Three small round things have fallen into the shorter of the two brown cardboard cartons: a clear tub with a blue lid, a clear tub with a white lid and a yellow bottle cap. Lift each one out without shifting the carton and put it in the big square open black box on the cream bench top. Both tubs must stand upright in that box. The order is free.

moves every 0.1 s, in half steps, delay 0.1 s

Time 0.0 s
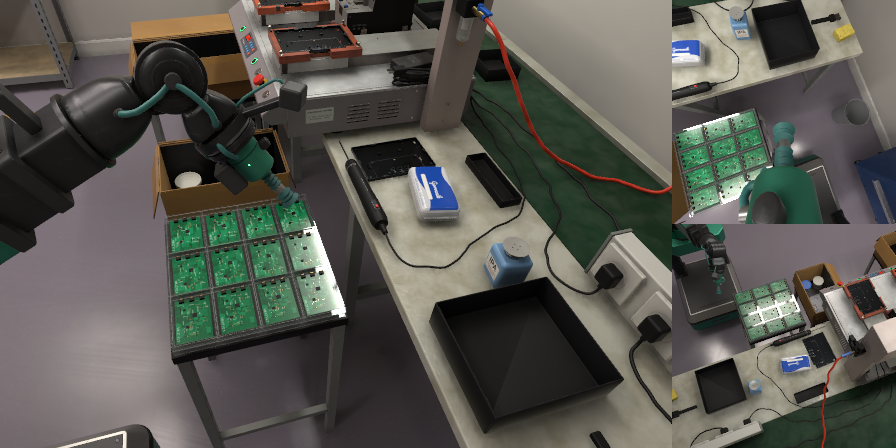C547 R492601353562578490514477404040e442573347

hold
R495504509502498501500
R490512524504494502500
R483522547505490503500
R475530566507488504500
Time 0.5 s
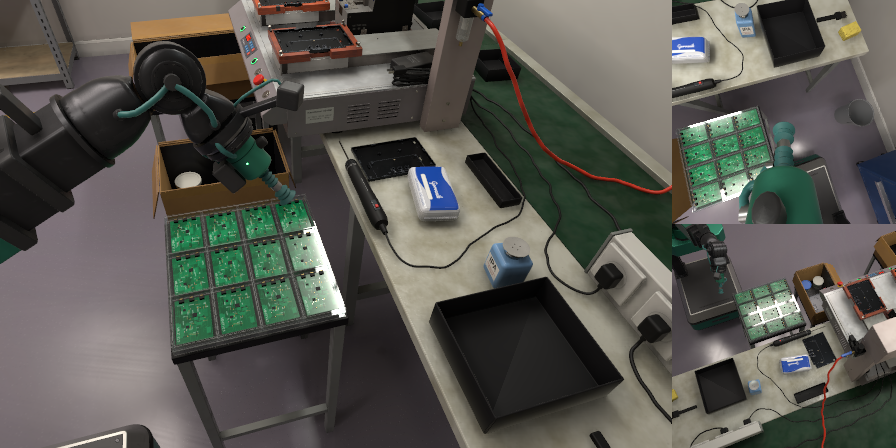C547 R490603357561579493517479404040e441573348

R468538580509486505500
R464542587511484505500
R462544593510482507500
R463544595512482508500
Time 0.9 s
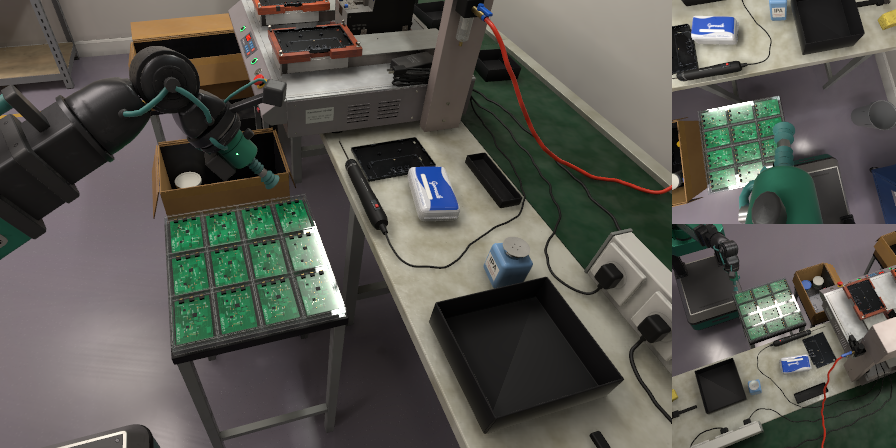C547 R483611374558581505528485405040e436579357

R462546597512482508500
R463544595512484508500
R461544595511484510500
R463544594511484510500
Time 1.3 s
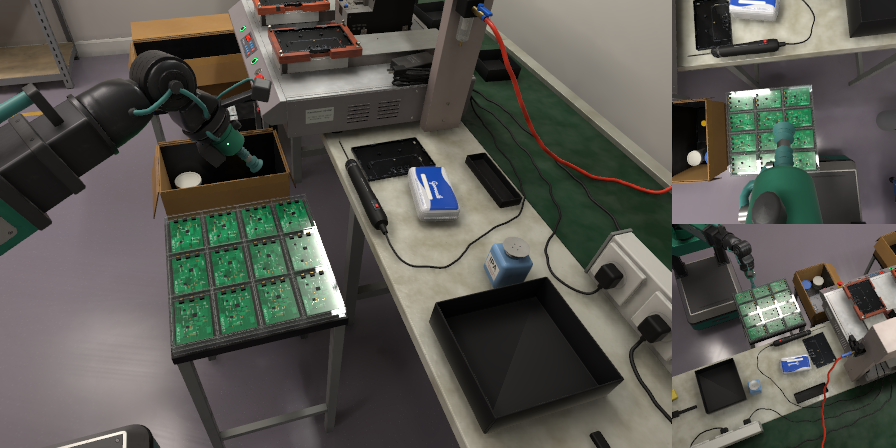C547 R474621395552584518540495408040e432586368

R464544592511486510500
R463544594511486510500
R461544595511486510500
R462544593508486511500
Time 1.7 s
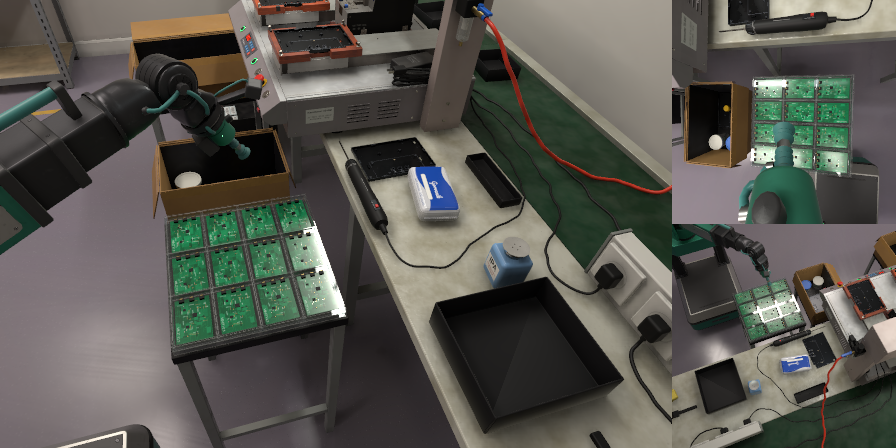C547 R466631415543585529549504413040e429593381

R463544594508486511500
R465542590508486511500
R468538580506488510500
R473532567504490509500
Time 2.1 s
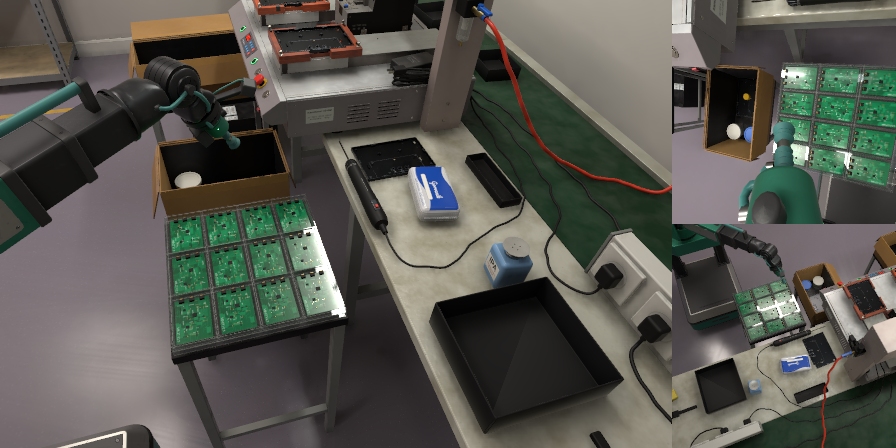C547 R458640435534586537557513419040e427600395

R479524550504492506500
R485516535503494504500
R492508521
R498502508
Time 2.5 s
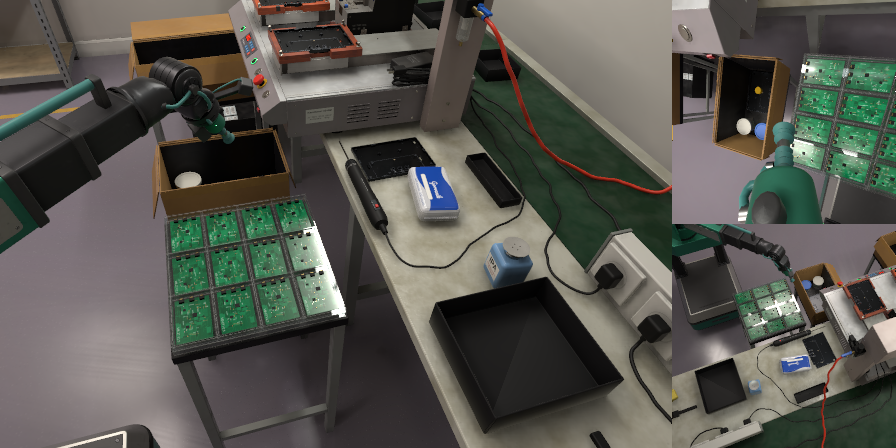C547 R454645445528587541561517422040e426604404

R500500500502500501500
hold
hold
R495508504
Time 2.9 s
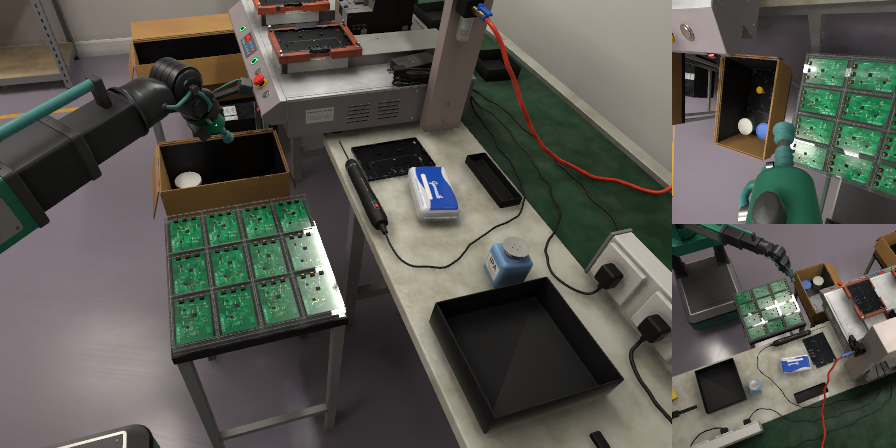C547 R453645445528587541561517422040e426605405

R485518512500498500500
R473534522500494500500
R462548530500492500500
R451560538497490501500
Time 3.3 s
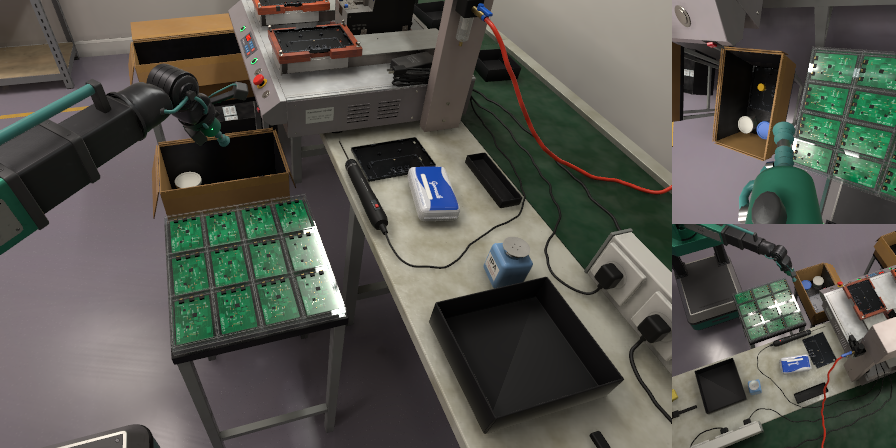C547 R449650449527587542563517424040e424608407

R446568544494488504500
R443572545487488509500
R443574545478488511500
R447572543475488514500
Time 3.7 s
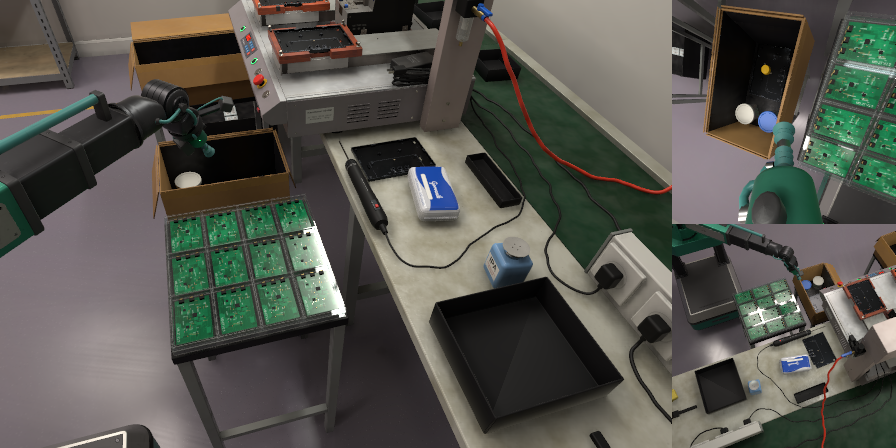C547 R438665458520591537568514428040e417619416

R448572541471490517500
R451574538469490516500
R452578536468490515500
R453582535469490513500
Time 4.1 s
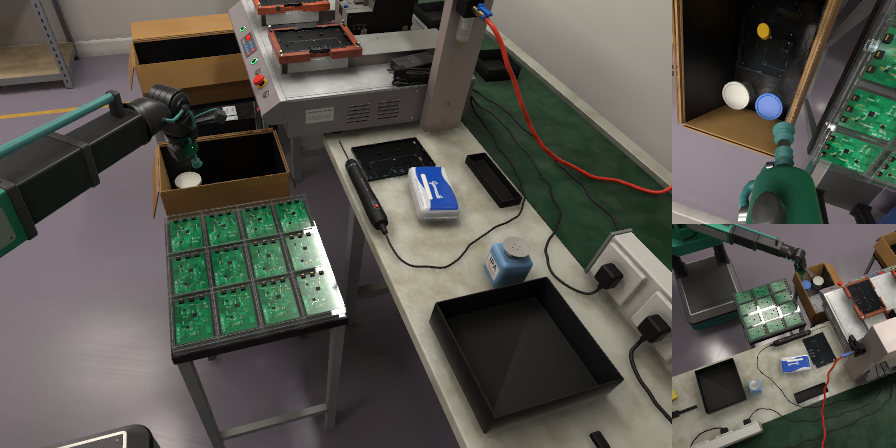C547 R426681466508598518573507432040e413629433

R456586534474492511500
R460586529483494507500
R469586522491494504500
R478576516496496503500
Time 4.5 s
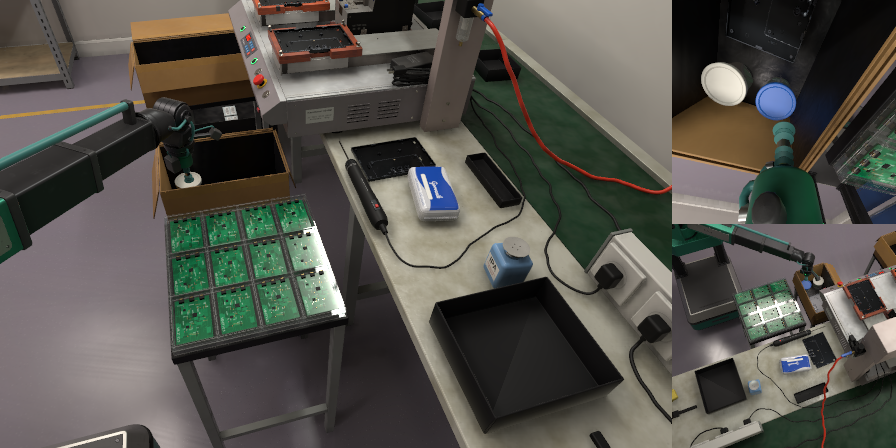C547 R417700473501600501576500435040e409645448

R486564511499498502500
R493546505500498500500
R496530503
R500520500
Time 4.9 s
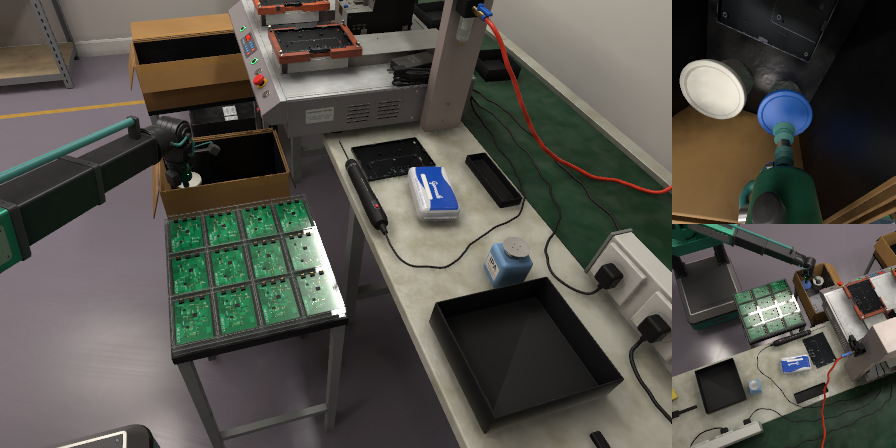C547 R415712475500600500577500437040e407657452

R500508500
hold
hold
R500498500500500500460
R500502500
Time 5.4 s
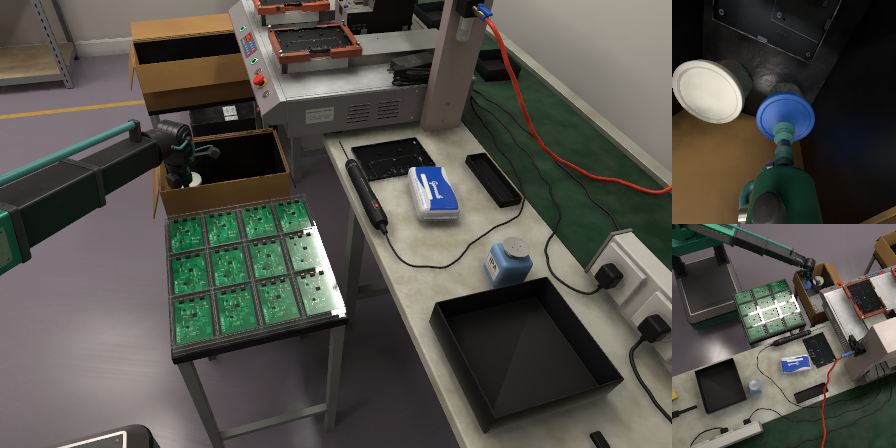C547 R414714475500600500578500437040e407659452

R501508498
R501510498
R501510498
R501510498
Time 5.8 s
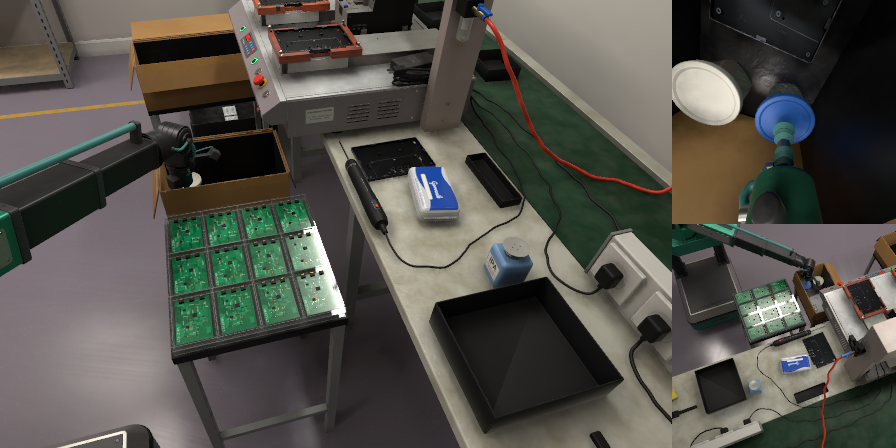C547 R414716475500600500578500437000e407660452

R501512498
R500510500
R500508500
R500506500
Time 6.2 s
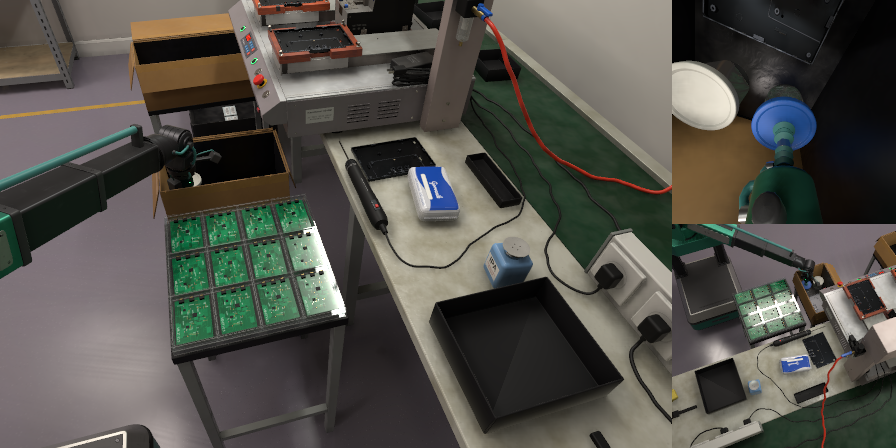C547 R415718475500600500578500437000e407663452

R500506500
R500500500
hold
hold
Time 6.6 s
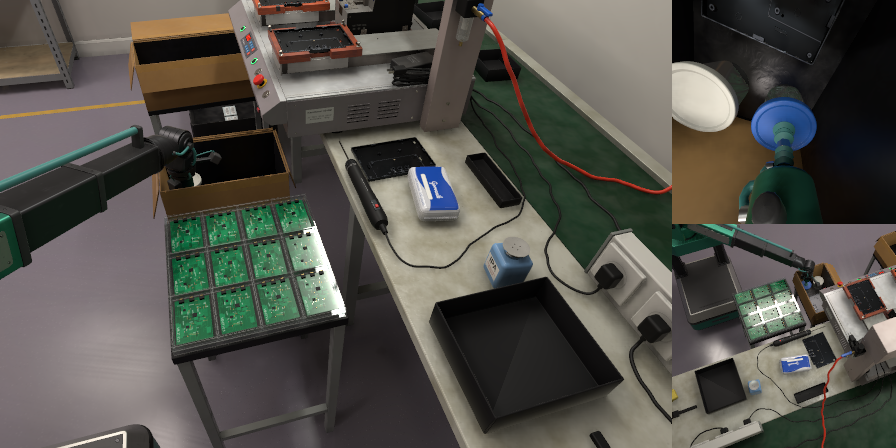C547 R415718475500600500578500437000e407663452

hold
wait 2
R500484500
R502466501
R505442503
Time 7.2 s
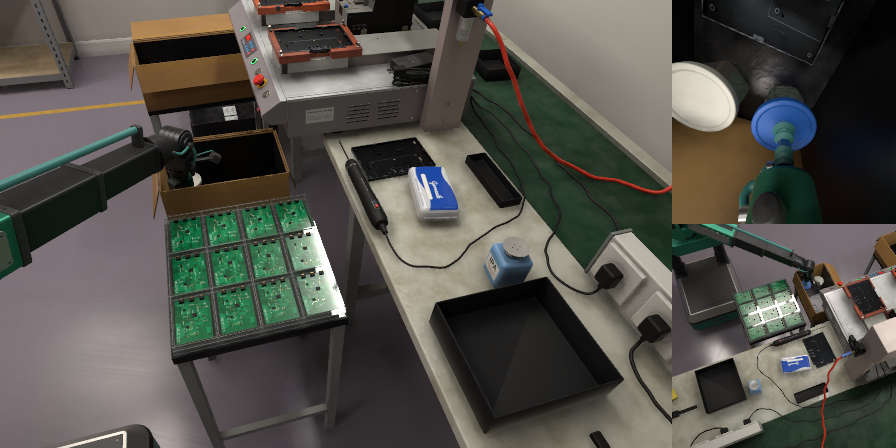C547 R415717475500600500578500437000e407662452

R510422507
R517406511500502500500
R522398514500504500500
R530394511505504498500
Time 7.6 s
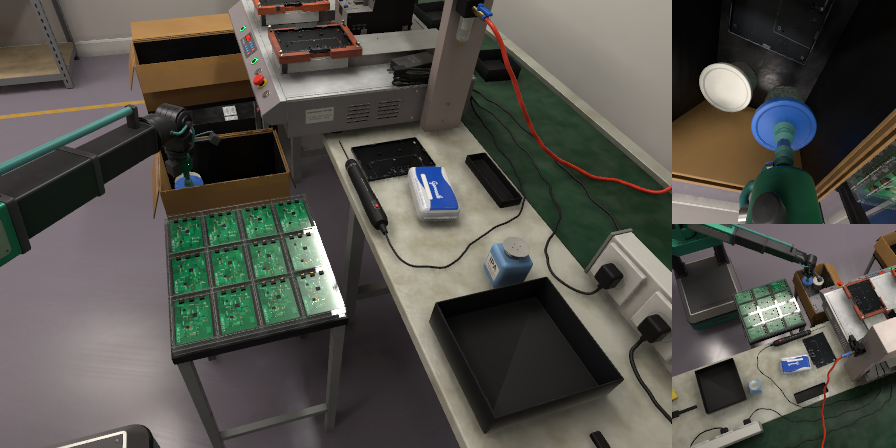C547 R417701476500600500577500436000e408648453

R539396507513504496500
R549400496522506491500
R554408487529508488500
R559420476532510485500
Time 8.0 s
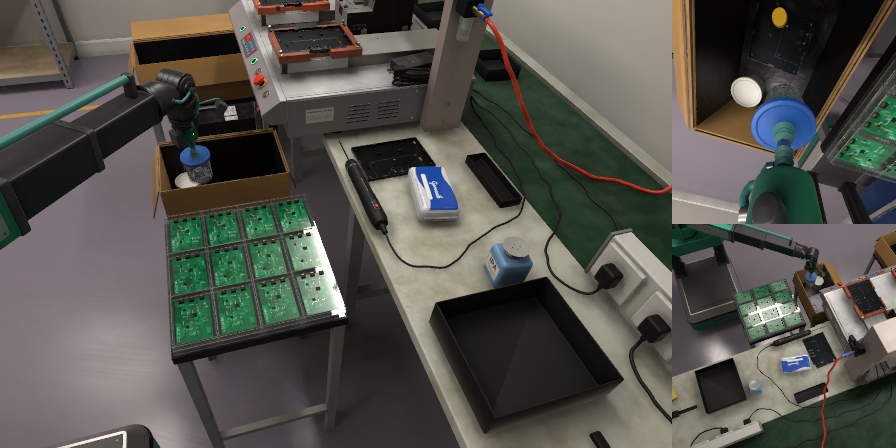C547 R425679477503599509575504434000e414629450

R562428466533512483500
R567438456533512483500
R572444447531512484500
R574452439522514487500
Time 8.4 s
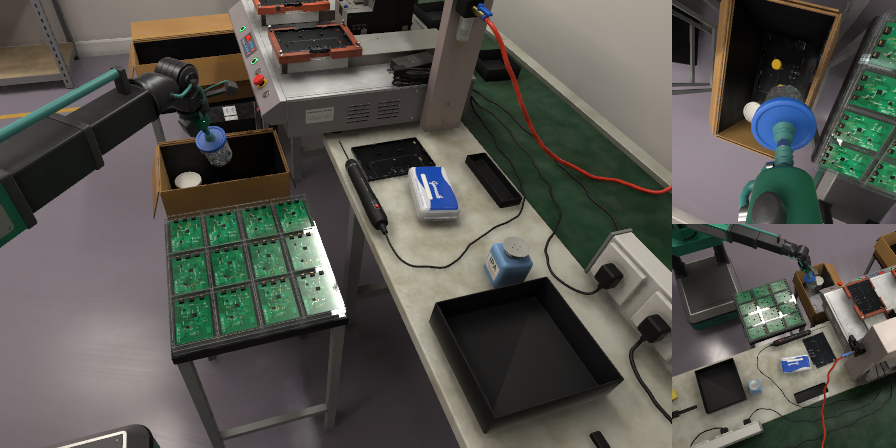C547 R438663471516593533570513430000e420617433

R576456435517514489500
R577460432510516494500
R577464427504516497500
R577468427500516500500
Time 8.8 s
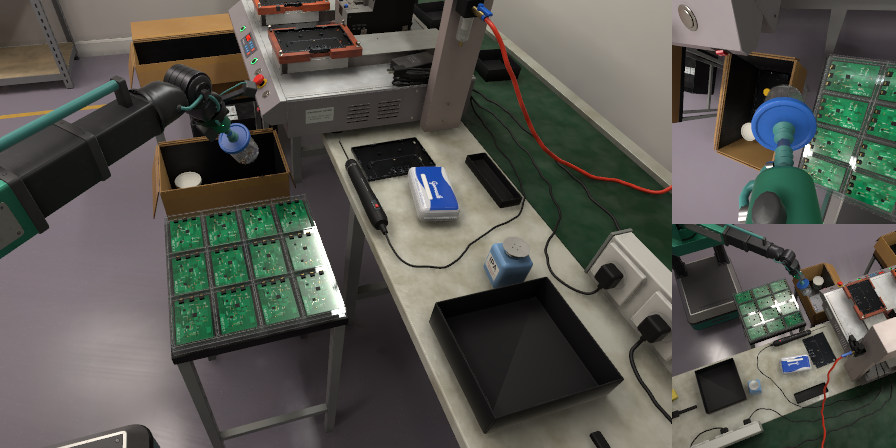C547 R455653457527586543564517425000e429612415

R578470425500516500500
R580472426498518499500
R577474427498516499500
R577476427500516500500
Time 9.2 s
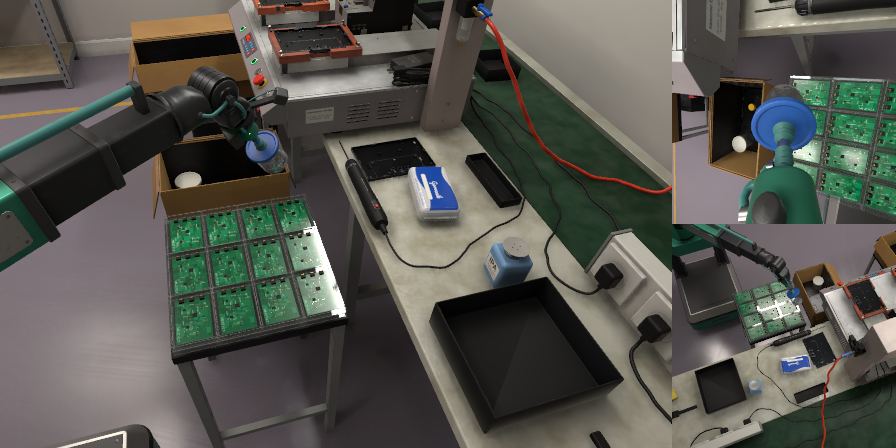C547 R472647441532586539554517417000e441606403

R578476425500516500500
R580476426500518500500
R581476429500518500500
R584478428500516500500
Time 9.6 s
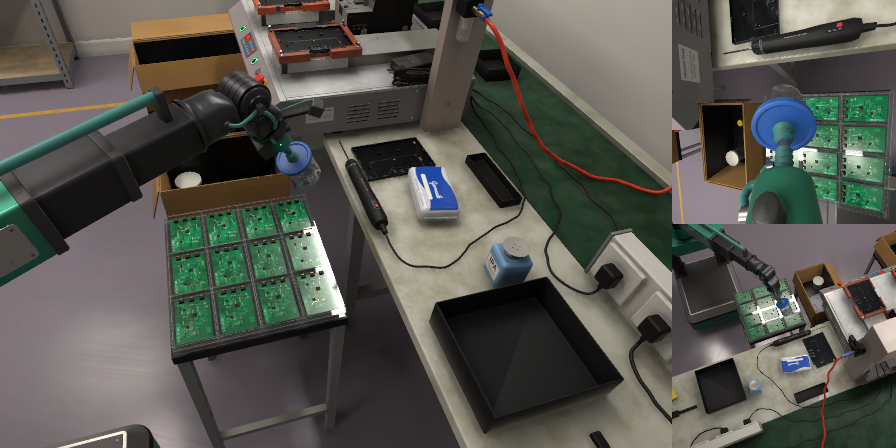C547 R490641425536587535543517412000e454602391

R583480430500516500500
R583478430499516497500
R583478430499516497500
R585480431501516498500
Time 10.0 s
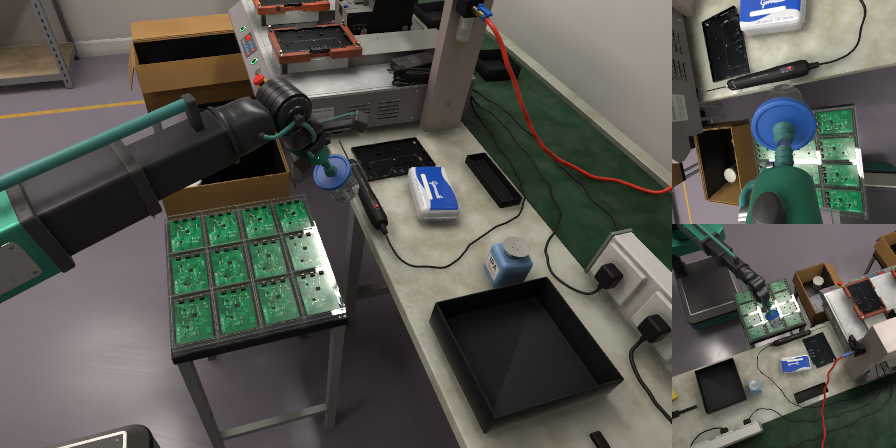C547 R508637410540586530532517407000e468598381

R584482433500516500500
R587482430500514500500
R586484429501514498500
R586484429501514498500
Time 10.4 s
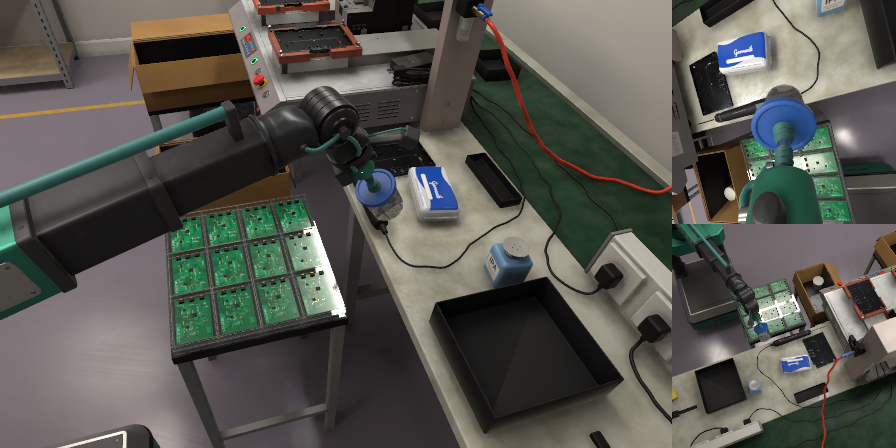C547 R526633395544586525521517404000e484594371

R585486431501514498500
R587488430499514497500
R586490429498514499500
R586492429498514504500
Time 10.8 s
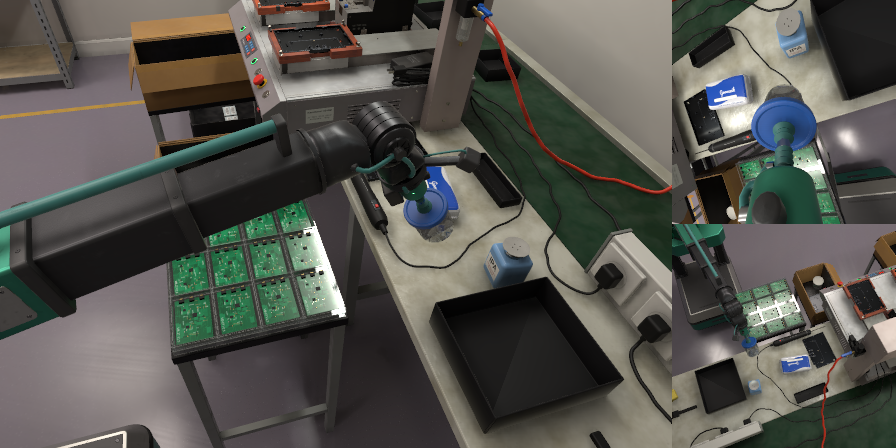C547 R545630380547586521512518402000e500592360

R586496429497514510500
R586500429494512521500
R586506429490512529500
R580512435490510533500
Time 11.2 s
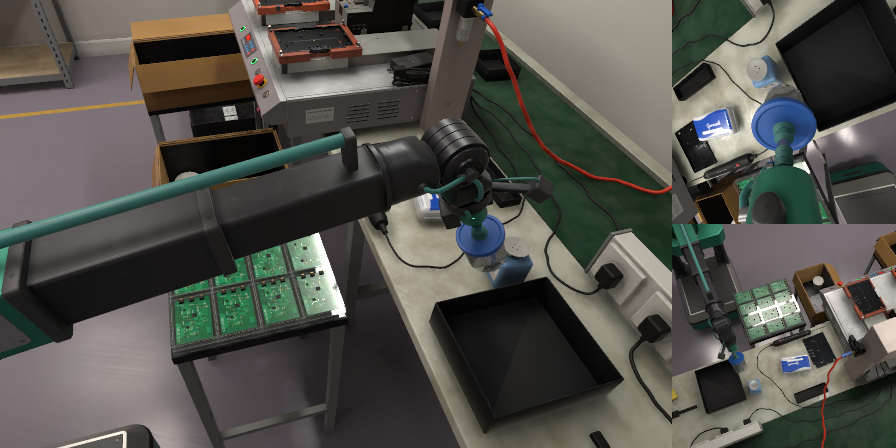C547 R564629365542590514500515401000e520589350

R574518439491510536500
R573528441491510536500
R570540442492508534500
R567554444494508530500
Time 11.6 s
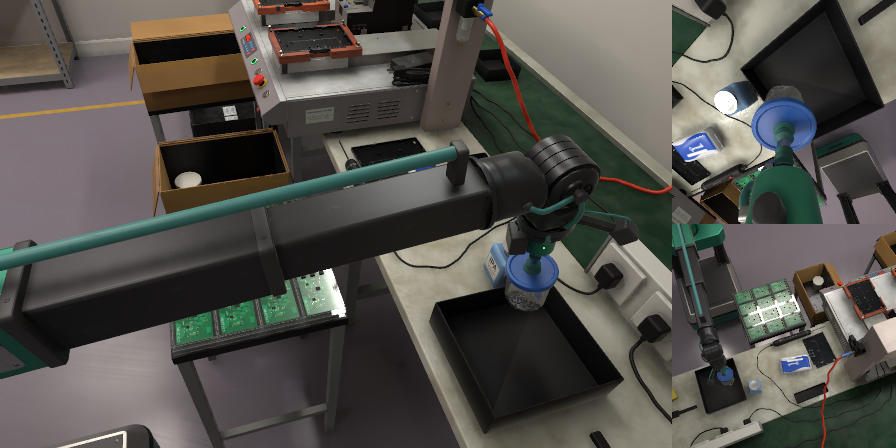C547 R581633352518598505490507401000e548589343

R559562451494508524500
R543562464495506513500
R527556478
R514544487500502500500
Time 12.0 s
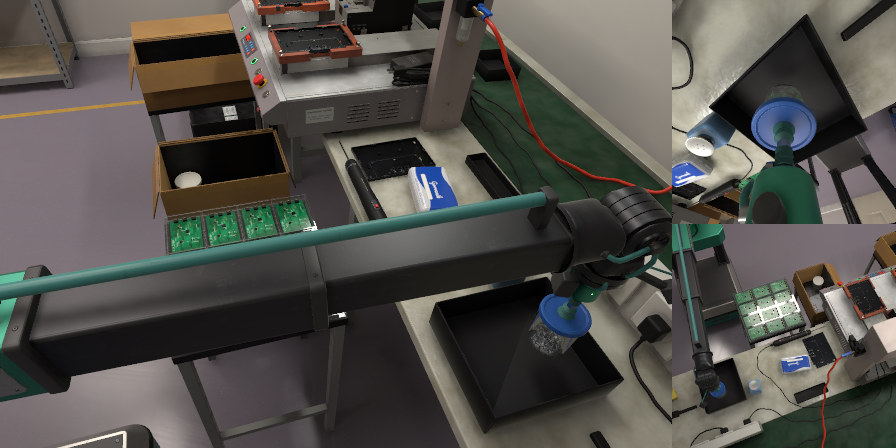C547 R593646342500600500484500401000e569599337

R505532494
R503516499500500500500
hold
hold
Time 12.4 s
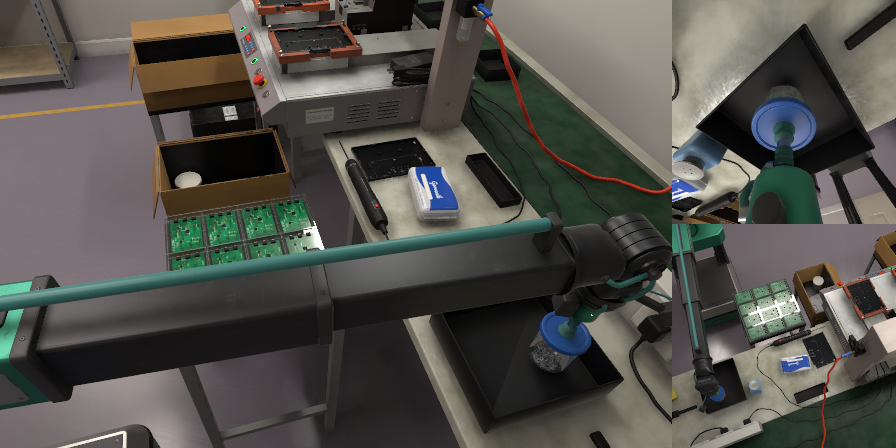C547 R595653340500600500483500401000e571606335

hold
hold
hold
R500502500
R500506500
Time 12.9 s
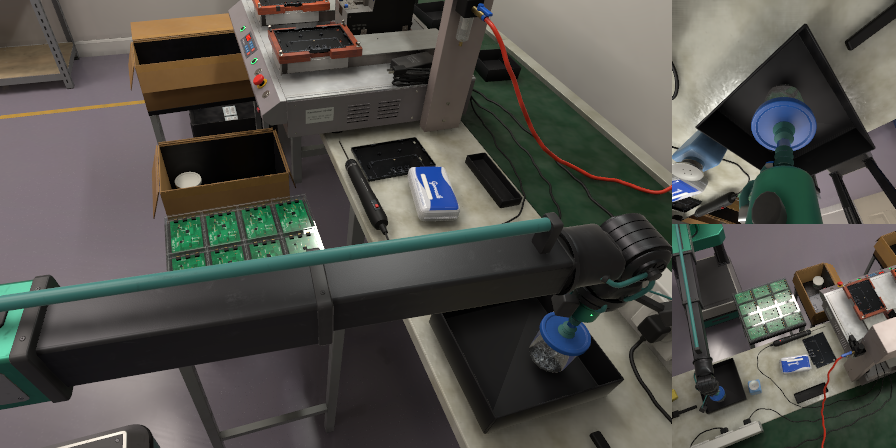C547 R595653340500600500483500401000e571606335

R500510500
R500510500
R501510498
R501510498
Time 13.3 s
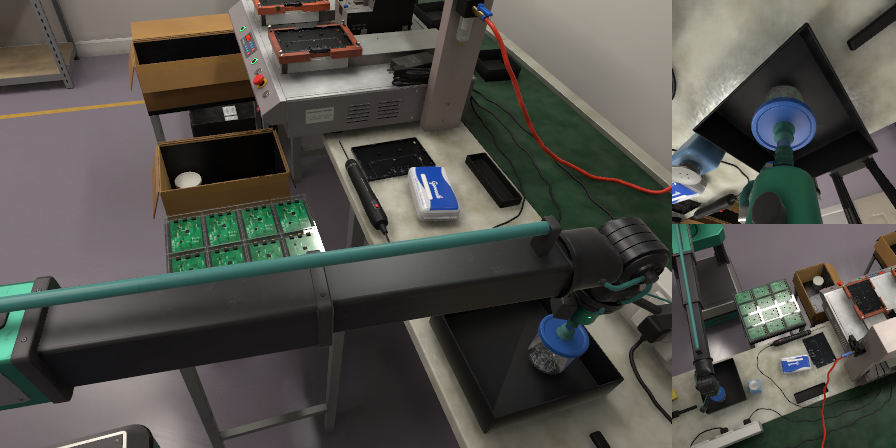C547 R595655340500600500483500401000e571607335

R500510500
R500508500
R500506500
R500506500
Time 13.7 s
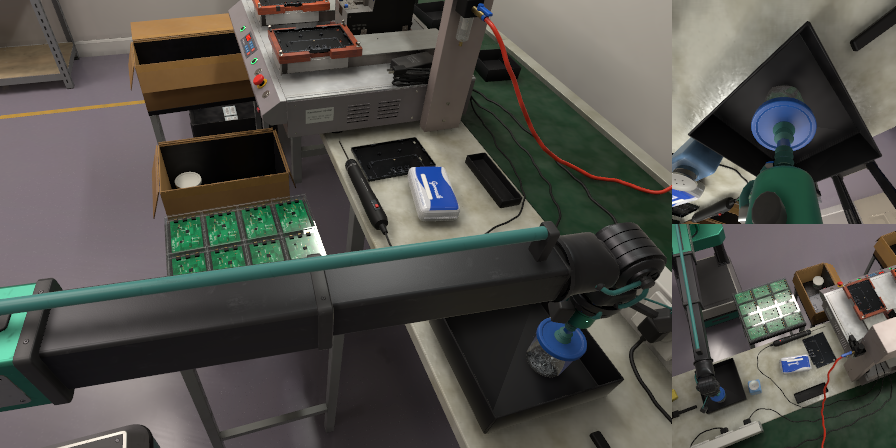C547 R595657340500600500483500401000e571609335

R500506500
R500500500
hold
hold
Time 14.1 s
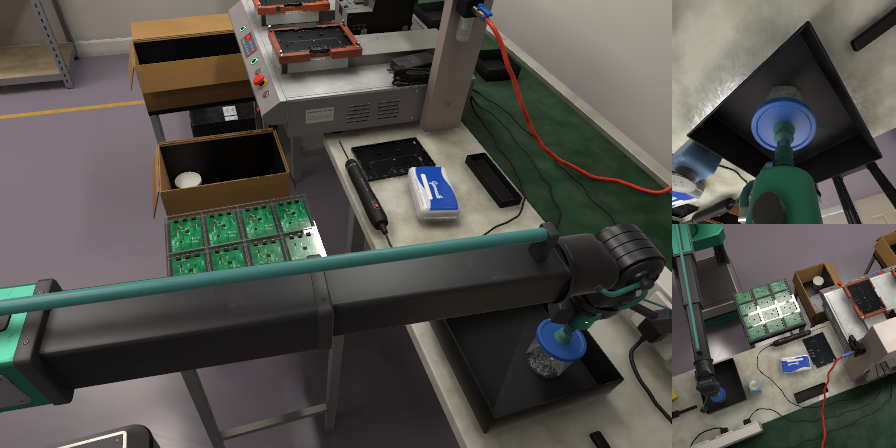C547 R595657340500600500483500401000e571610335

hold
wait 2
R500500500500500500530
hold
hold
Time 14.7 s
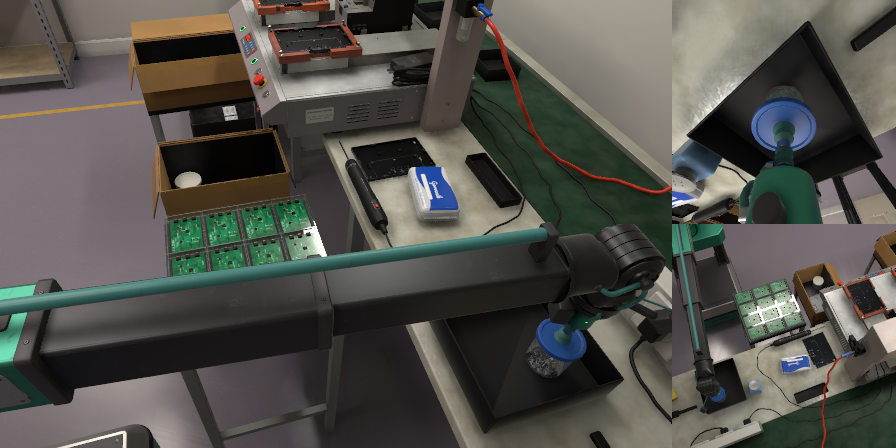C547 R595657340500600500483500401000e571610335

hold
hold
hold
R500496500
R497486501
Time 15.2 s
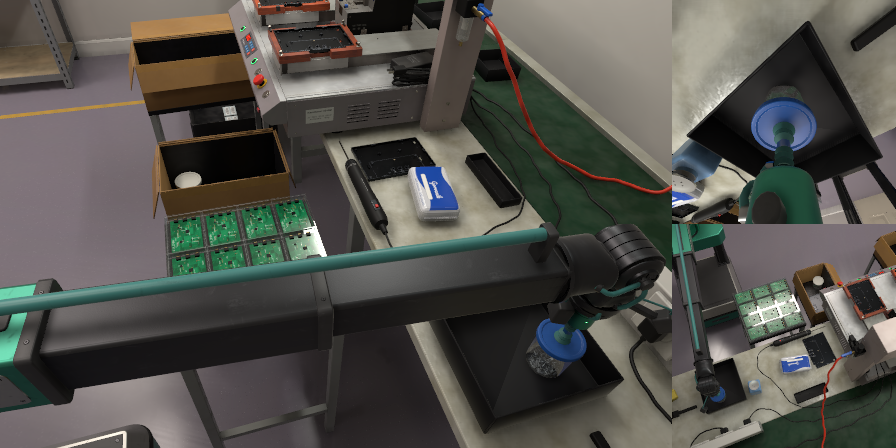C547 R595657340500600500483500401040e571610335

R493470505
R483452516502498496500
R470440527502498492500
R452436541505500482500
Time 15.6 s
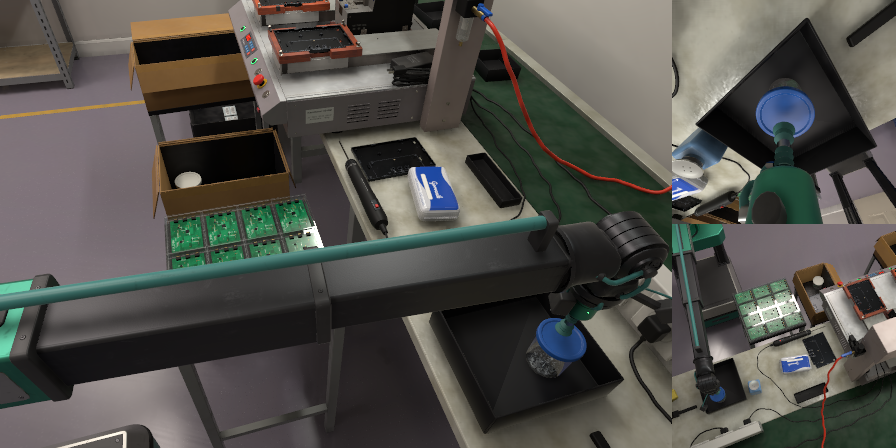C547 R594651341501600500484501401040e568604336

R438438551506502474500
R431452557508502466500
R432464559509502464500
R430476563514502464500
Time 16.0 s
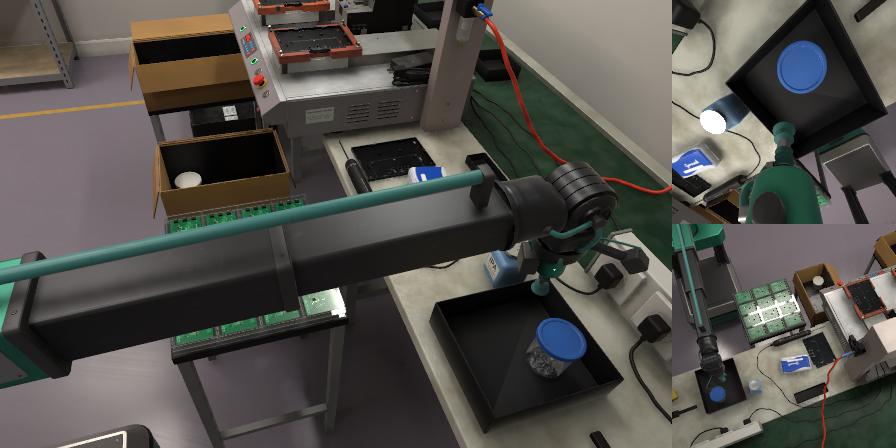C547 R581639351519598505484508402040e548594343

R426482566515502465500
R423490566515502470500
R419498571514502476500
R418506573512502486500
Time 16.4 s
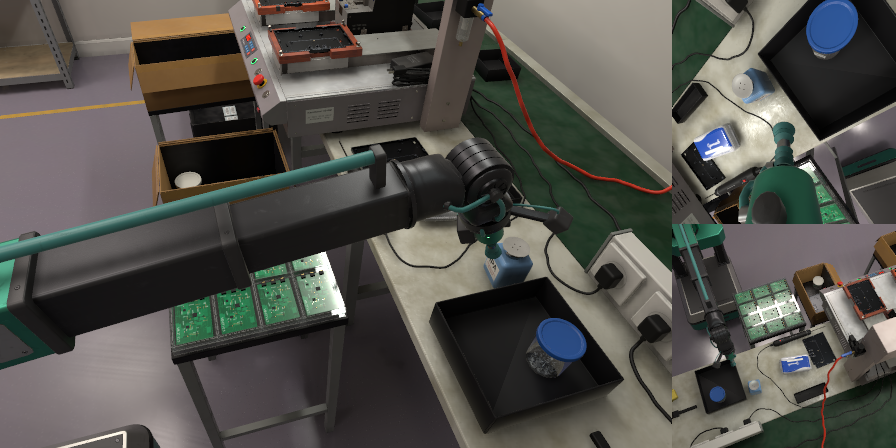C547 R565635365542589514486522403040e521594350

R416510572511502497500
R420514569510502503500
R420520569509502505500
R419524571509502505500
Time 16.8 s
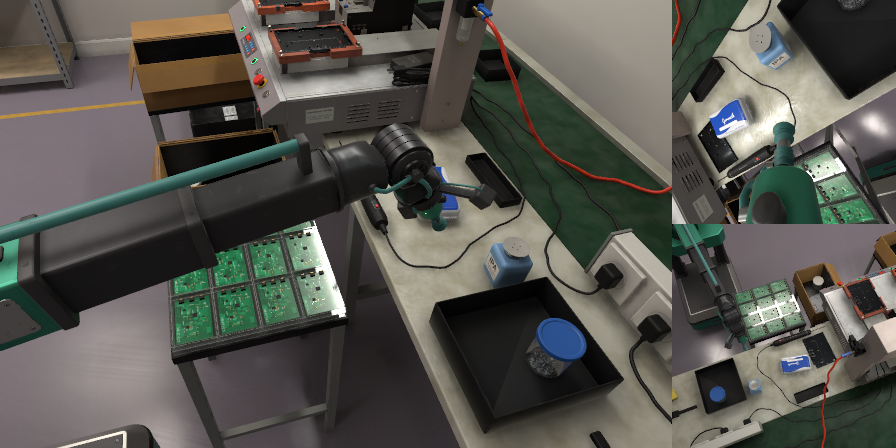C547 R547637380547586520486530406040e502598360

R420524569509502505500
R421524567510504507500
R421526567510504507500
R420530569508504506500
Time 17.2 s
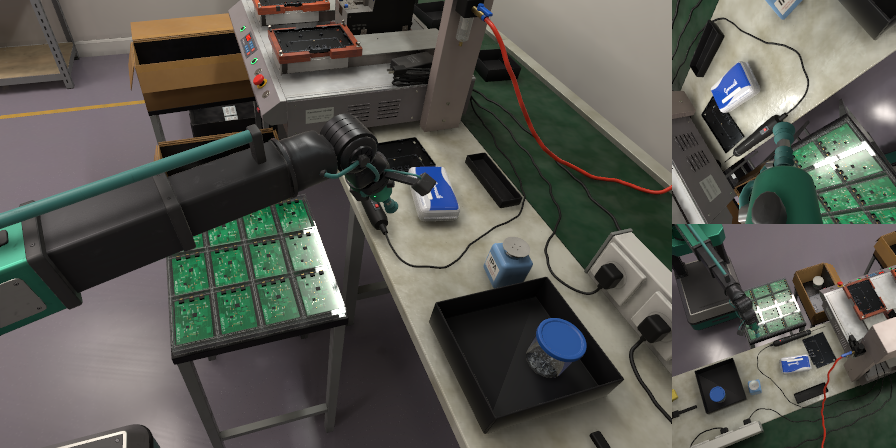C547 R530642395545586525482536408040e487602371

R420530569508504506500
R420532569510502507500
R423532566510502507500
R421534567510504507500
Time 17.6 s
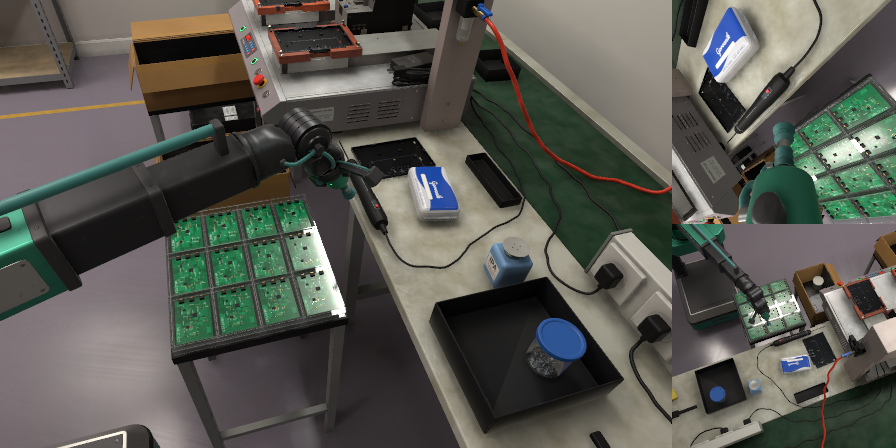C547 R512648409541586529478540411040e472608381

R423534568508504506500
R421532567507502508500
R423532566509502509500
R423534566509502509500
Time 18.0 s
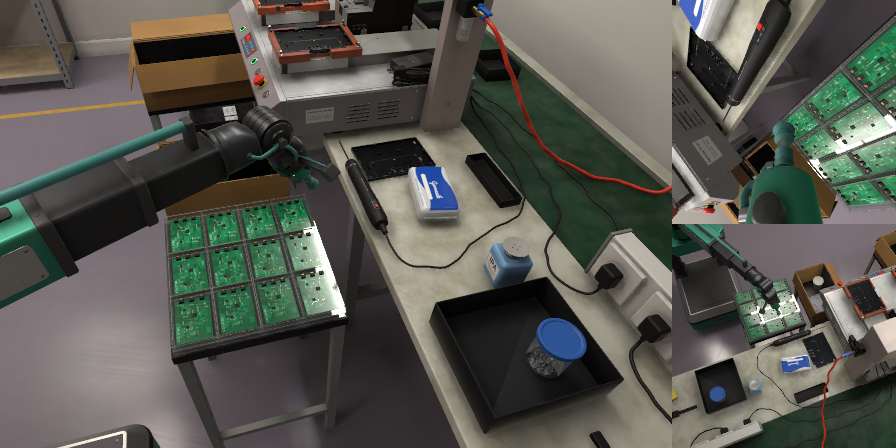C547 R495656424538586533474544414040e458614391

R422534566507502508500
R421534567507502508500
R423534566507502508500
R423534566507500508500
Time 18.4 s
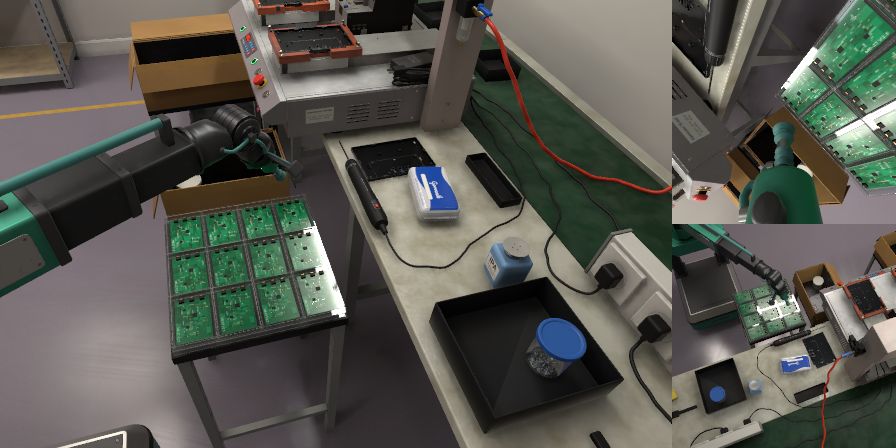C547 R478663438533587537469547418040e446620401

R421534567507500508500
R421534567505500507500
R421534567505500507500
R422536566504500509500
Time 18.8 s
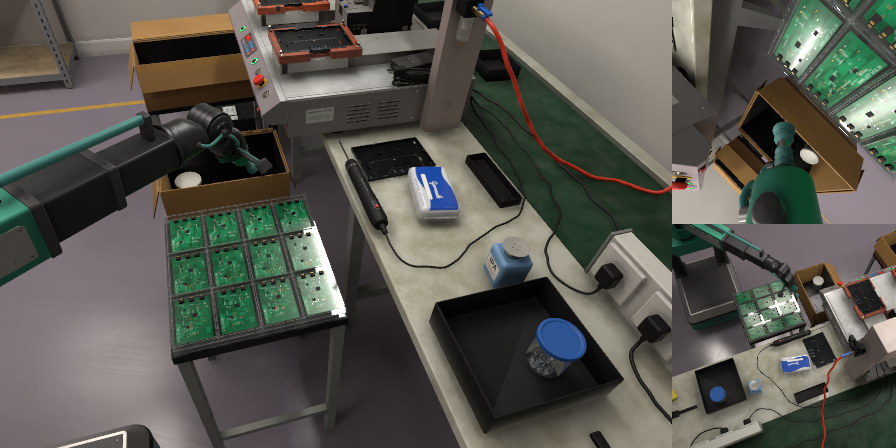C547 R461670453529587541466549420040e433626412

R424536565499500511500
R423538566490498515500
R424540565482498518500
R425544563474498520500
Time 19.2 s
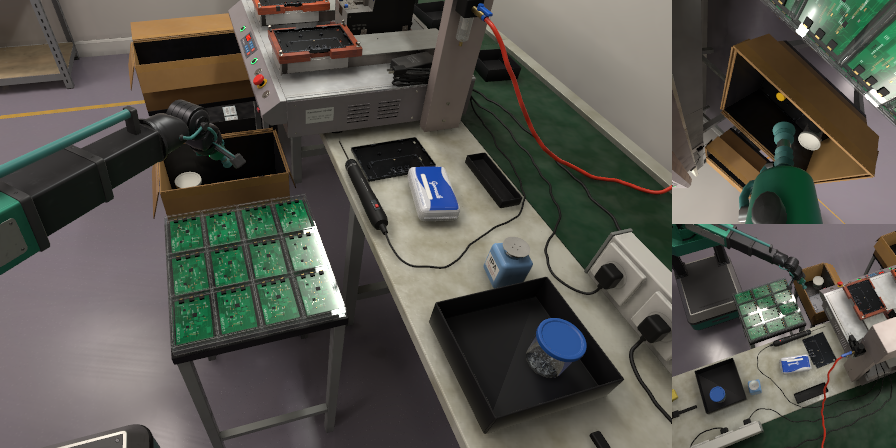C547 R444678467522589540462545419040e422632425

R429544560469498520500
R432544559469498518500
R432548559469498518500
R434554559470496514500
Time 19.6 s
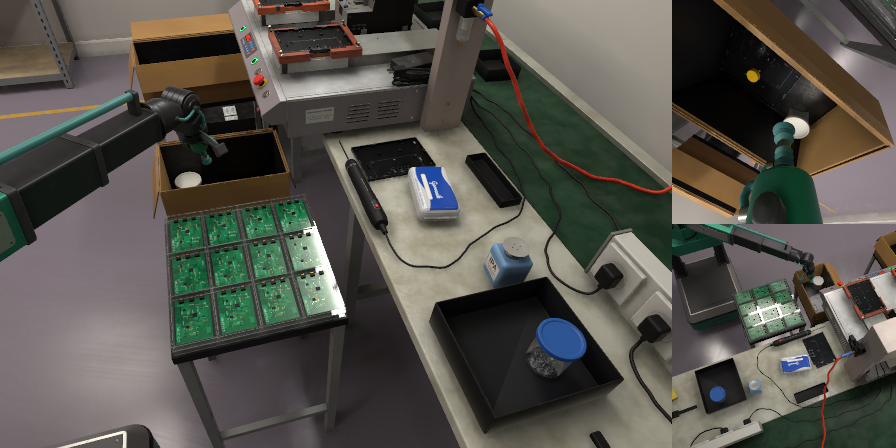C547 R428688480509598520459522412040e414637447

R436560555474494511500
R441566549483492507500
R451566543492492503500
R466562527497494501500
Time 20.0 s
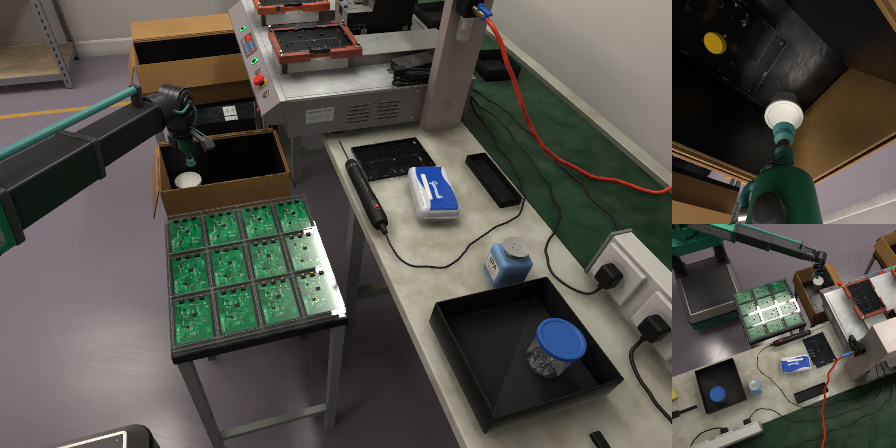C547 R414701492501600501461502408040e406648467

R478556518499496502500
R489542508
R496526503
R499512502
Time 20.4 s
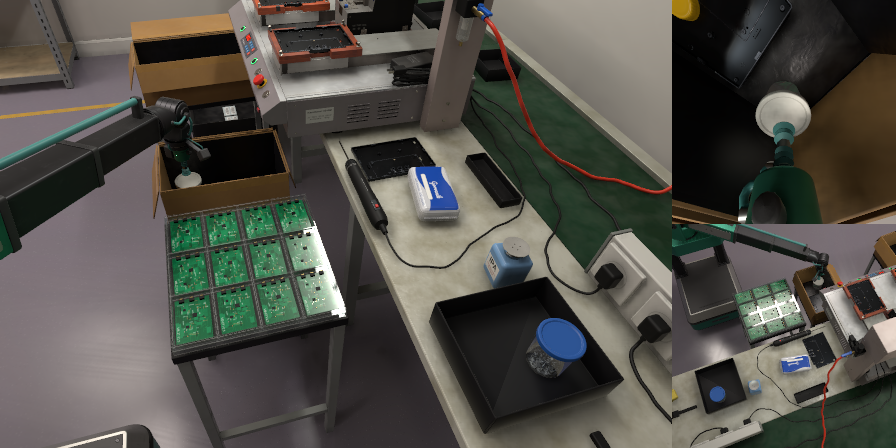C547 R409713496500600500464500407040e402659473

hold
hold
R501500498500500500460
R500504500
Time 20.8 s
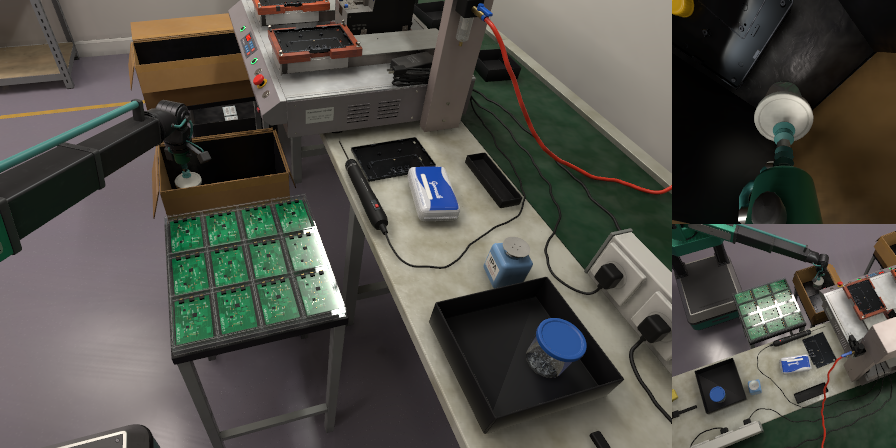C547 R408714496500600500464500407040e402660473

R502508501
R502510501
R502510501
R500510500
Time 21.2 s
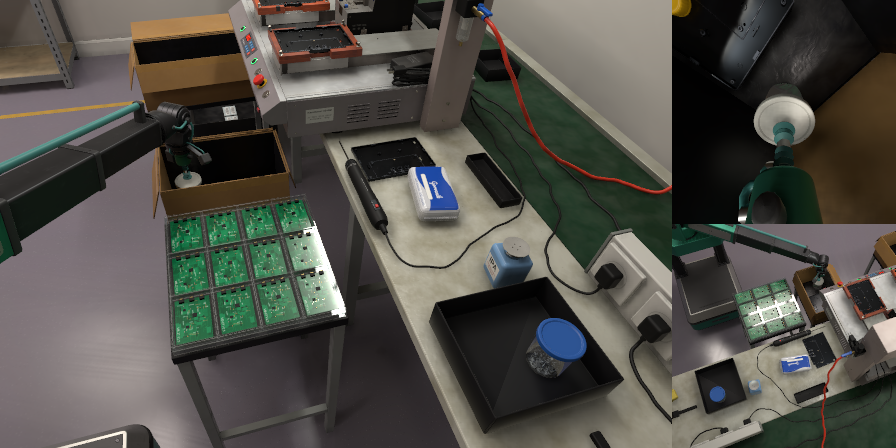C547 R409716496500600500464500407000e402661473

R500510500
R500510500
R500508500
R501506498
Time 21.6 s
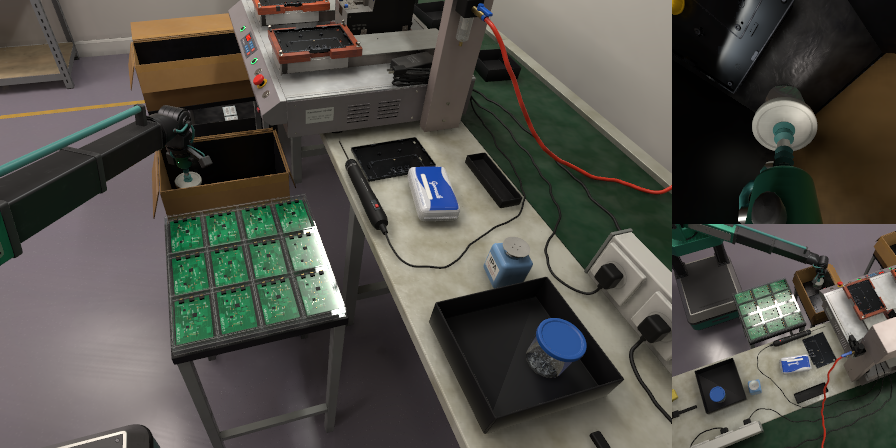C547 R409718496500600500464500407000e402664473

R500500500
hold
hold
hold
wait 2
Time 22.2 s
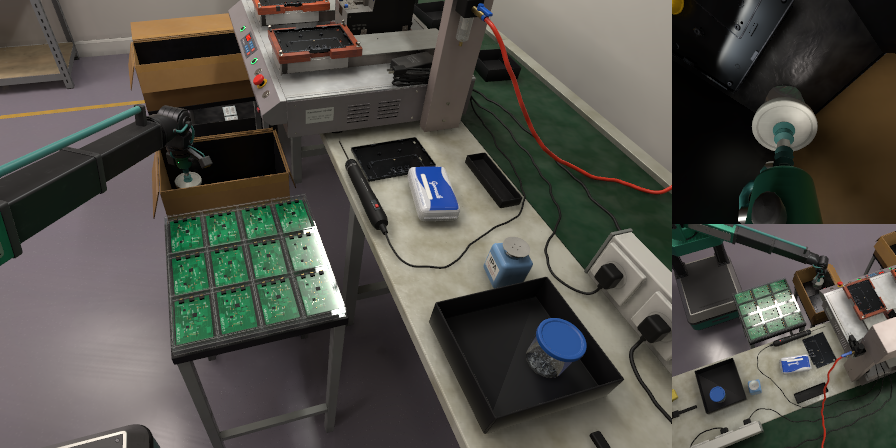C547 R409718496500600500464500407000e402664473

R501484498
R504466497
R511444492
R520426488500502500500
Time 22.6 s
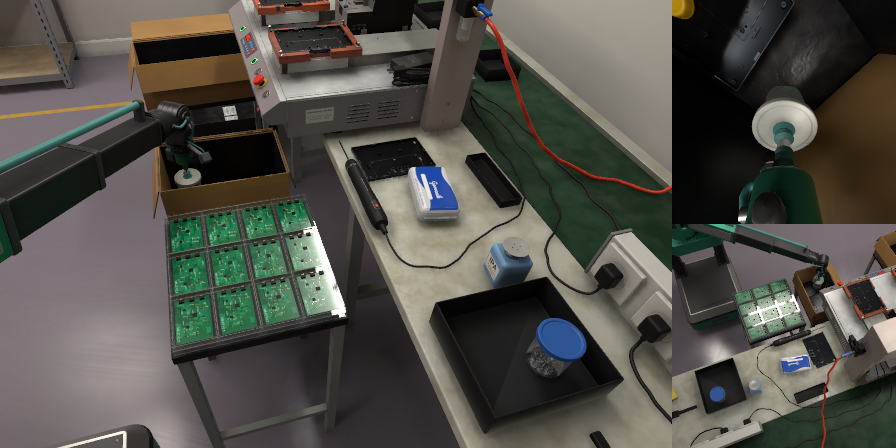C547 R409714496500600500464500407000e403661473

R531412480500506500500
R541408472501508498500
R549408466506508496500
R555410463513508496500
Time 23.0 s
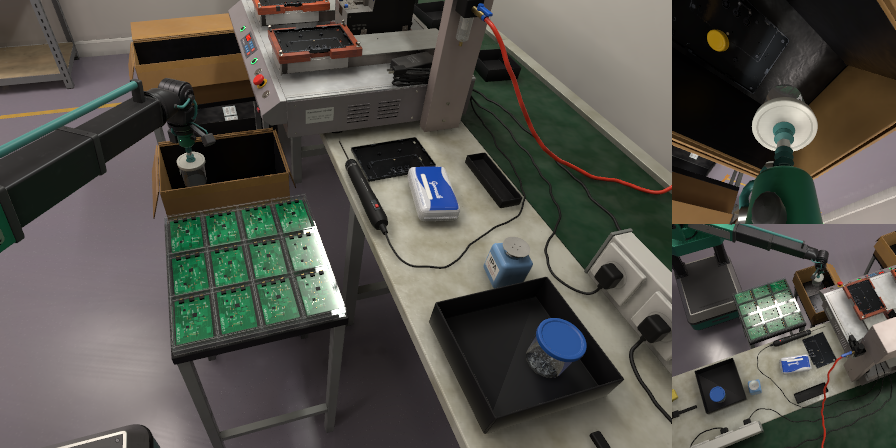C547 R417695491500600501460501408000e408645468

R557416459522510493500
R558422456528510489500
R559428454532510485500
R559436451533510483500
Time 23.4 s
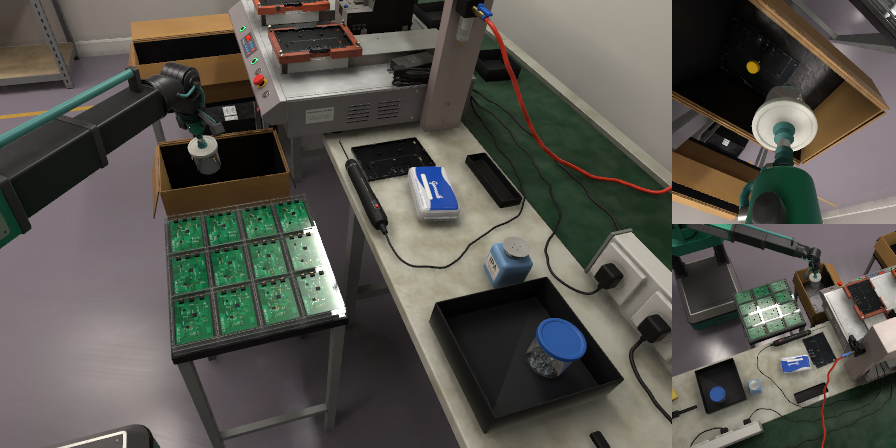C547 R429677482507598518455519413000e416629453

R562440449533512483500
R565444443531512484500
R570446437527514487500
R573450432519514489500
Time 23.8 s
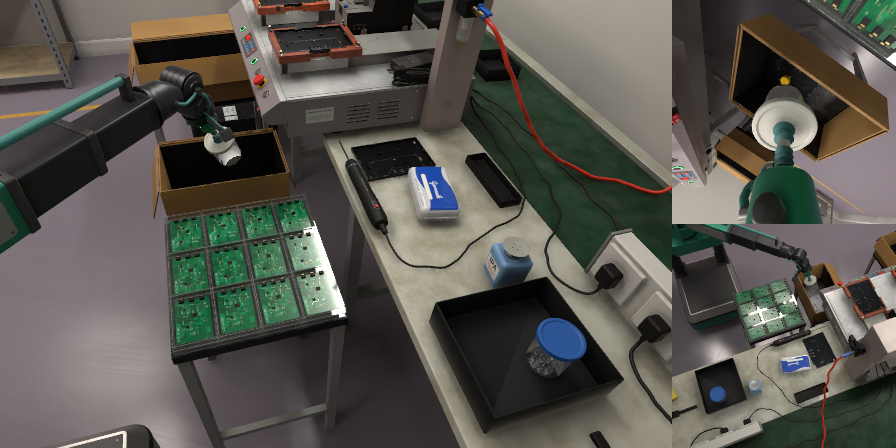C547 R443664471520590539451544425000e421621432

R572458429510514494500
R573464427504516497500
R574466425500516500500
R573470423498516499500
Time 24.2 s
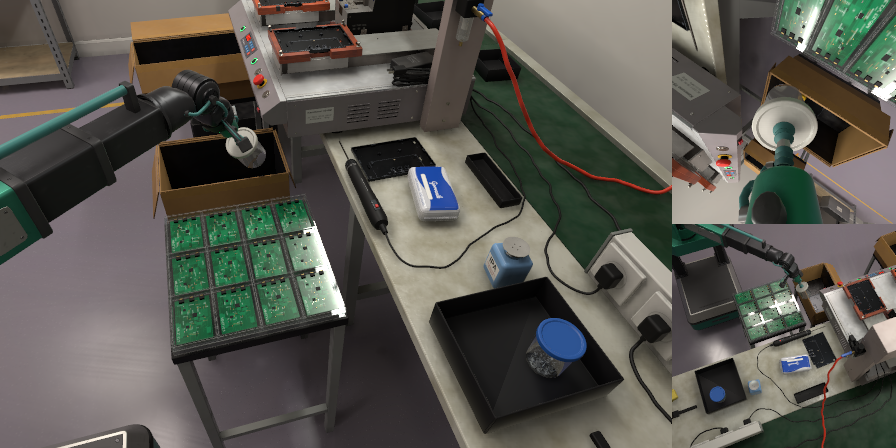C547 R459655455528586543445551434000e430614416

R574470421498516499500
R573472423498516499500
R575472419500516500500
R572472420500516500500
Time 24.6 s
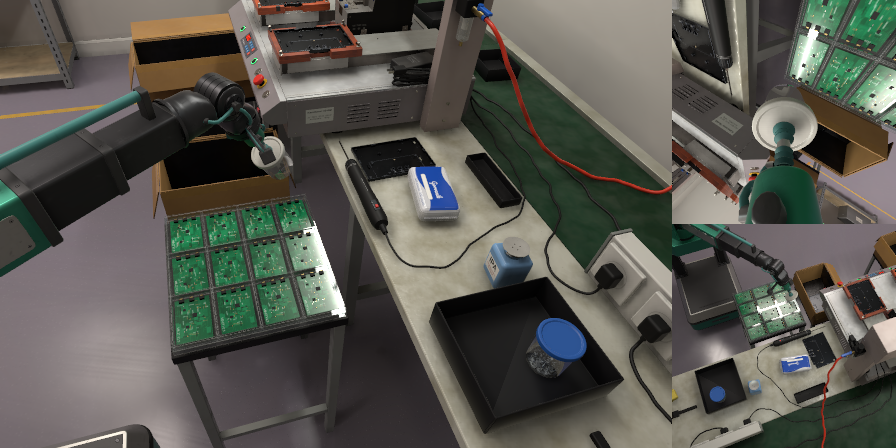C547 R475649439533586538438550440000e442608403

R575470419500518500500
R573472423500518500500
R574474421498518499500
R572474420498516499500
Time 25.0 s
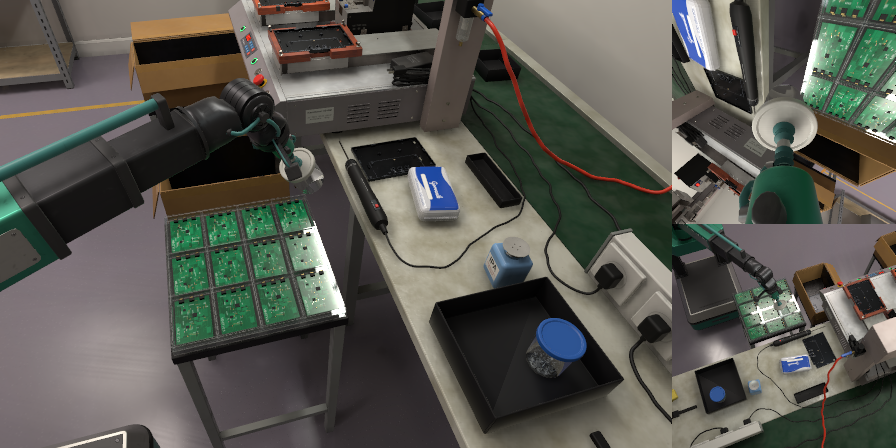C547 R491643422537586534430550449000e454603390

R571474422500516500500
R574476421500516500500
R574478421500516500500
R574478421500518500500
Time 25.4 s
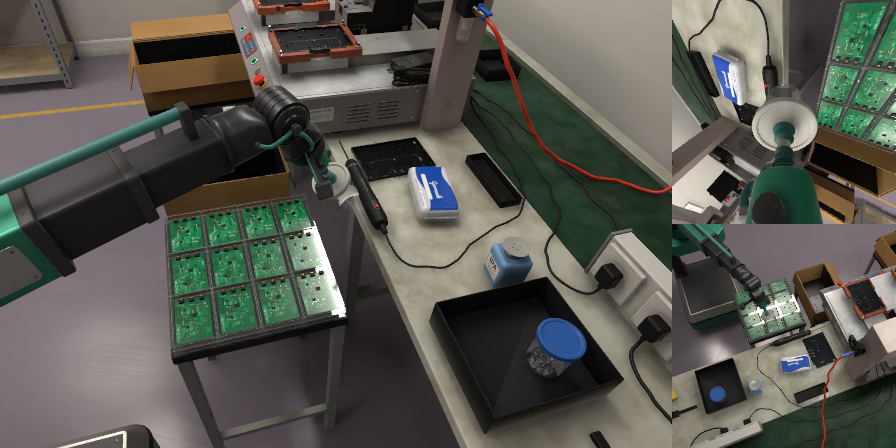C547 R507637405540587529425550457000e466599378

R577480420499518497500
R576482422499516497500
R577484420500516500500
R576488422500516500500
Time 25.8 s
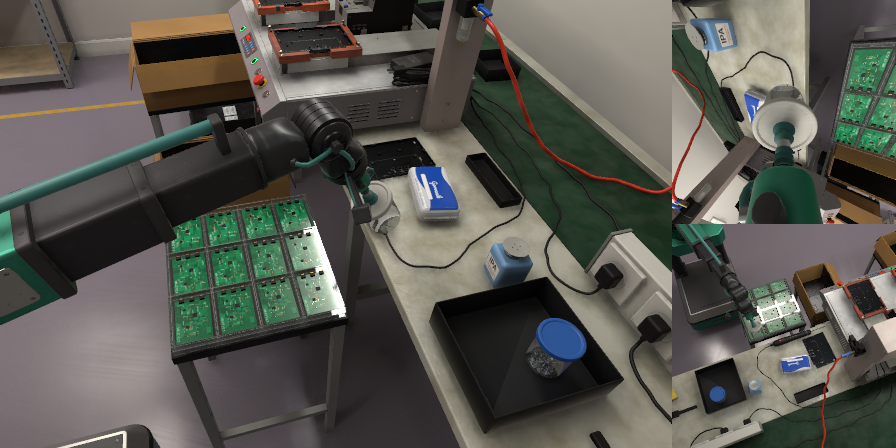C547 R524633388544586524420550467000e479595366

R578490421500516500500
R578492421500514500500
R577498420496514507500
R575502419492514516500
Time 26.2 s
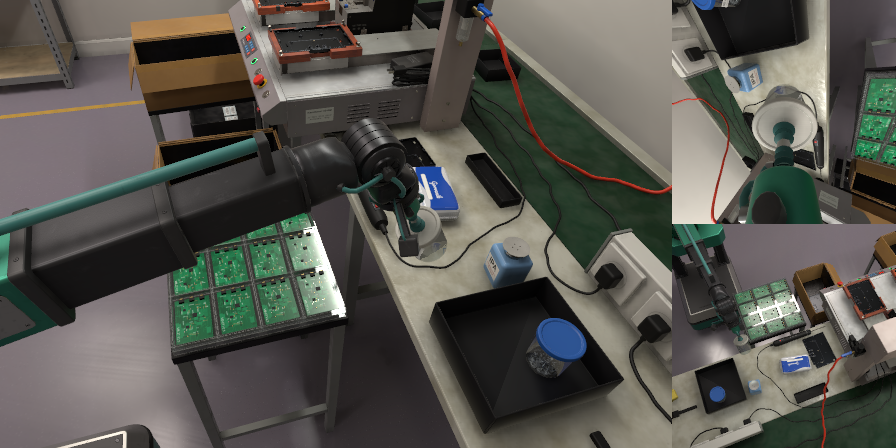C547 R541631371546587519417550476000e494593354

R575506419489514526500
R572512425490514533500
R567520426491514536500
R561528428491512536500
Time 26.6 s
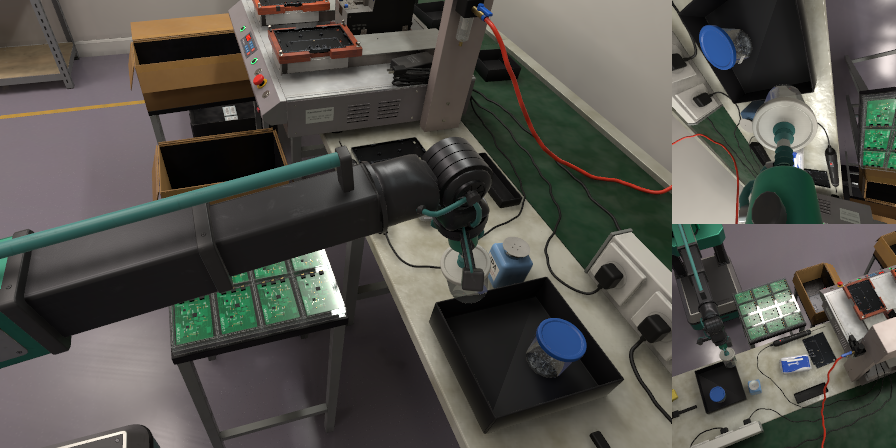C547 R557633354529595509406530482000e516590344

R557540428492510534500
R553552431493510532500
R542558440494508526500
R532562451495508518500
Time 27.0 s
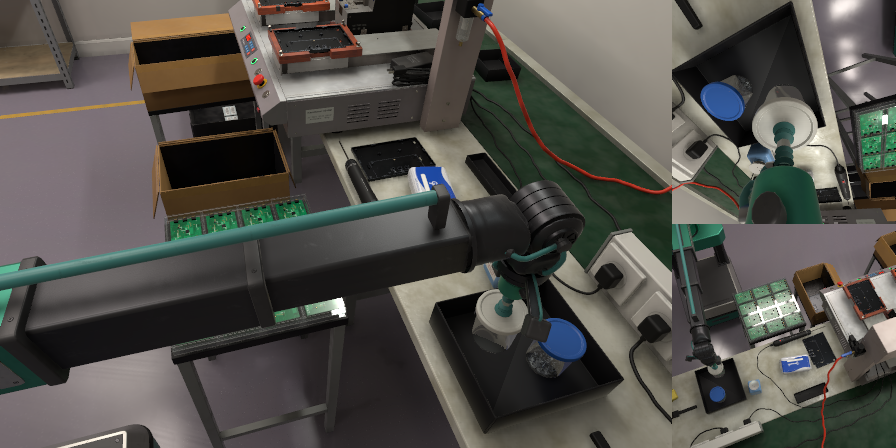C547 R569642339506600502401506489000e539595335

R520558465
R511552479499502502500
R505540489500502500500
R503526495
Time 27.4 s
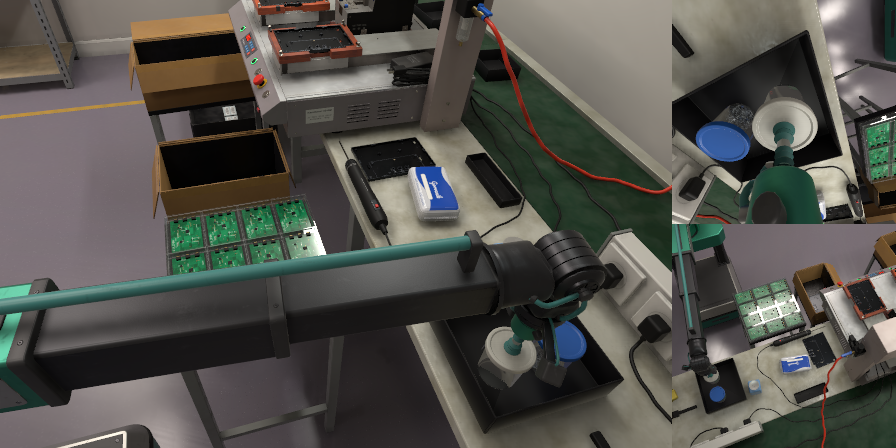C547 R573654333500600500400500492000e548606329

R501516498
R500508500
hold
hold
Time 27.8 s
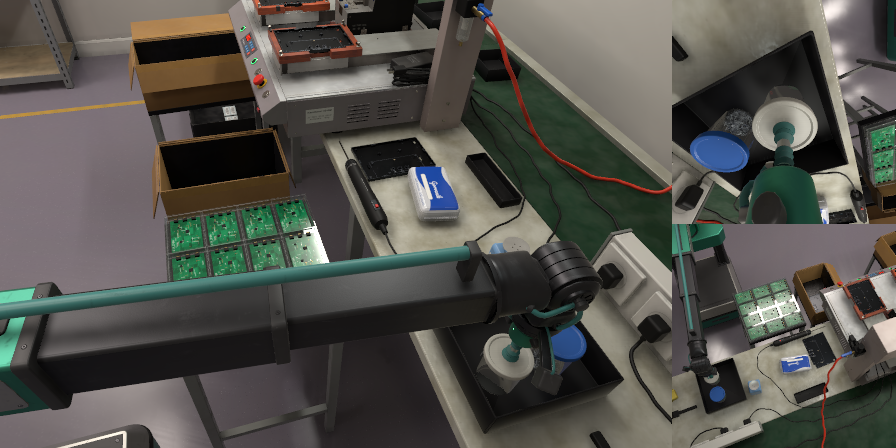C547 R573657332500600500400500492000e548610328

R500502500500500500530
hold
hold
hold
hold
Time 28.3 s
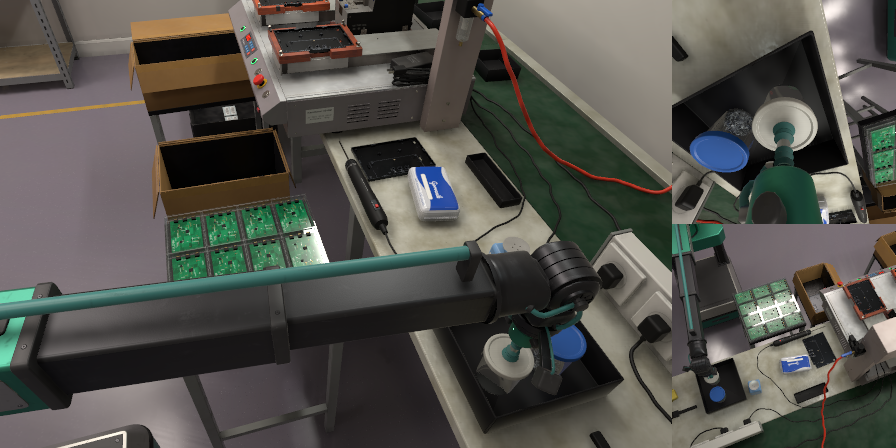C547 R573658332500600500400500492040e548610328

hold
R499492502
R498480504
R492462512501498498500
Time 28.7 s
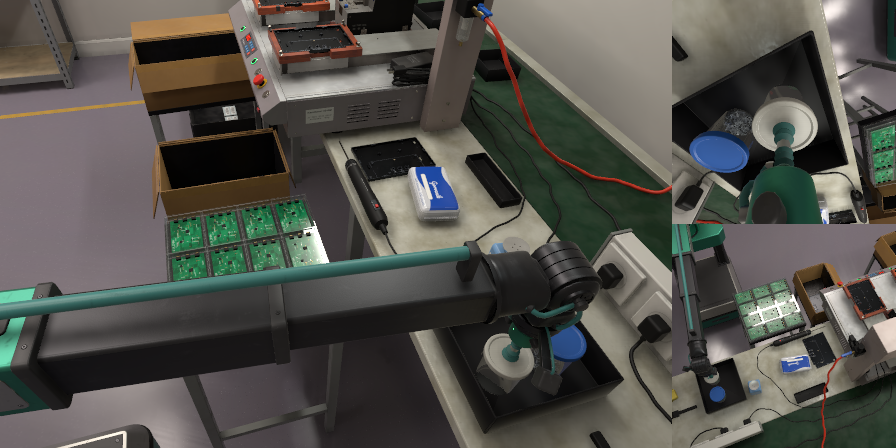C547 R573657332500600500400500492040e548609328

R483444525500498496500
R469438543502498487500
R457438561505498478500
R445446573508500471500
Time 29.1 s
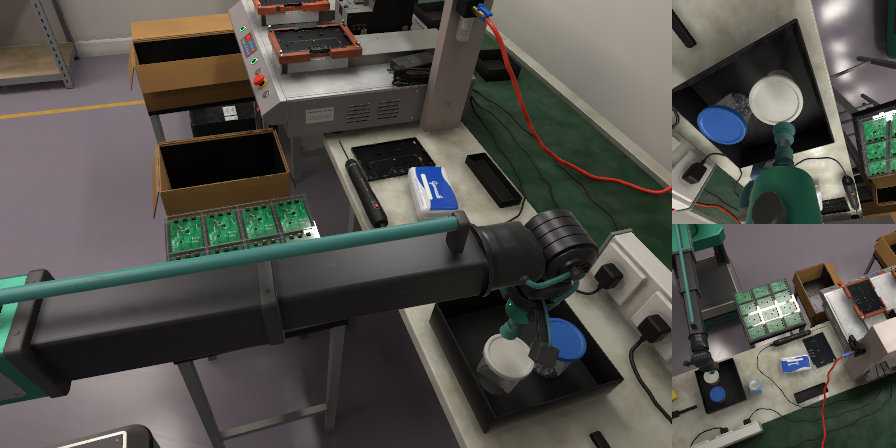C547 R569647338505600501401505491040e543600332

R441458576511500465500
R439474575512500463500
R437482576514502464500
R430492581516502468500
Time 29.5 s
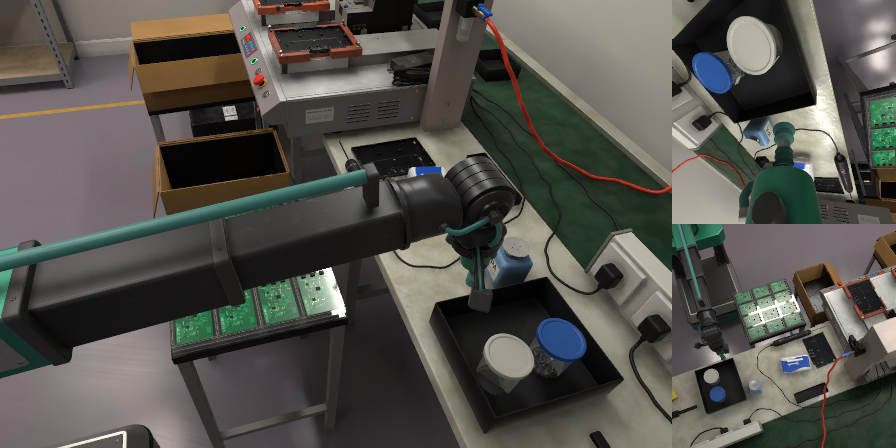C547 R557637353528596508405529492040e519594343

R426502579517502475500
R424512578515502483500
R425518576513502493500
R423524575511502501500
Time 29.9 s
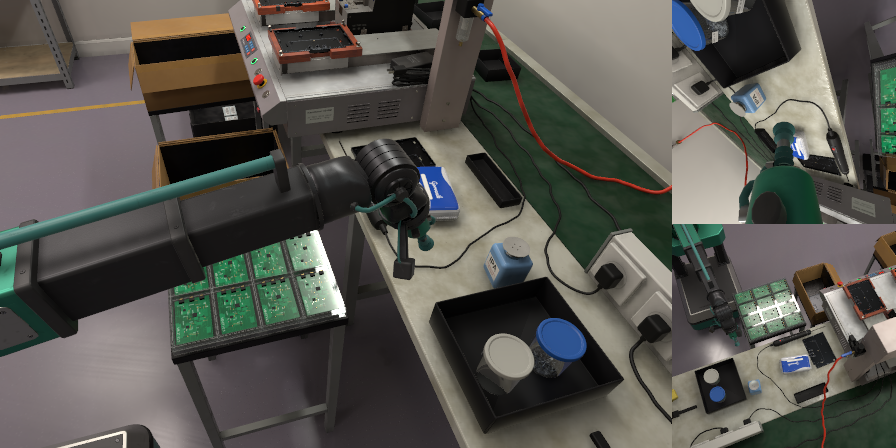C547 R541637370546587518412547498040e495598352

R423528573511504505500
R422528575511504505500
R423528573511504505500
R423528573510502507500
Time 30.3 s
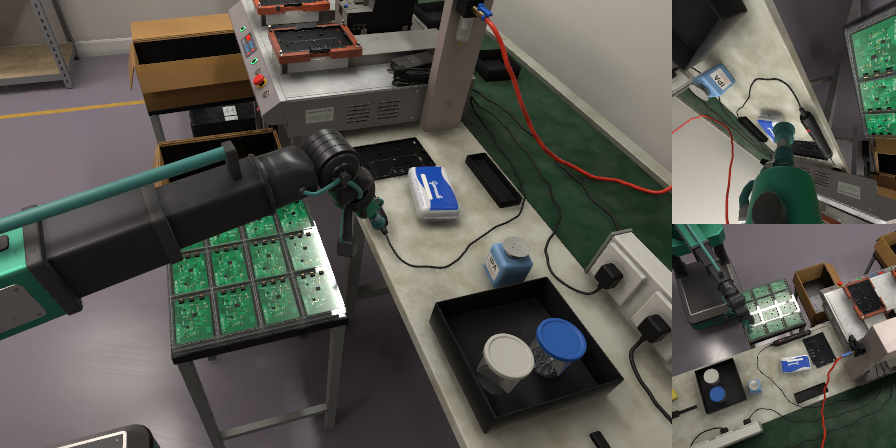C547 R524643386545586524411545504040e480603363

R423530573510502507500
R423530575510504507500
R425528572510504507500
R424528574509504509500
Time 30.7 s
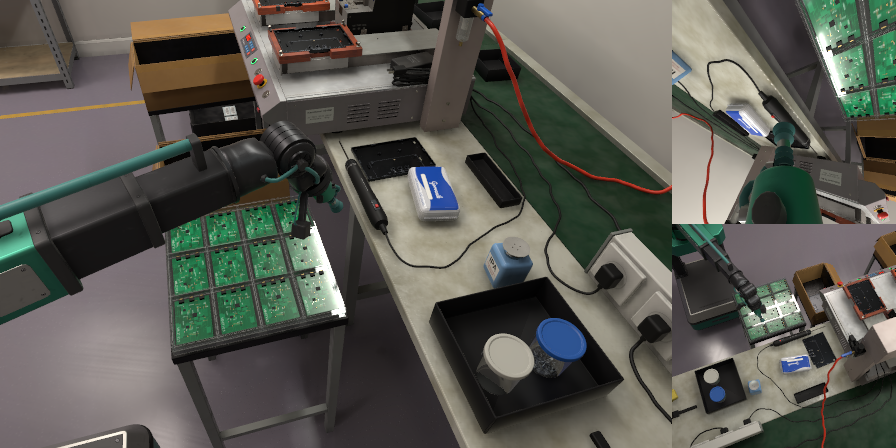C547 R507649402542586529409540510040e466608374

R424530574509504509500
R424530574510504507500
R425530572510504507500
R426532575509504509500
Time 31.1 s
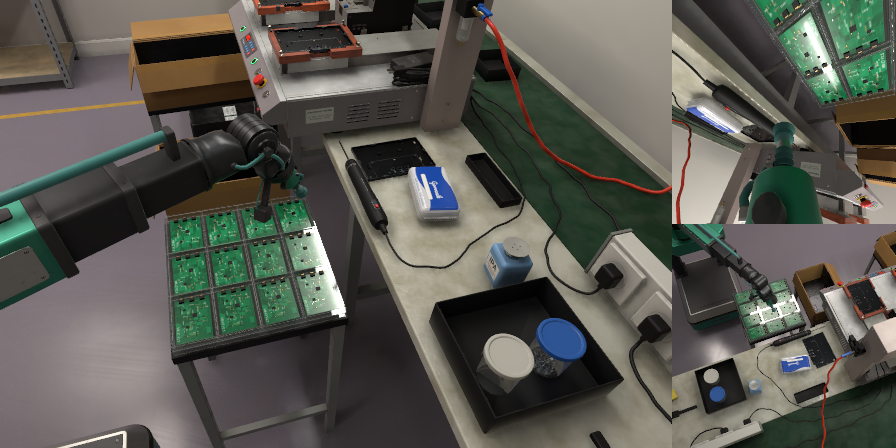C547 R490656418538587533407534515040e453614385

R426532575509502509500
R428532575509502509500
R428534575507502508500
R430534576507502508500
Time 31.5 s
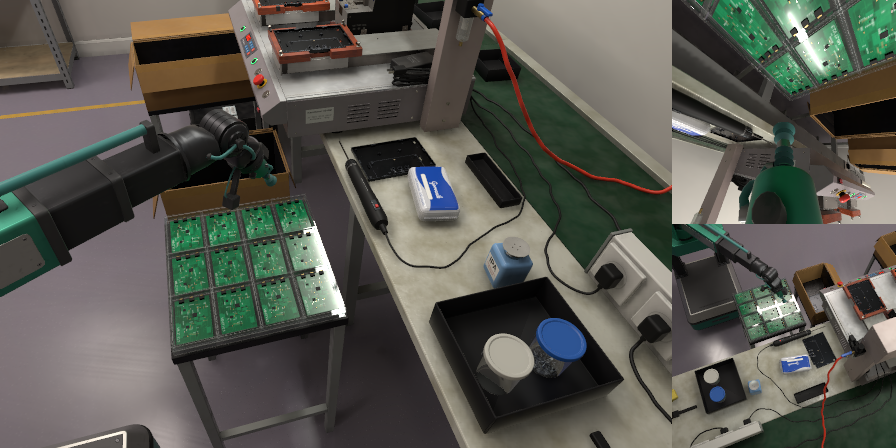C547 R474663434533587538406527520040e441620397

R430536576508502511500
R430538576508502511500
R431538579507502508500
R432540580505502507500
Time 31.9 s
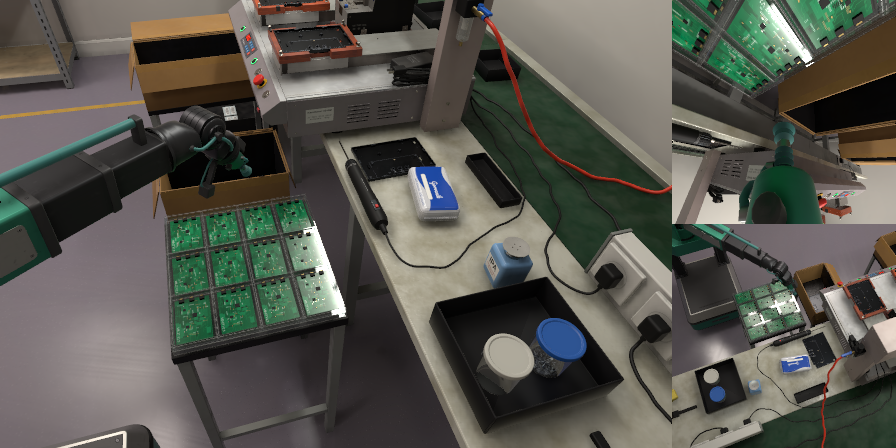C547 R458671450528587541405520523040e431626410

R437542580505502507500
R439544579504502509500
R443548581503502511500
R451552583496502512500
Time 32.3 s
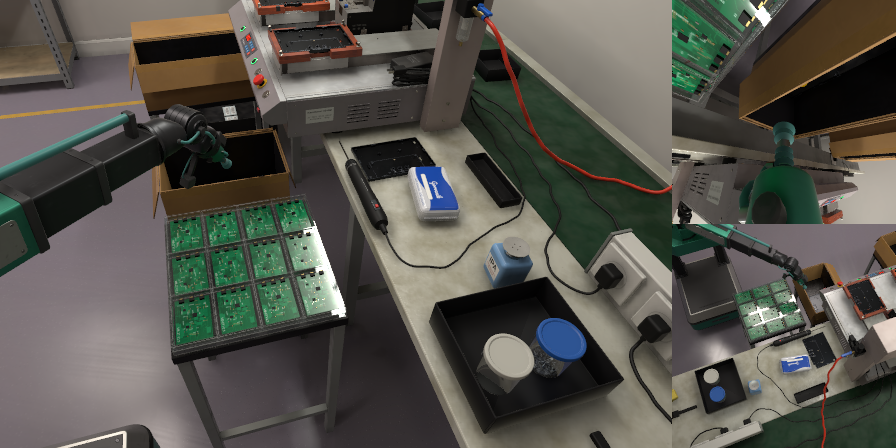C547 R444680468524586544404514525040e421635424

R457558584487502516500
R470564581478504518500
R488568577472506519500
R508572569469506518500
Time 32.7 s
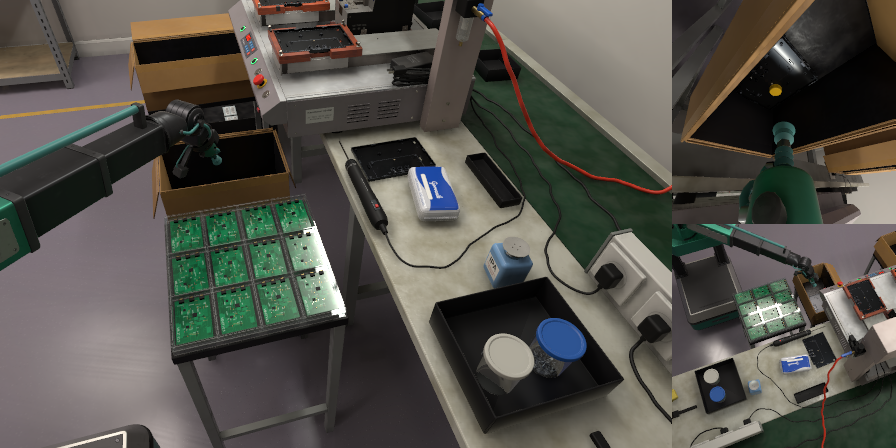C547 R434692485516592536404506527040e417643445

R527574557467506517500
R542574546468506515500
R553574534470506514500
R554570521477506511500
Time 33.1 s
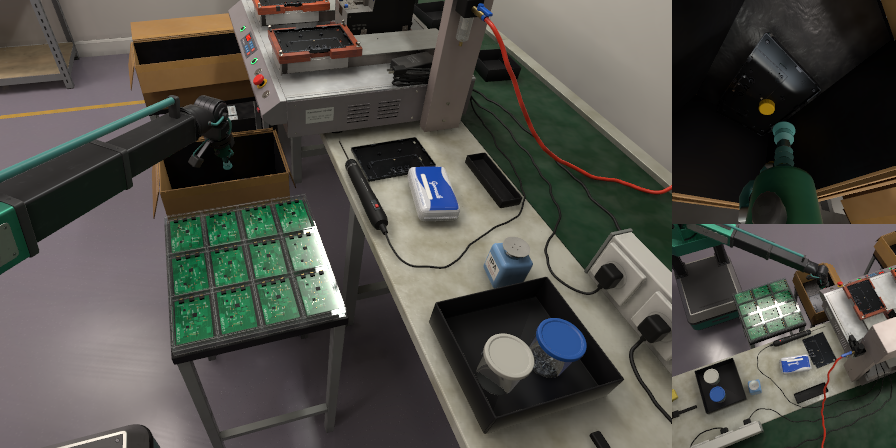C547 R439708498505599512405501531040e427655470

R546560512487506507500
R532546507494504504500
R519534503
R507518499
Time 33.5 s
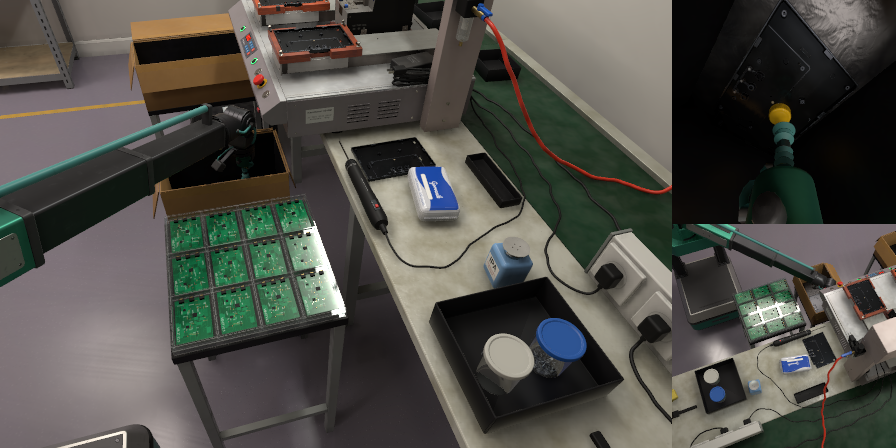C547 R449721502500600500406500535040e438667480

R503508499
hold
hold
hold
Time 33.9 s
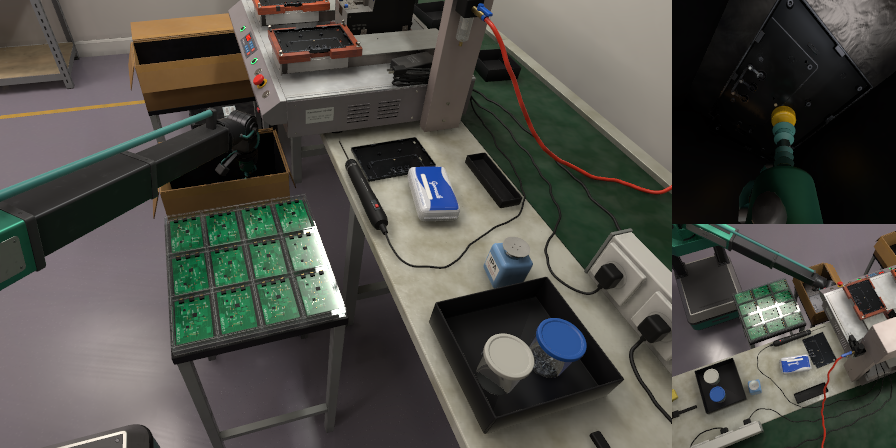C547 R450724502500600500406500535040e439669480

R500500500500500500460
R500506500
R501510498
R501512498
R500510500
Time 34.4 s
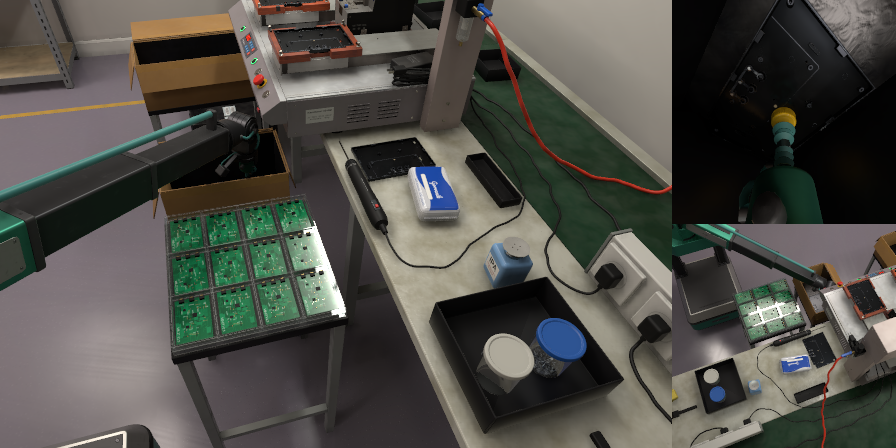C547 R450725502500600500406500535000e439670480

R500510500
R500510500
R500508500
R500506500
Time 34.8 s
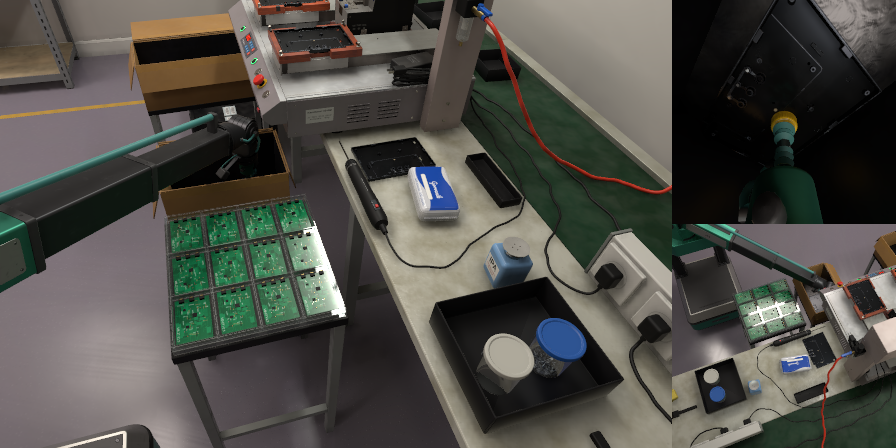C547 R450727502500600500406500535000e440672480

R500504500
R500506500
R500506500
R500500500
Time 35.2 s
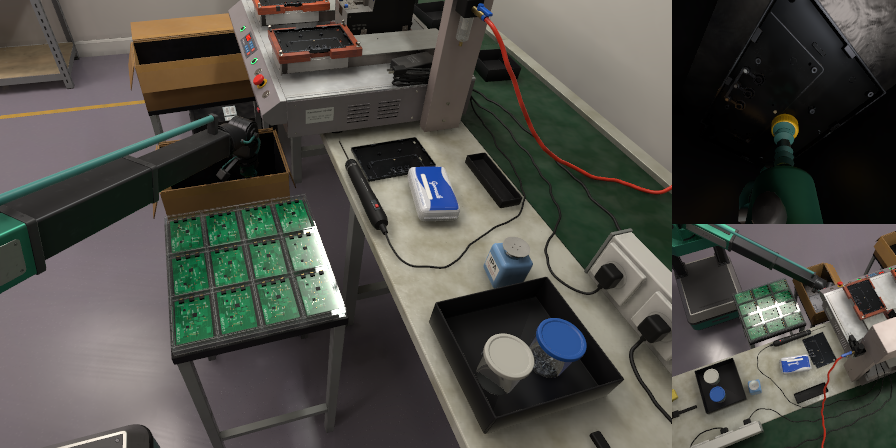C547 R450728502500600500406500535000e440673480

hold
hold
hold
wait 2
R496486498
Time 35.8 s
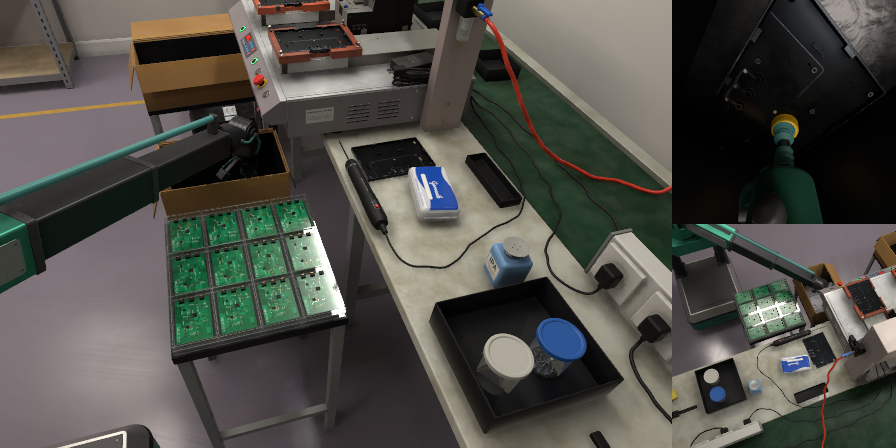C547 R450728502500600500406500535000e440673480

R489468499503500499500
R476448499506498496500
R466432496512496495500
R457418487521494490500
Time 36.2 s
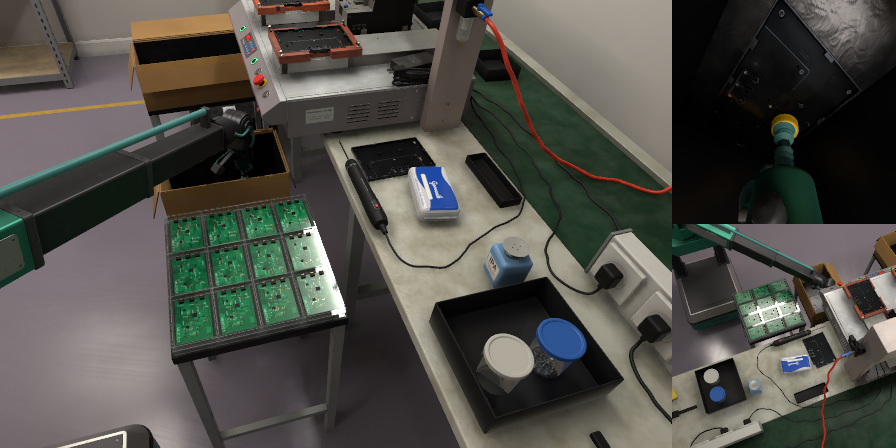C547 R446721501502600503406501534000e437668479

R455410477529496488500
R465408467534498486500
R482414457535500484500
R500416444535502484500
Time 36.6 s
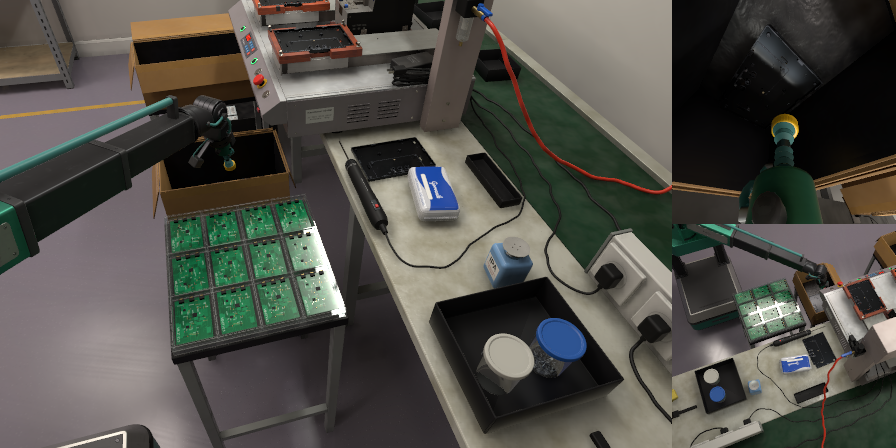C547 R438702496510597524405502532000e425652465

R518420433535506484500
R535432428527508487500
R545436424521510490500
R556446425512512495500
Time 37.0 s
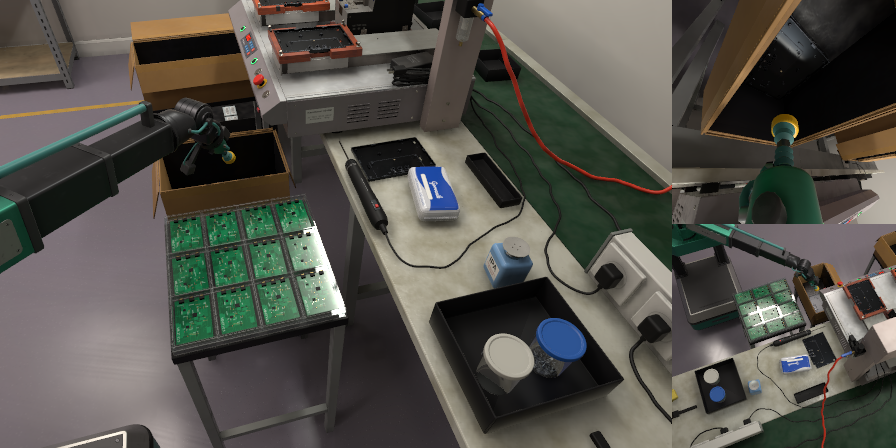C547 R443685481521588543407504537000e422640440

R561450424504514497500
R563454424500514500500
R567456422499514502500
R570460424500514500500
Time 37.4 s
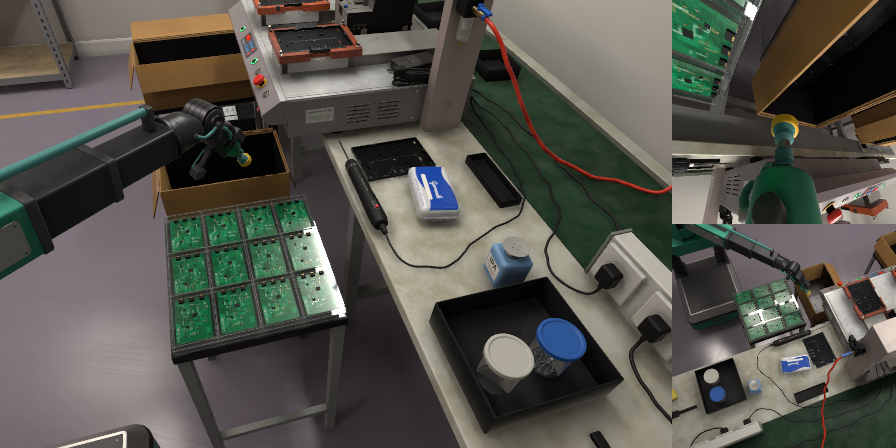C547 R457675465527586544411504546000e430631424

R572462425498514499500
R573464423498516499500
R572466425500516500500
R575466424500516500500
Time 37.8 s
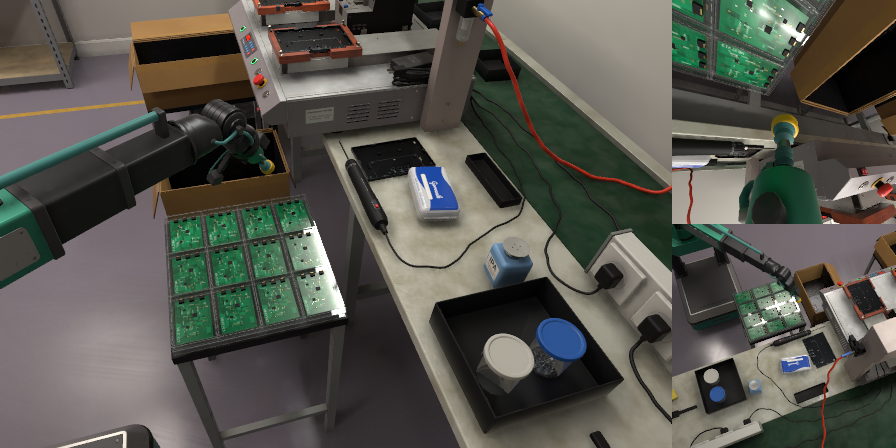C547 R472666449531586540417504555000e441624411

R574468425500516500500
R577468425500516500500
R573470427501516498500
R576470426501516498500
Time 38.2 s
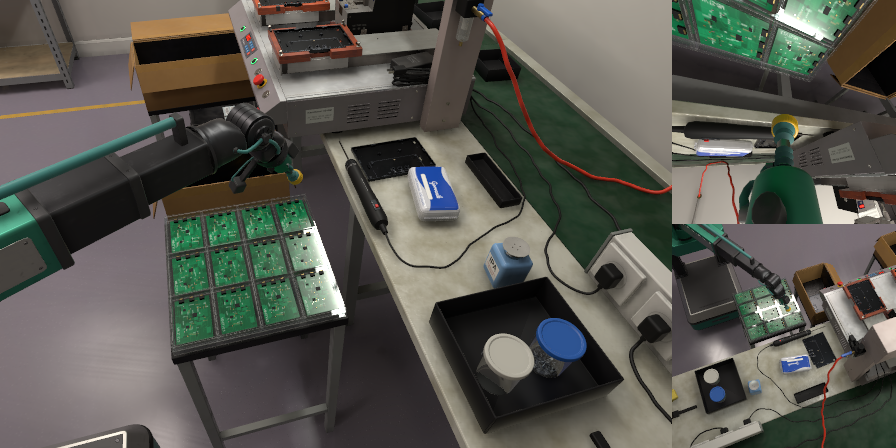C547 R489659433535586536424504565000e453618399

R578470425500516500500
R578472425500516500500
R578474425499516497500
R577474425499516497500
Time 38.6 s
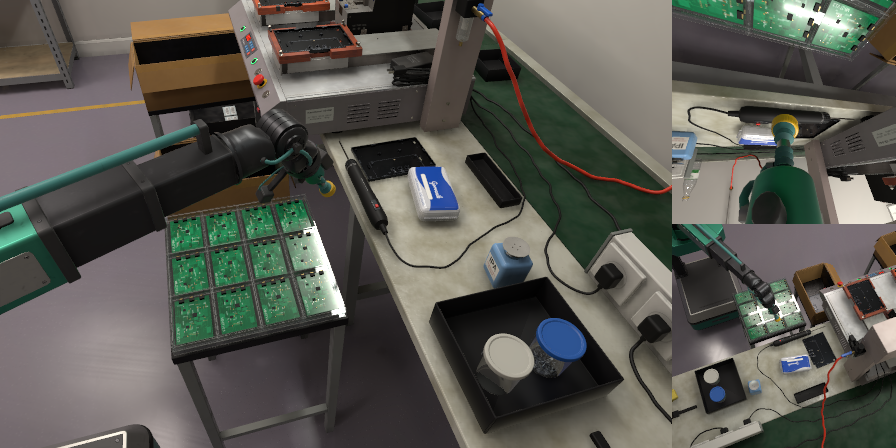C547 R506653416539586532432504573000e466612387

R576474426500516500500
R576476426500516500500
R578476425501514498500
R579476424501514498500
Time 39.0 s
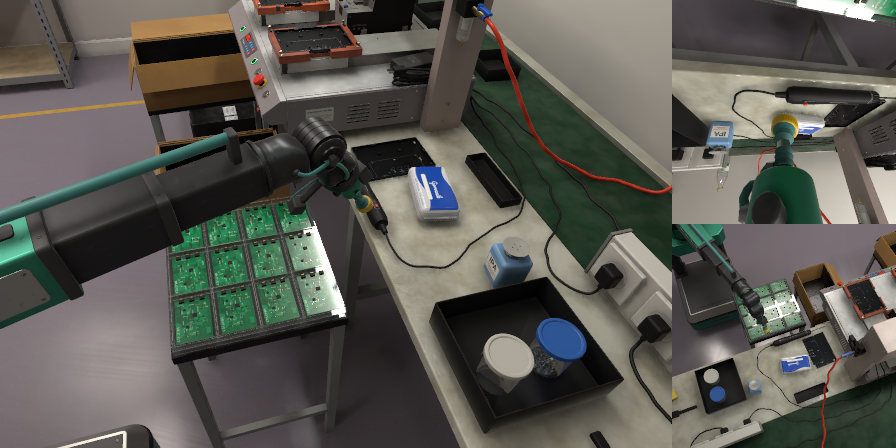C547 R523648401543586527441504581000e479608376

R577478425501514498500
R578482423500516500500
R578488423499516502500
R579496424495514509500
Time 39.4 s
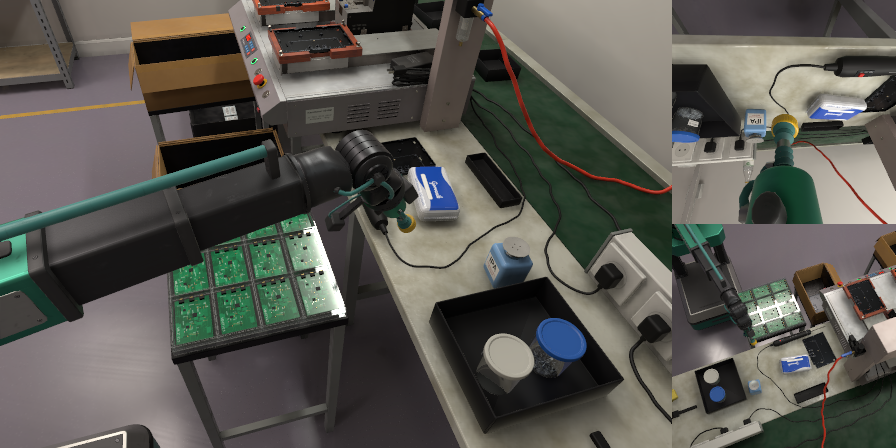C547 R540643384546586522450504587000e493604364

R578502423492514516500
R575510428490512524500
R573516432489512530500
R572526438489510535500
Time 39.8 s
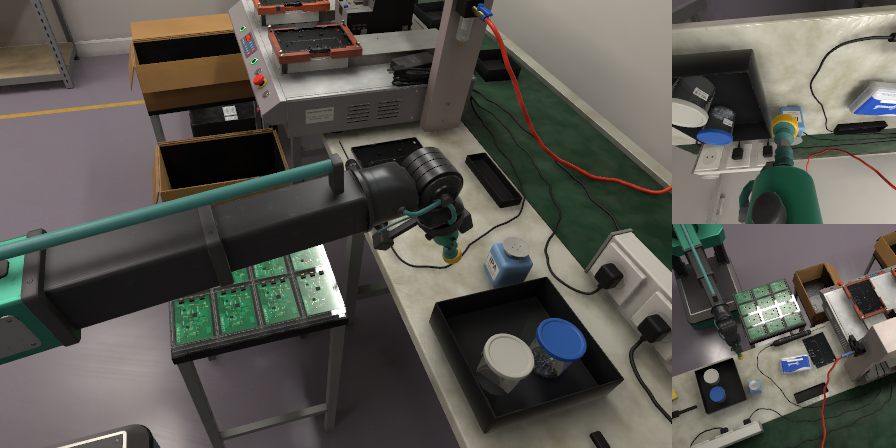C547 R556644368534593513458503591000e513601355

R569534443489510535500
R568548450490510533500
R564562458491508531500
R553570471494504524500
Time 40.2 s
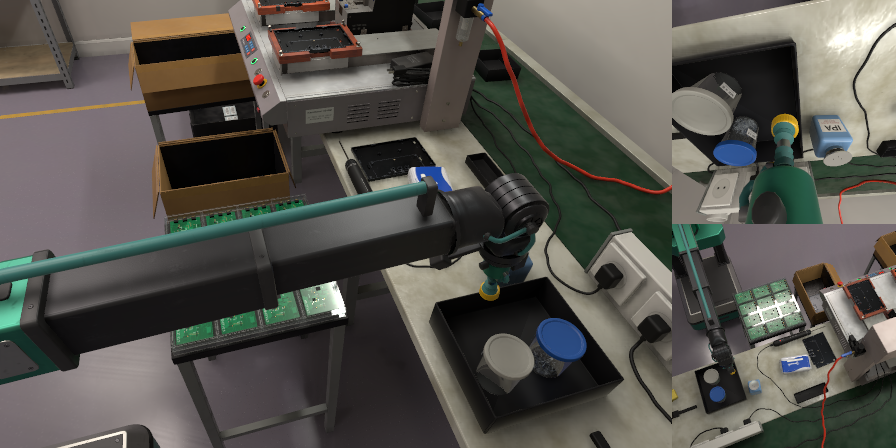C547 R571653357510599503465501594000e539605349

R539570486496502516500
R523562494
R515556497
R507542499
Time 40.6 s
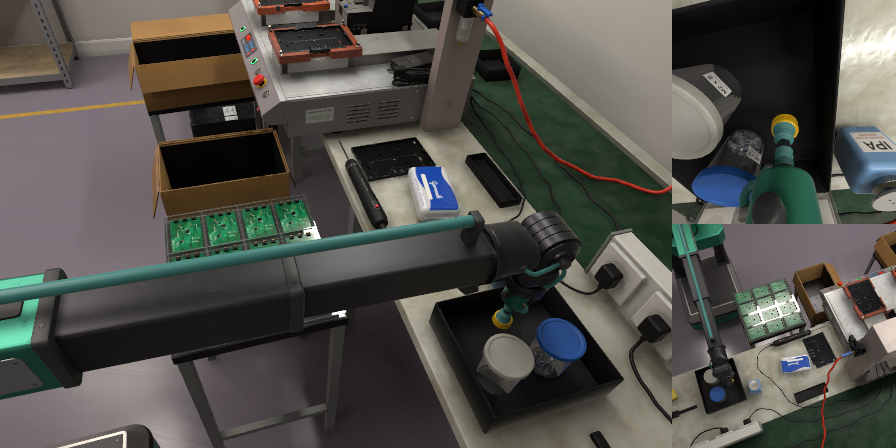C547 R579668354500600500466500594000e555617347

R503528499
R500516500
R500508500
hold
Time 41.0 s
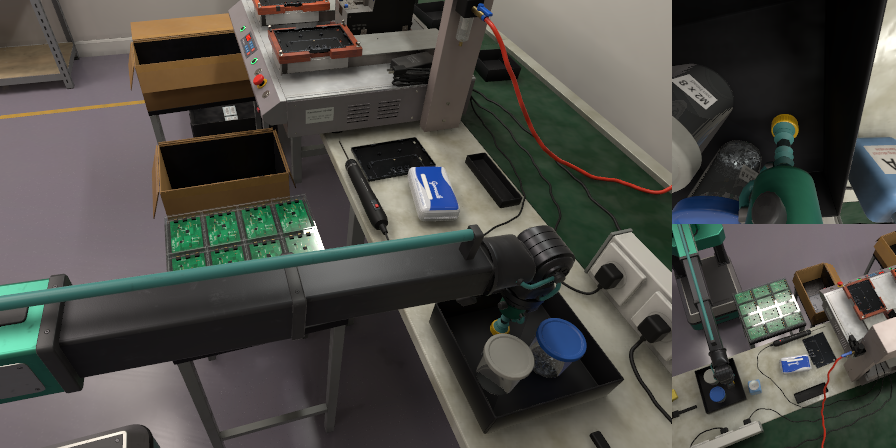C547 R580673354500600500466500594000e555624347

hold
R500502500500500500530
hold
hold
hold
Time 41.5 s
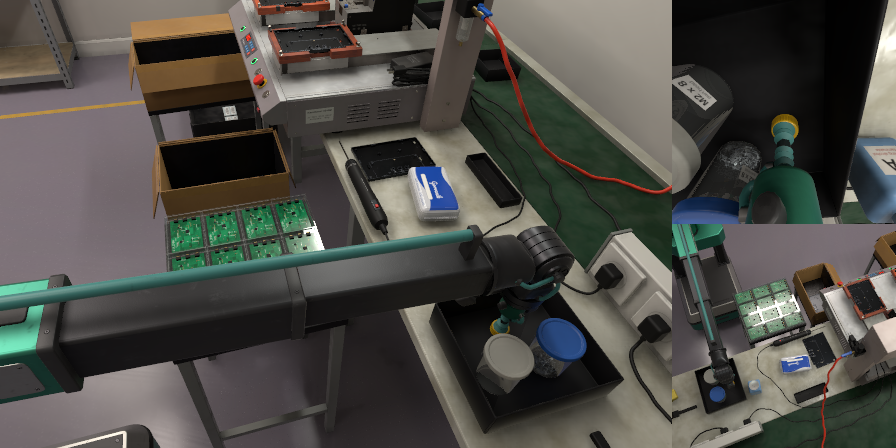C547 R580673354500600500466500594000e555624347

hold
hold
R500492500
R500478500
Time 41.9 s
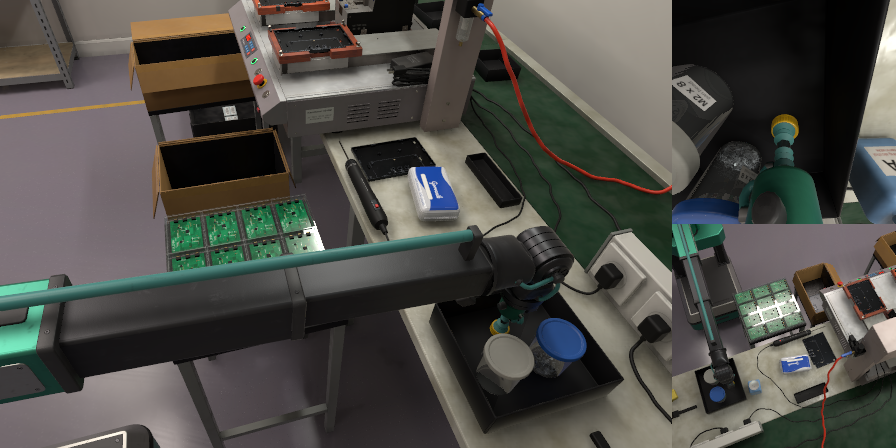C547 R580673354500600500466500594040e555624347

R496458500501500498500
R488438496501500494500
R480424494503500486500
R474414494506500474500
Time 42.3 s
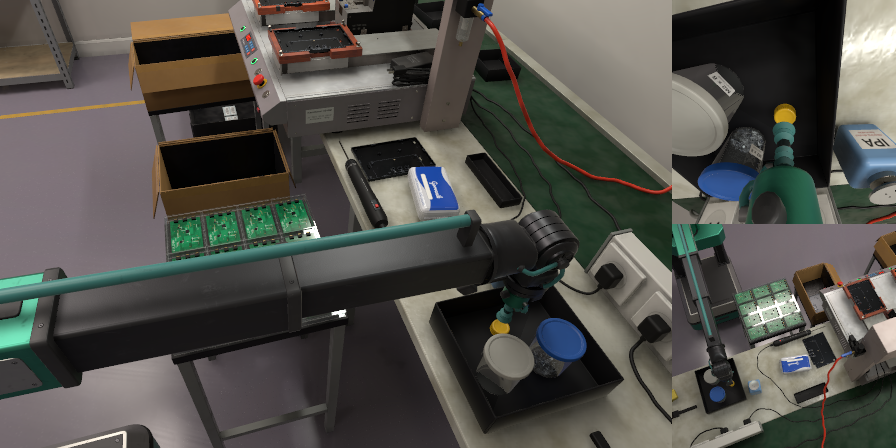C547 R578663353504600501466500594040e553616347

R471416494508500466500
R472424493509500464500
R471430492509500464500
R469430491510500463500
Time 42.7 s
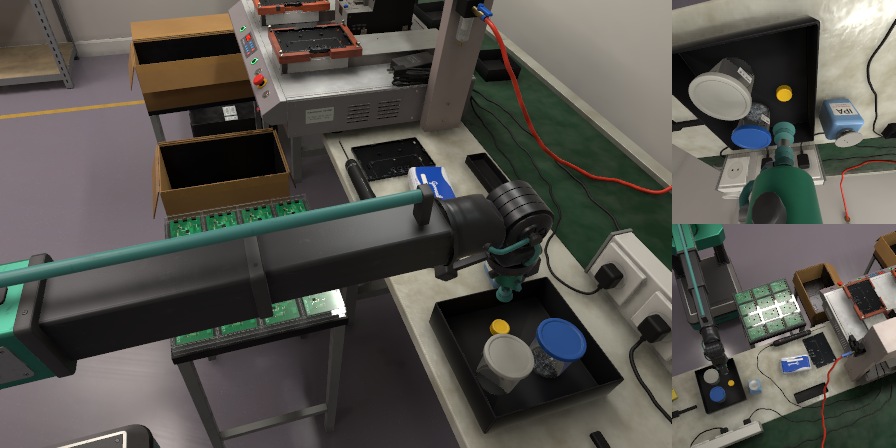C547 R572645352528596507467502594040e537602343

R468432493508500466500
R468432493505500473500
R471442494505500482500
R478454495503500490500
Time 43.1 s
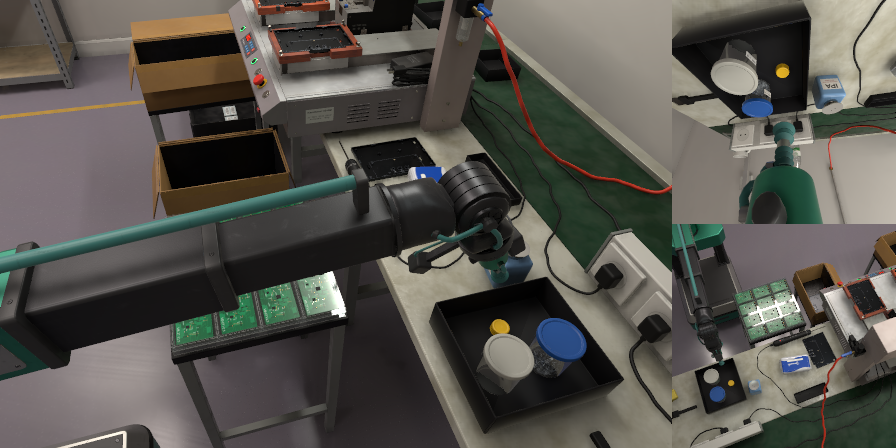C547 R565631350548587512467505594040e520593338

R487472495
hold
hold
hold
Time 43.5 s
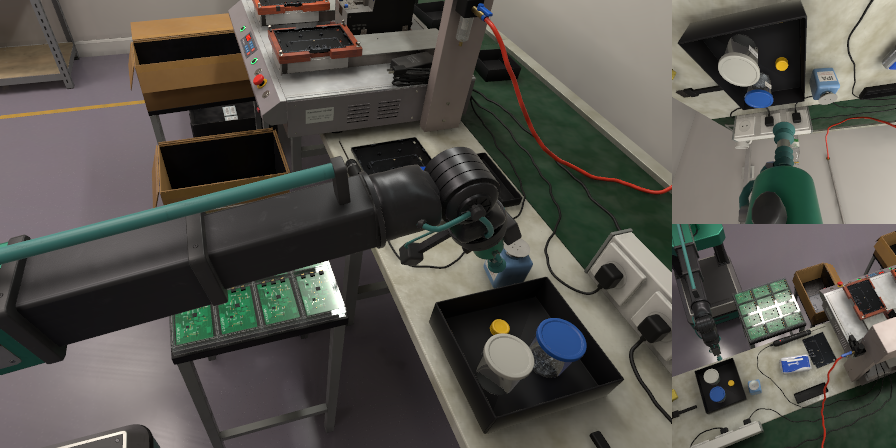C547 R563626349550585513468505594040e515588337

hold
hold
hold
hold
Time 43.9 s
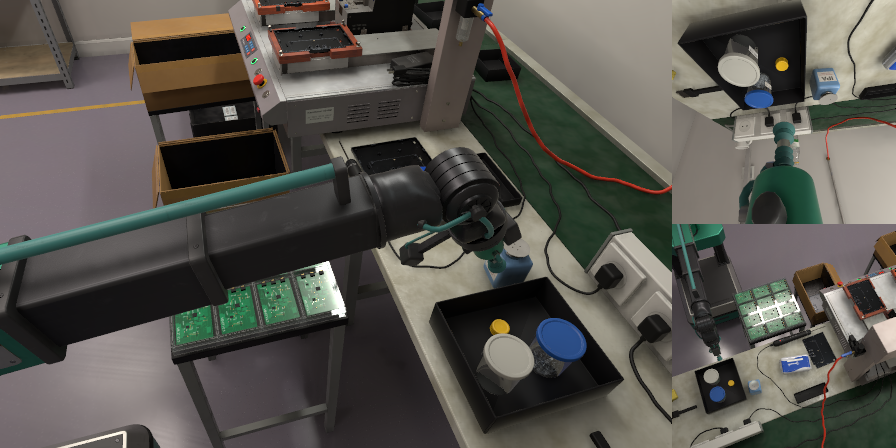C547 R563626349550586513468505594040e515588337

hold
hold
hold
hold
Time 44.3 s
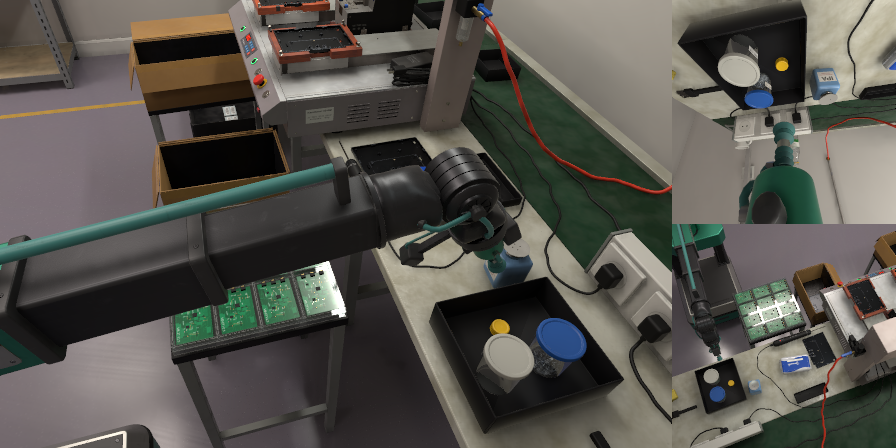C547 R563626349550586513468505594040e515588337

done
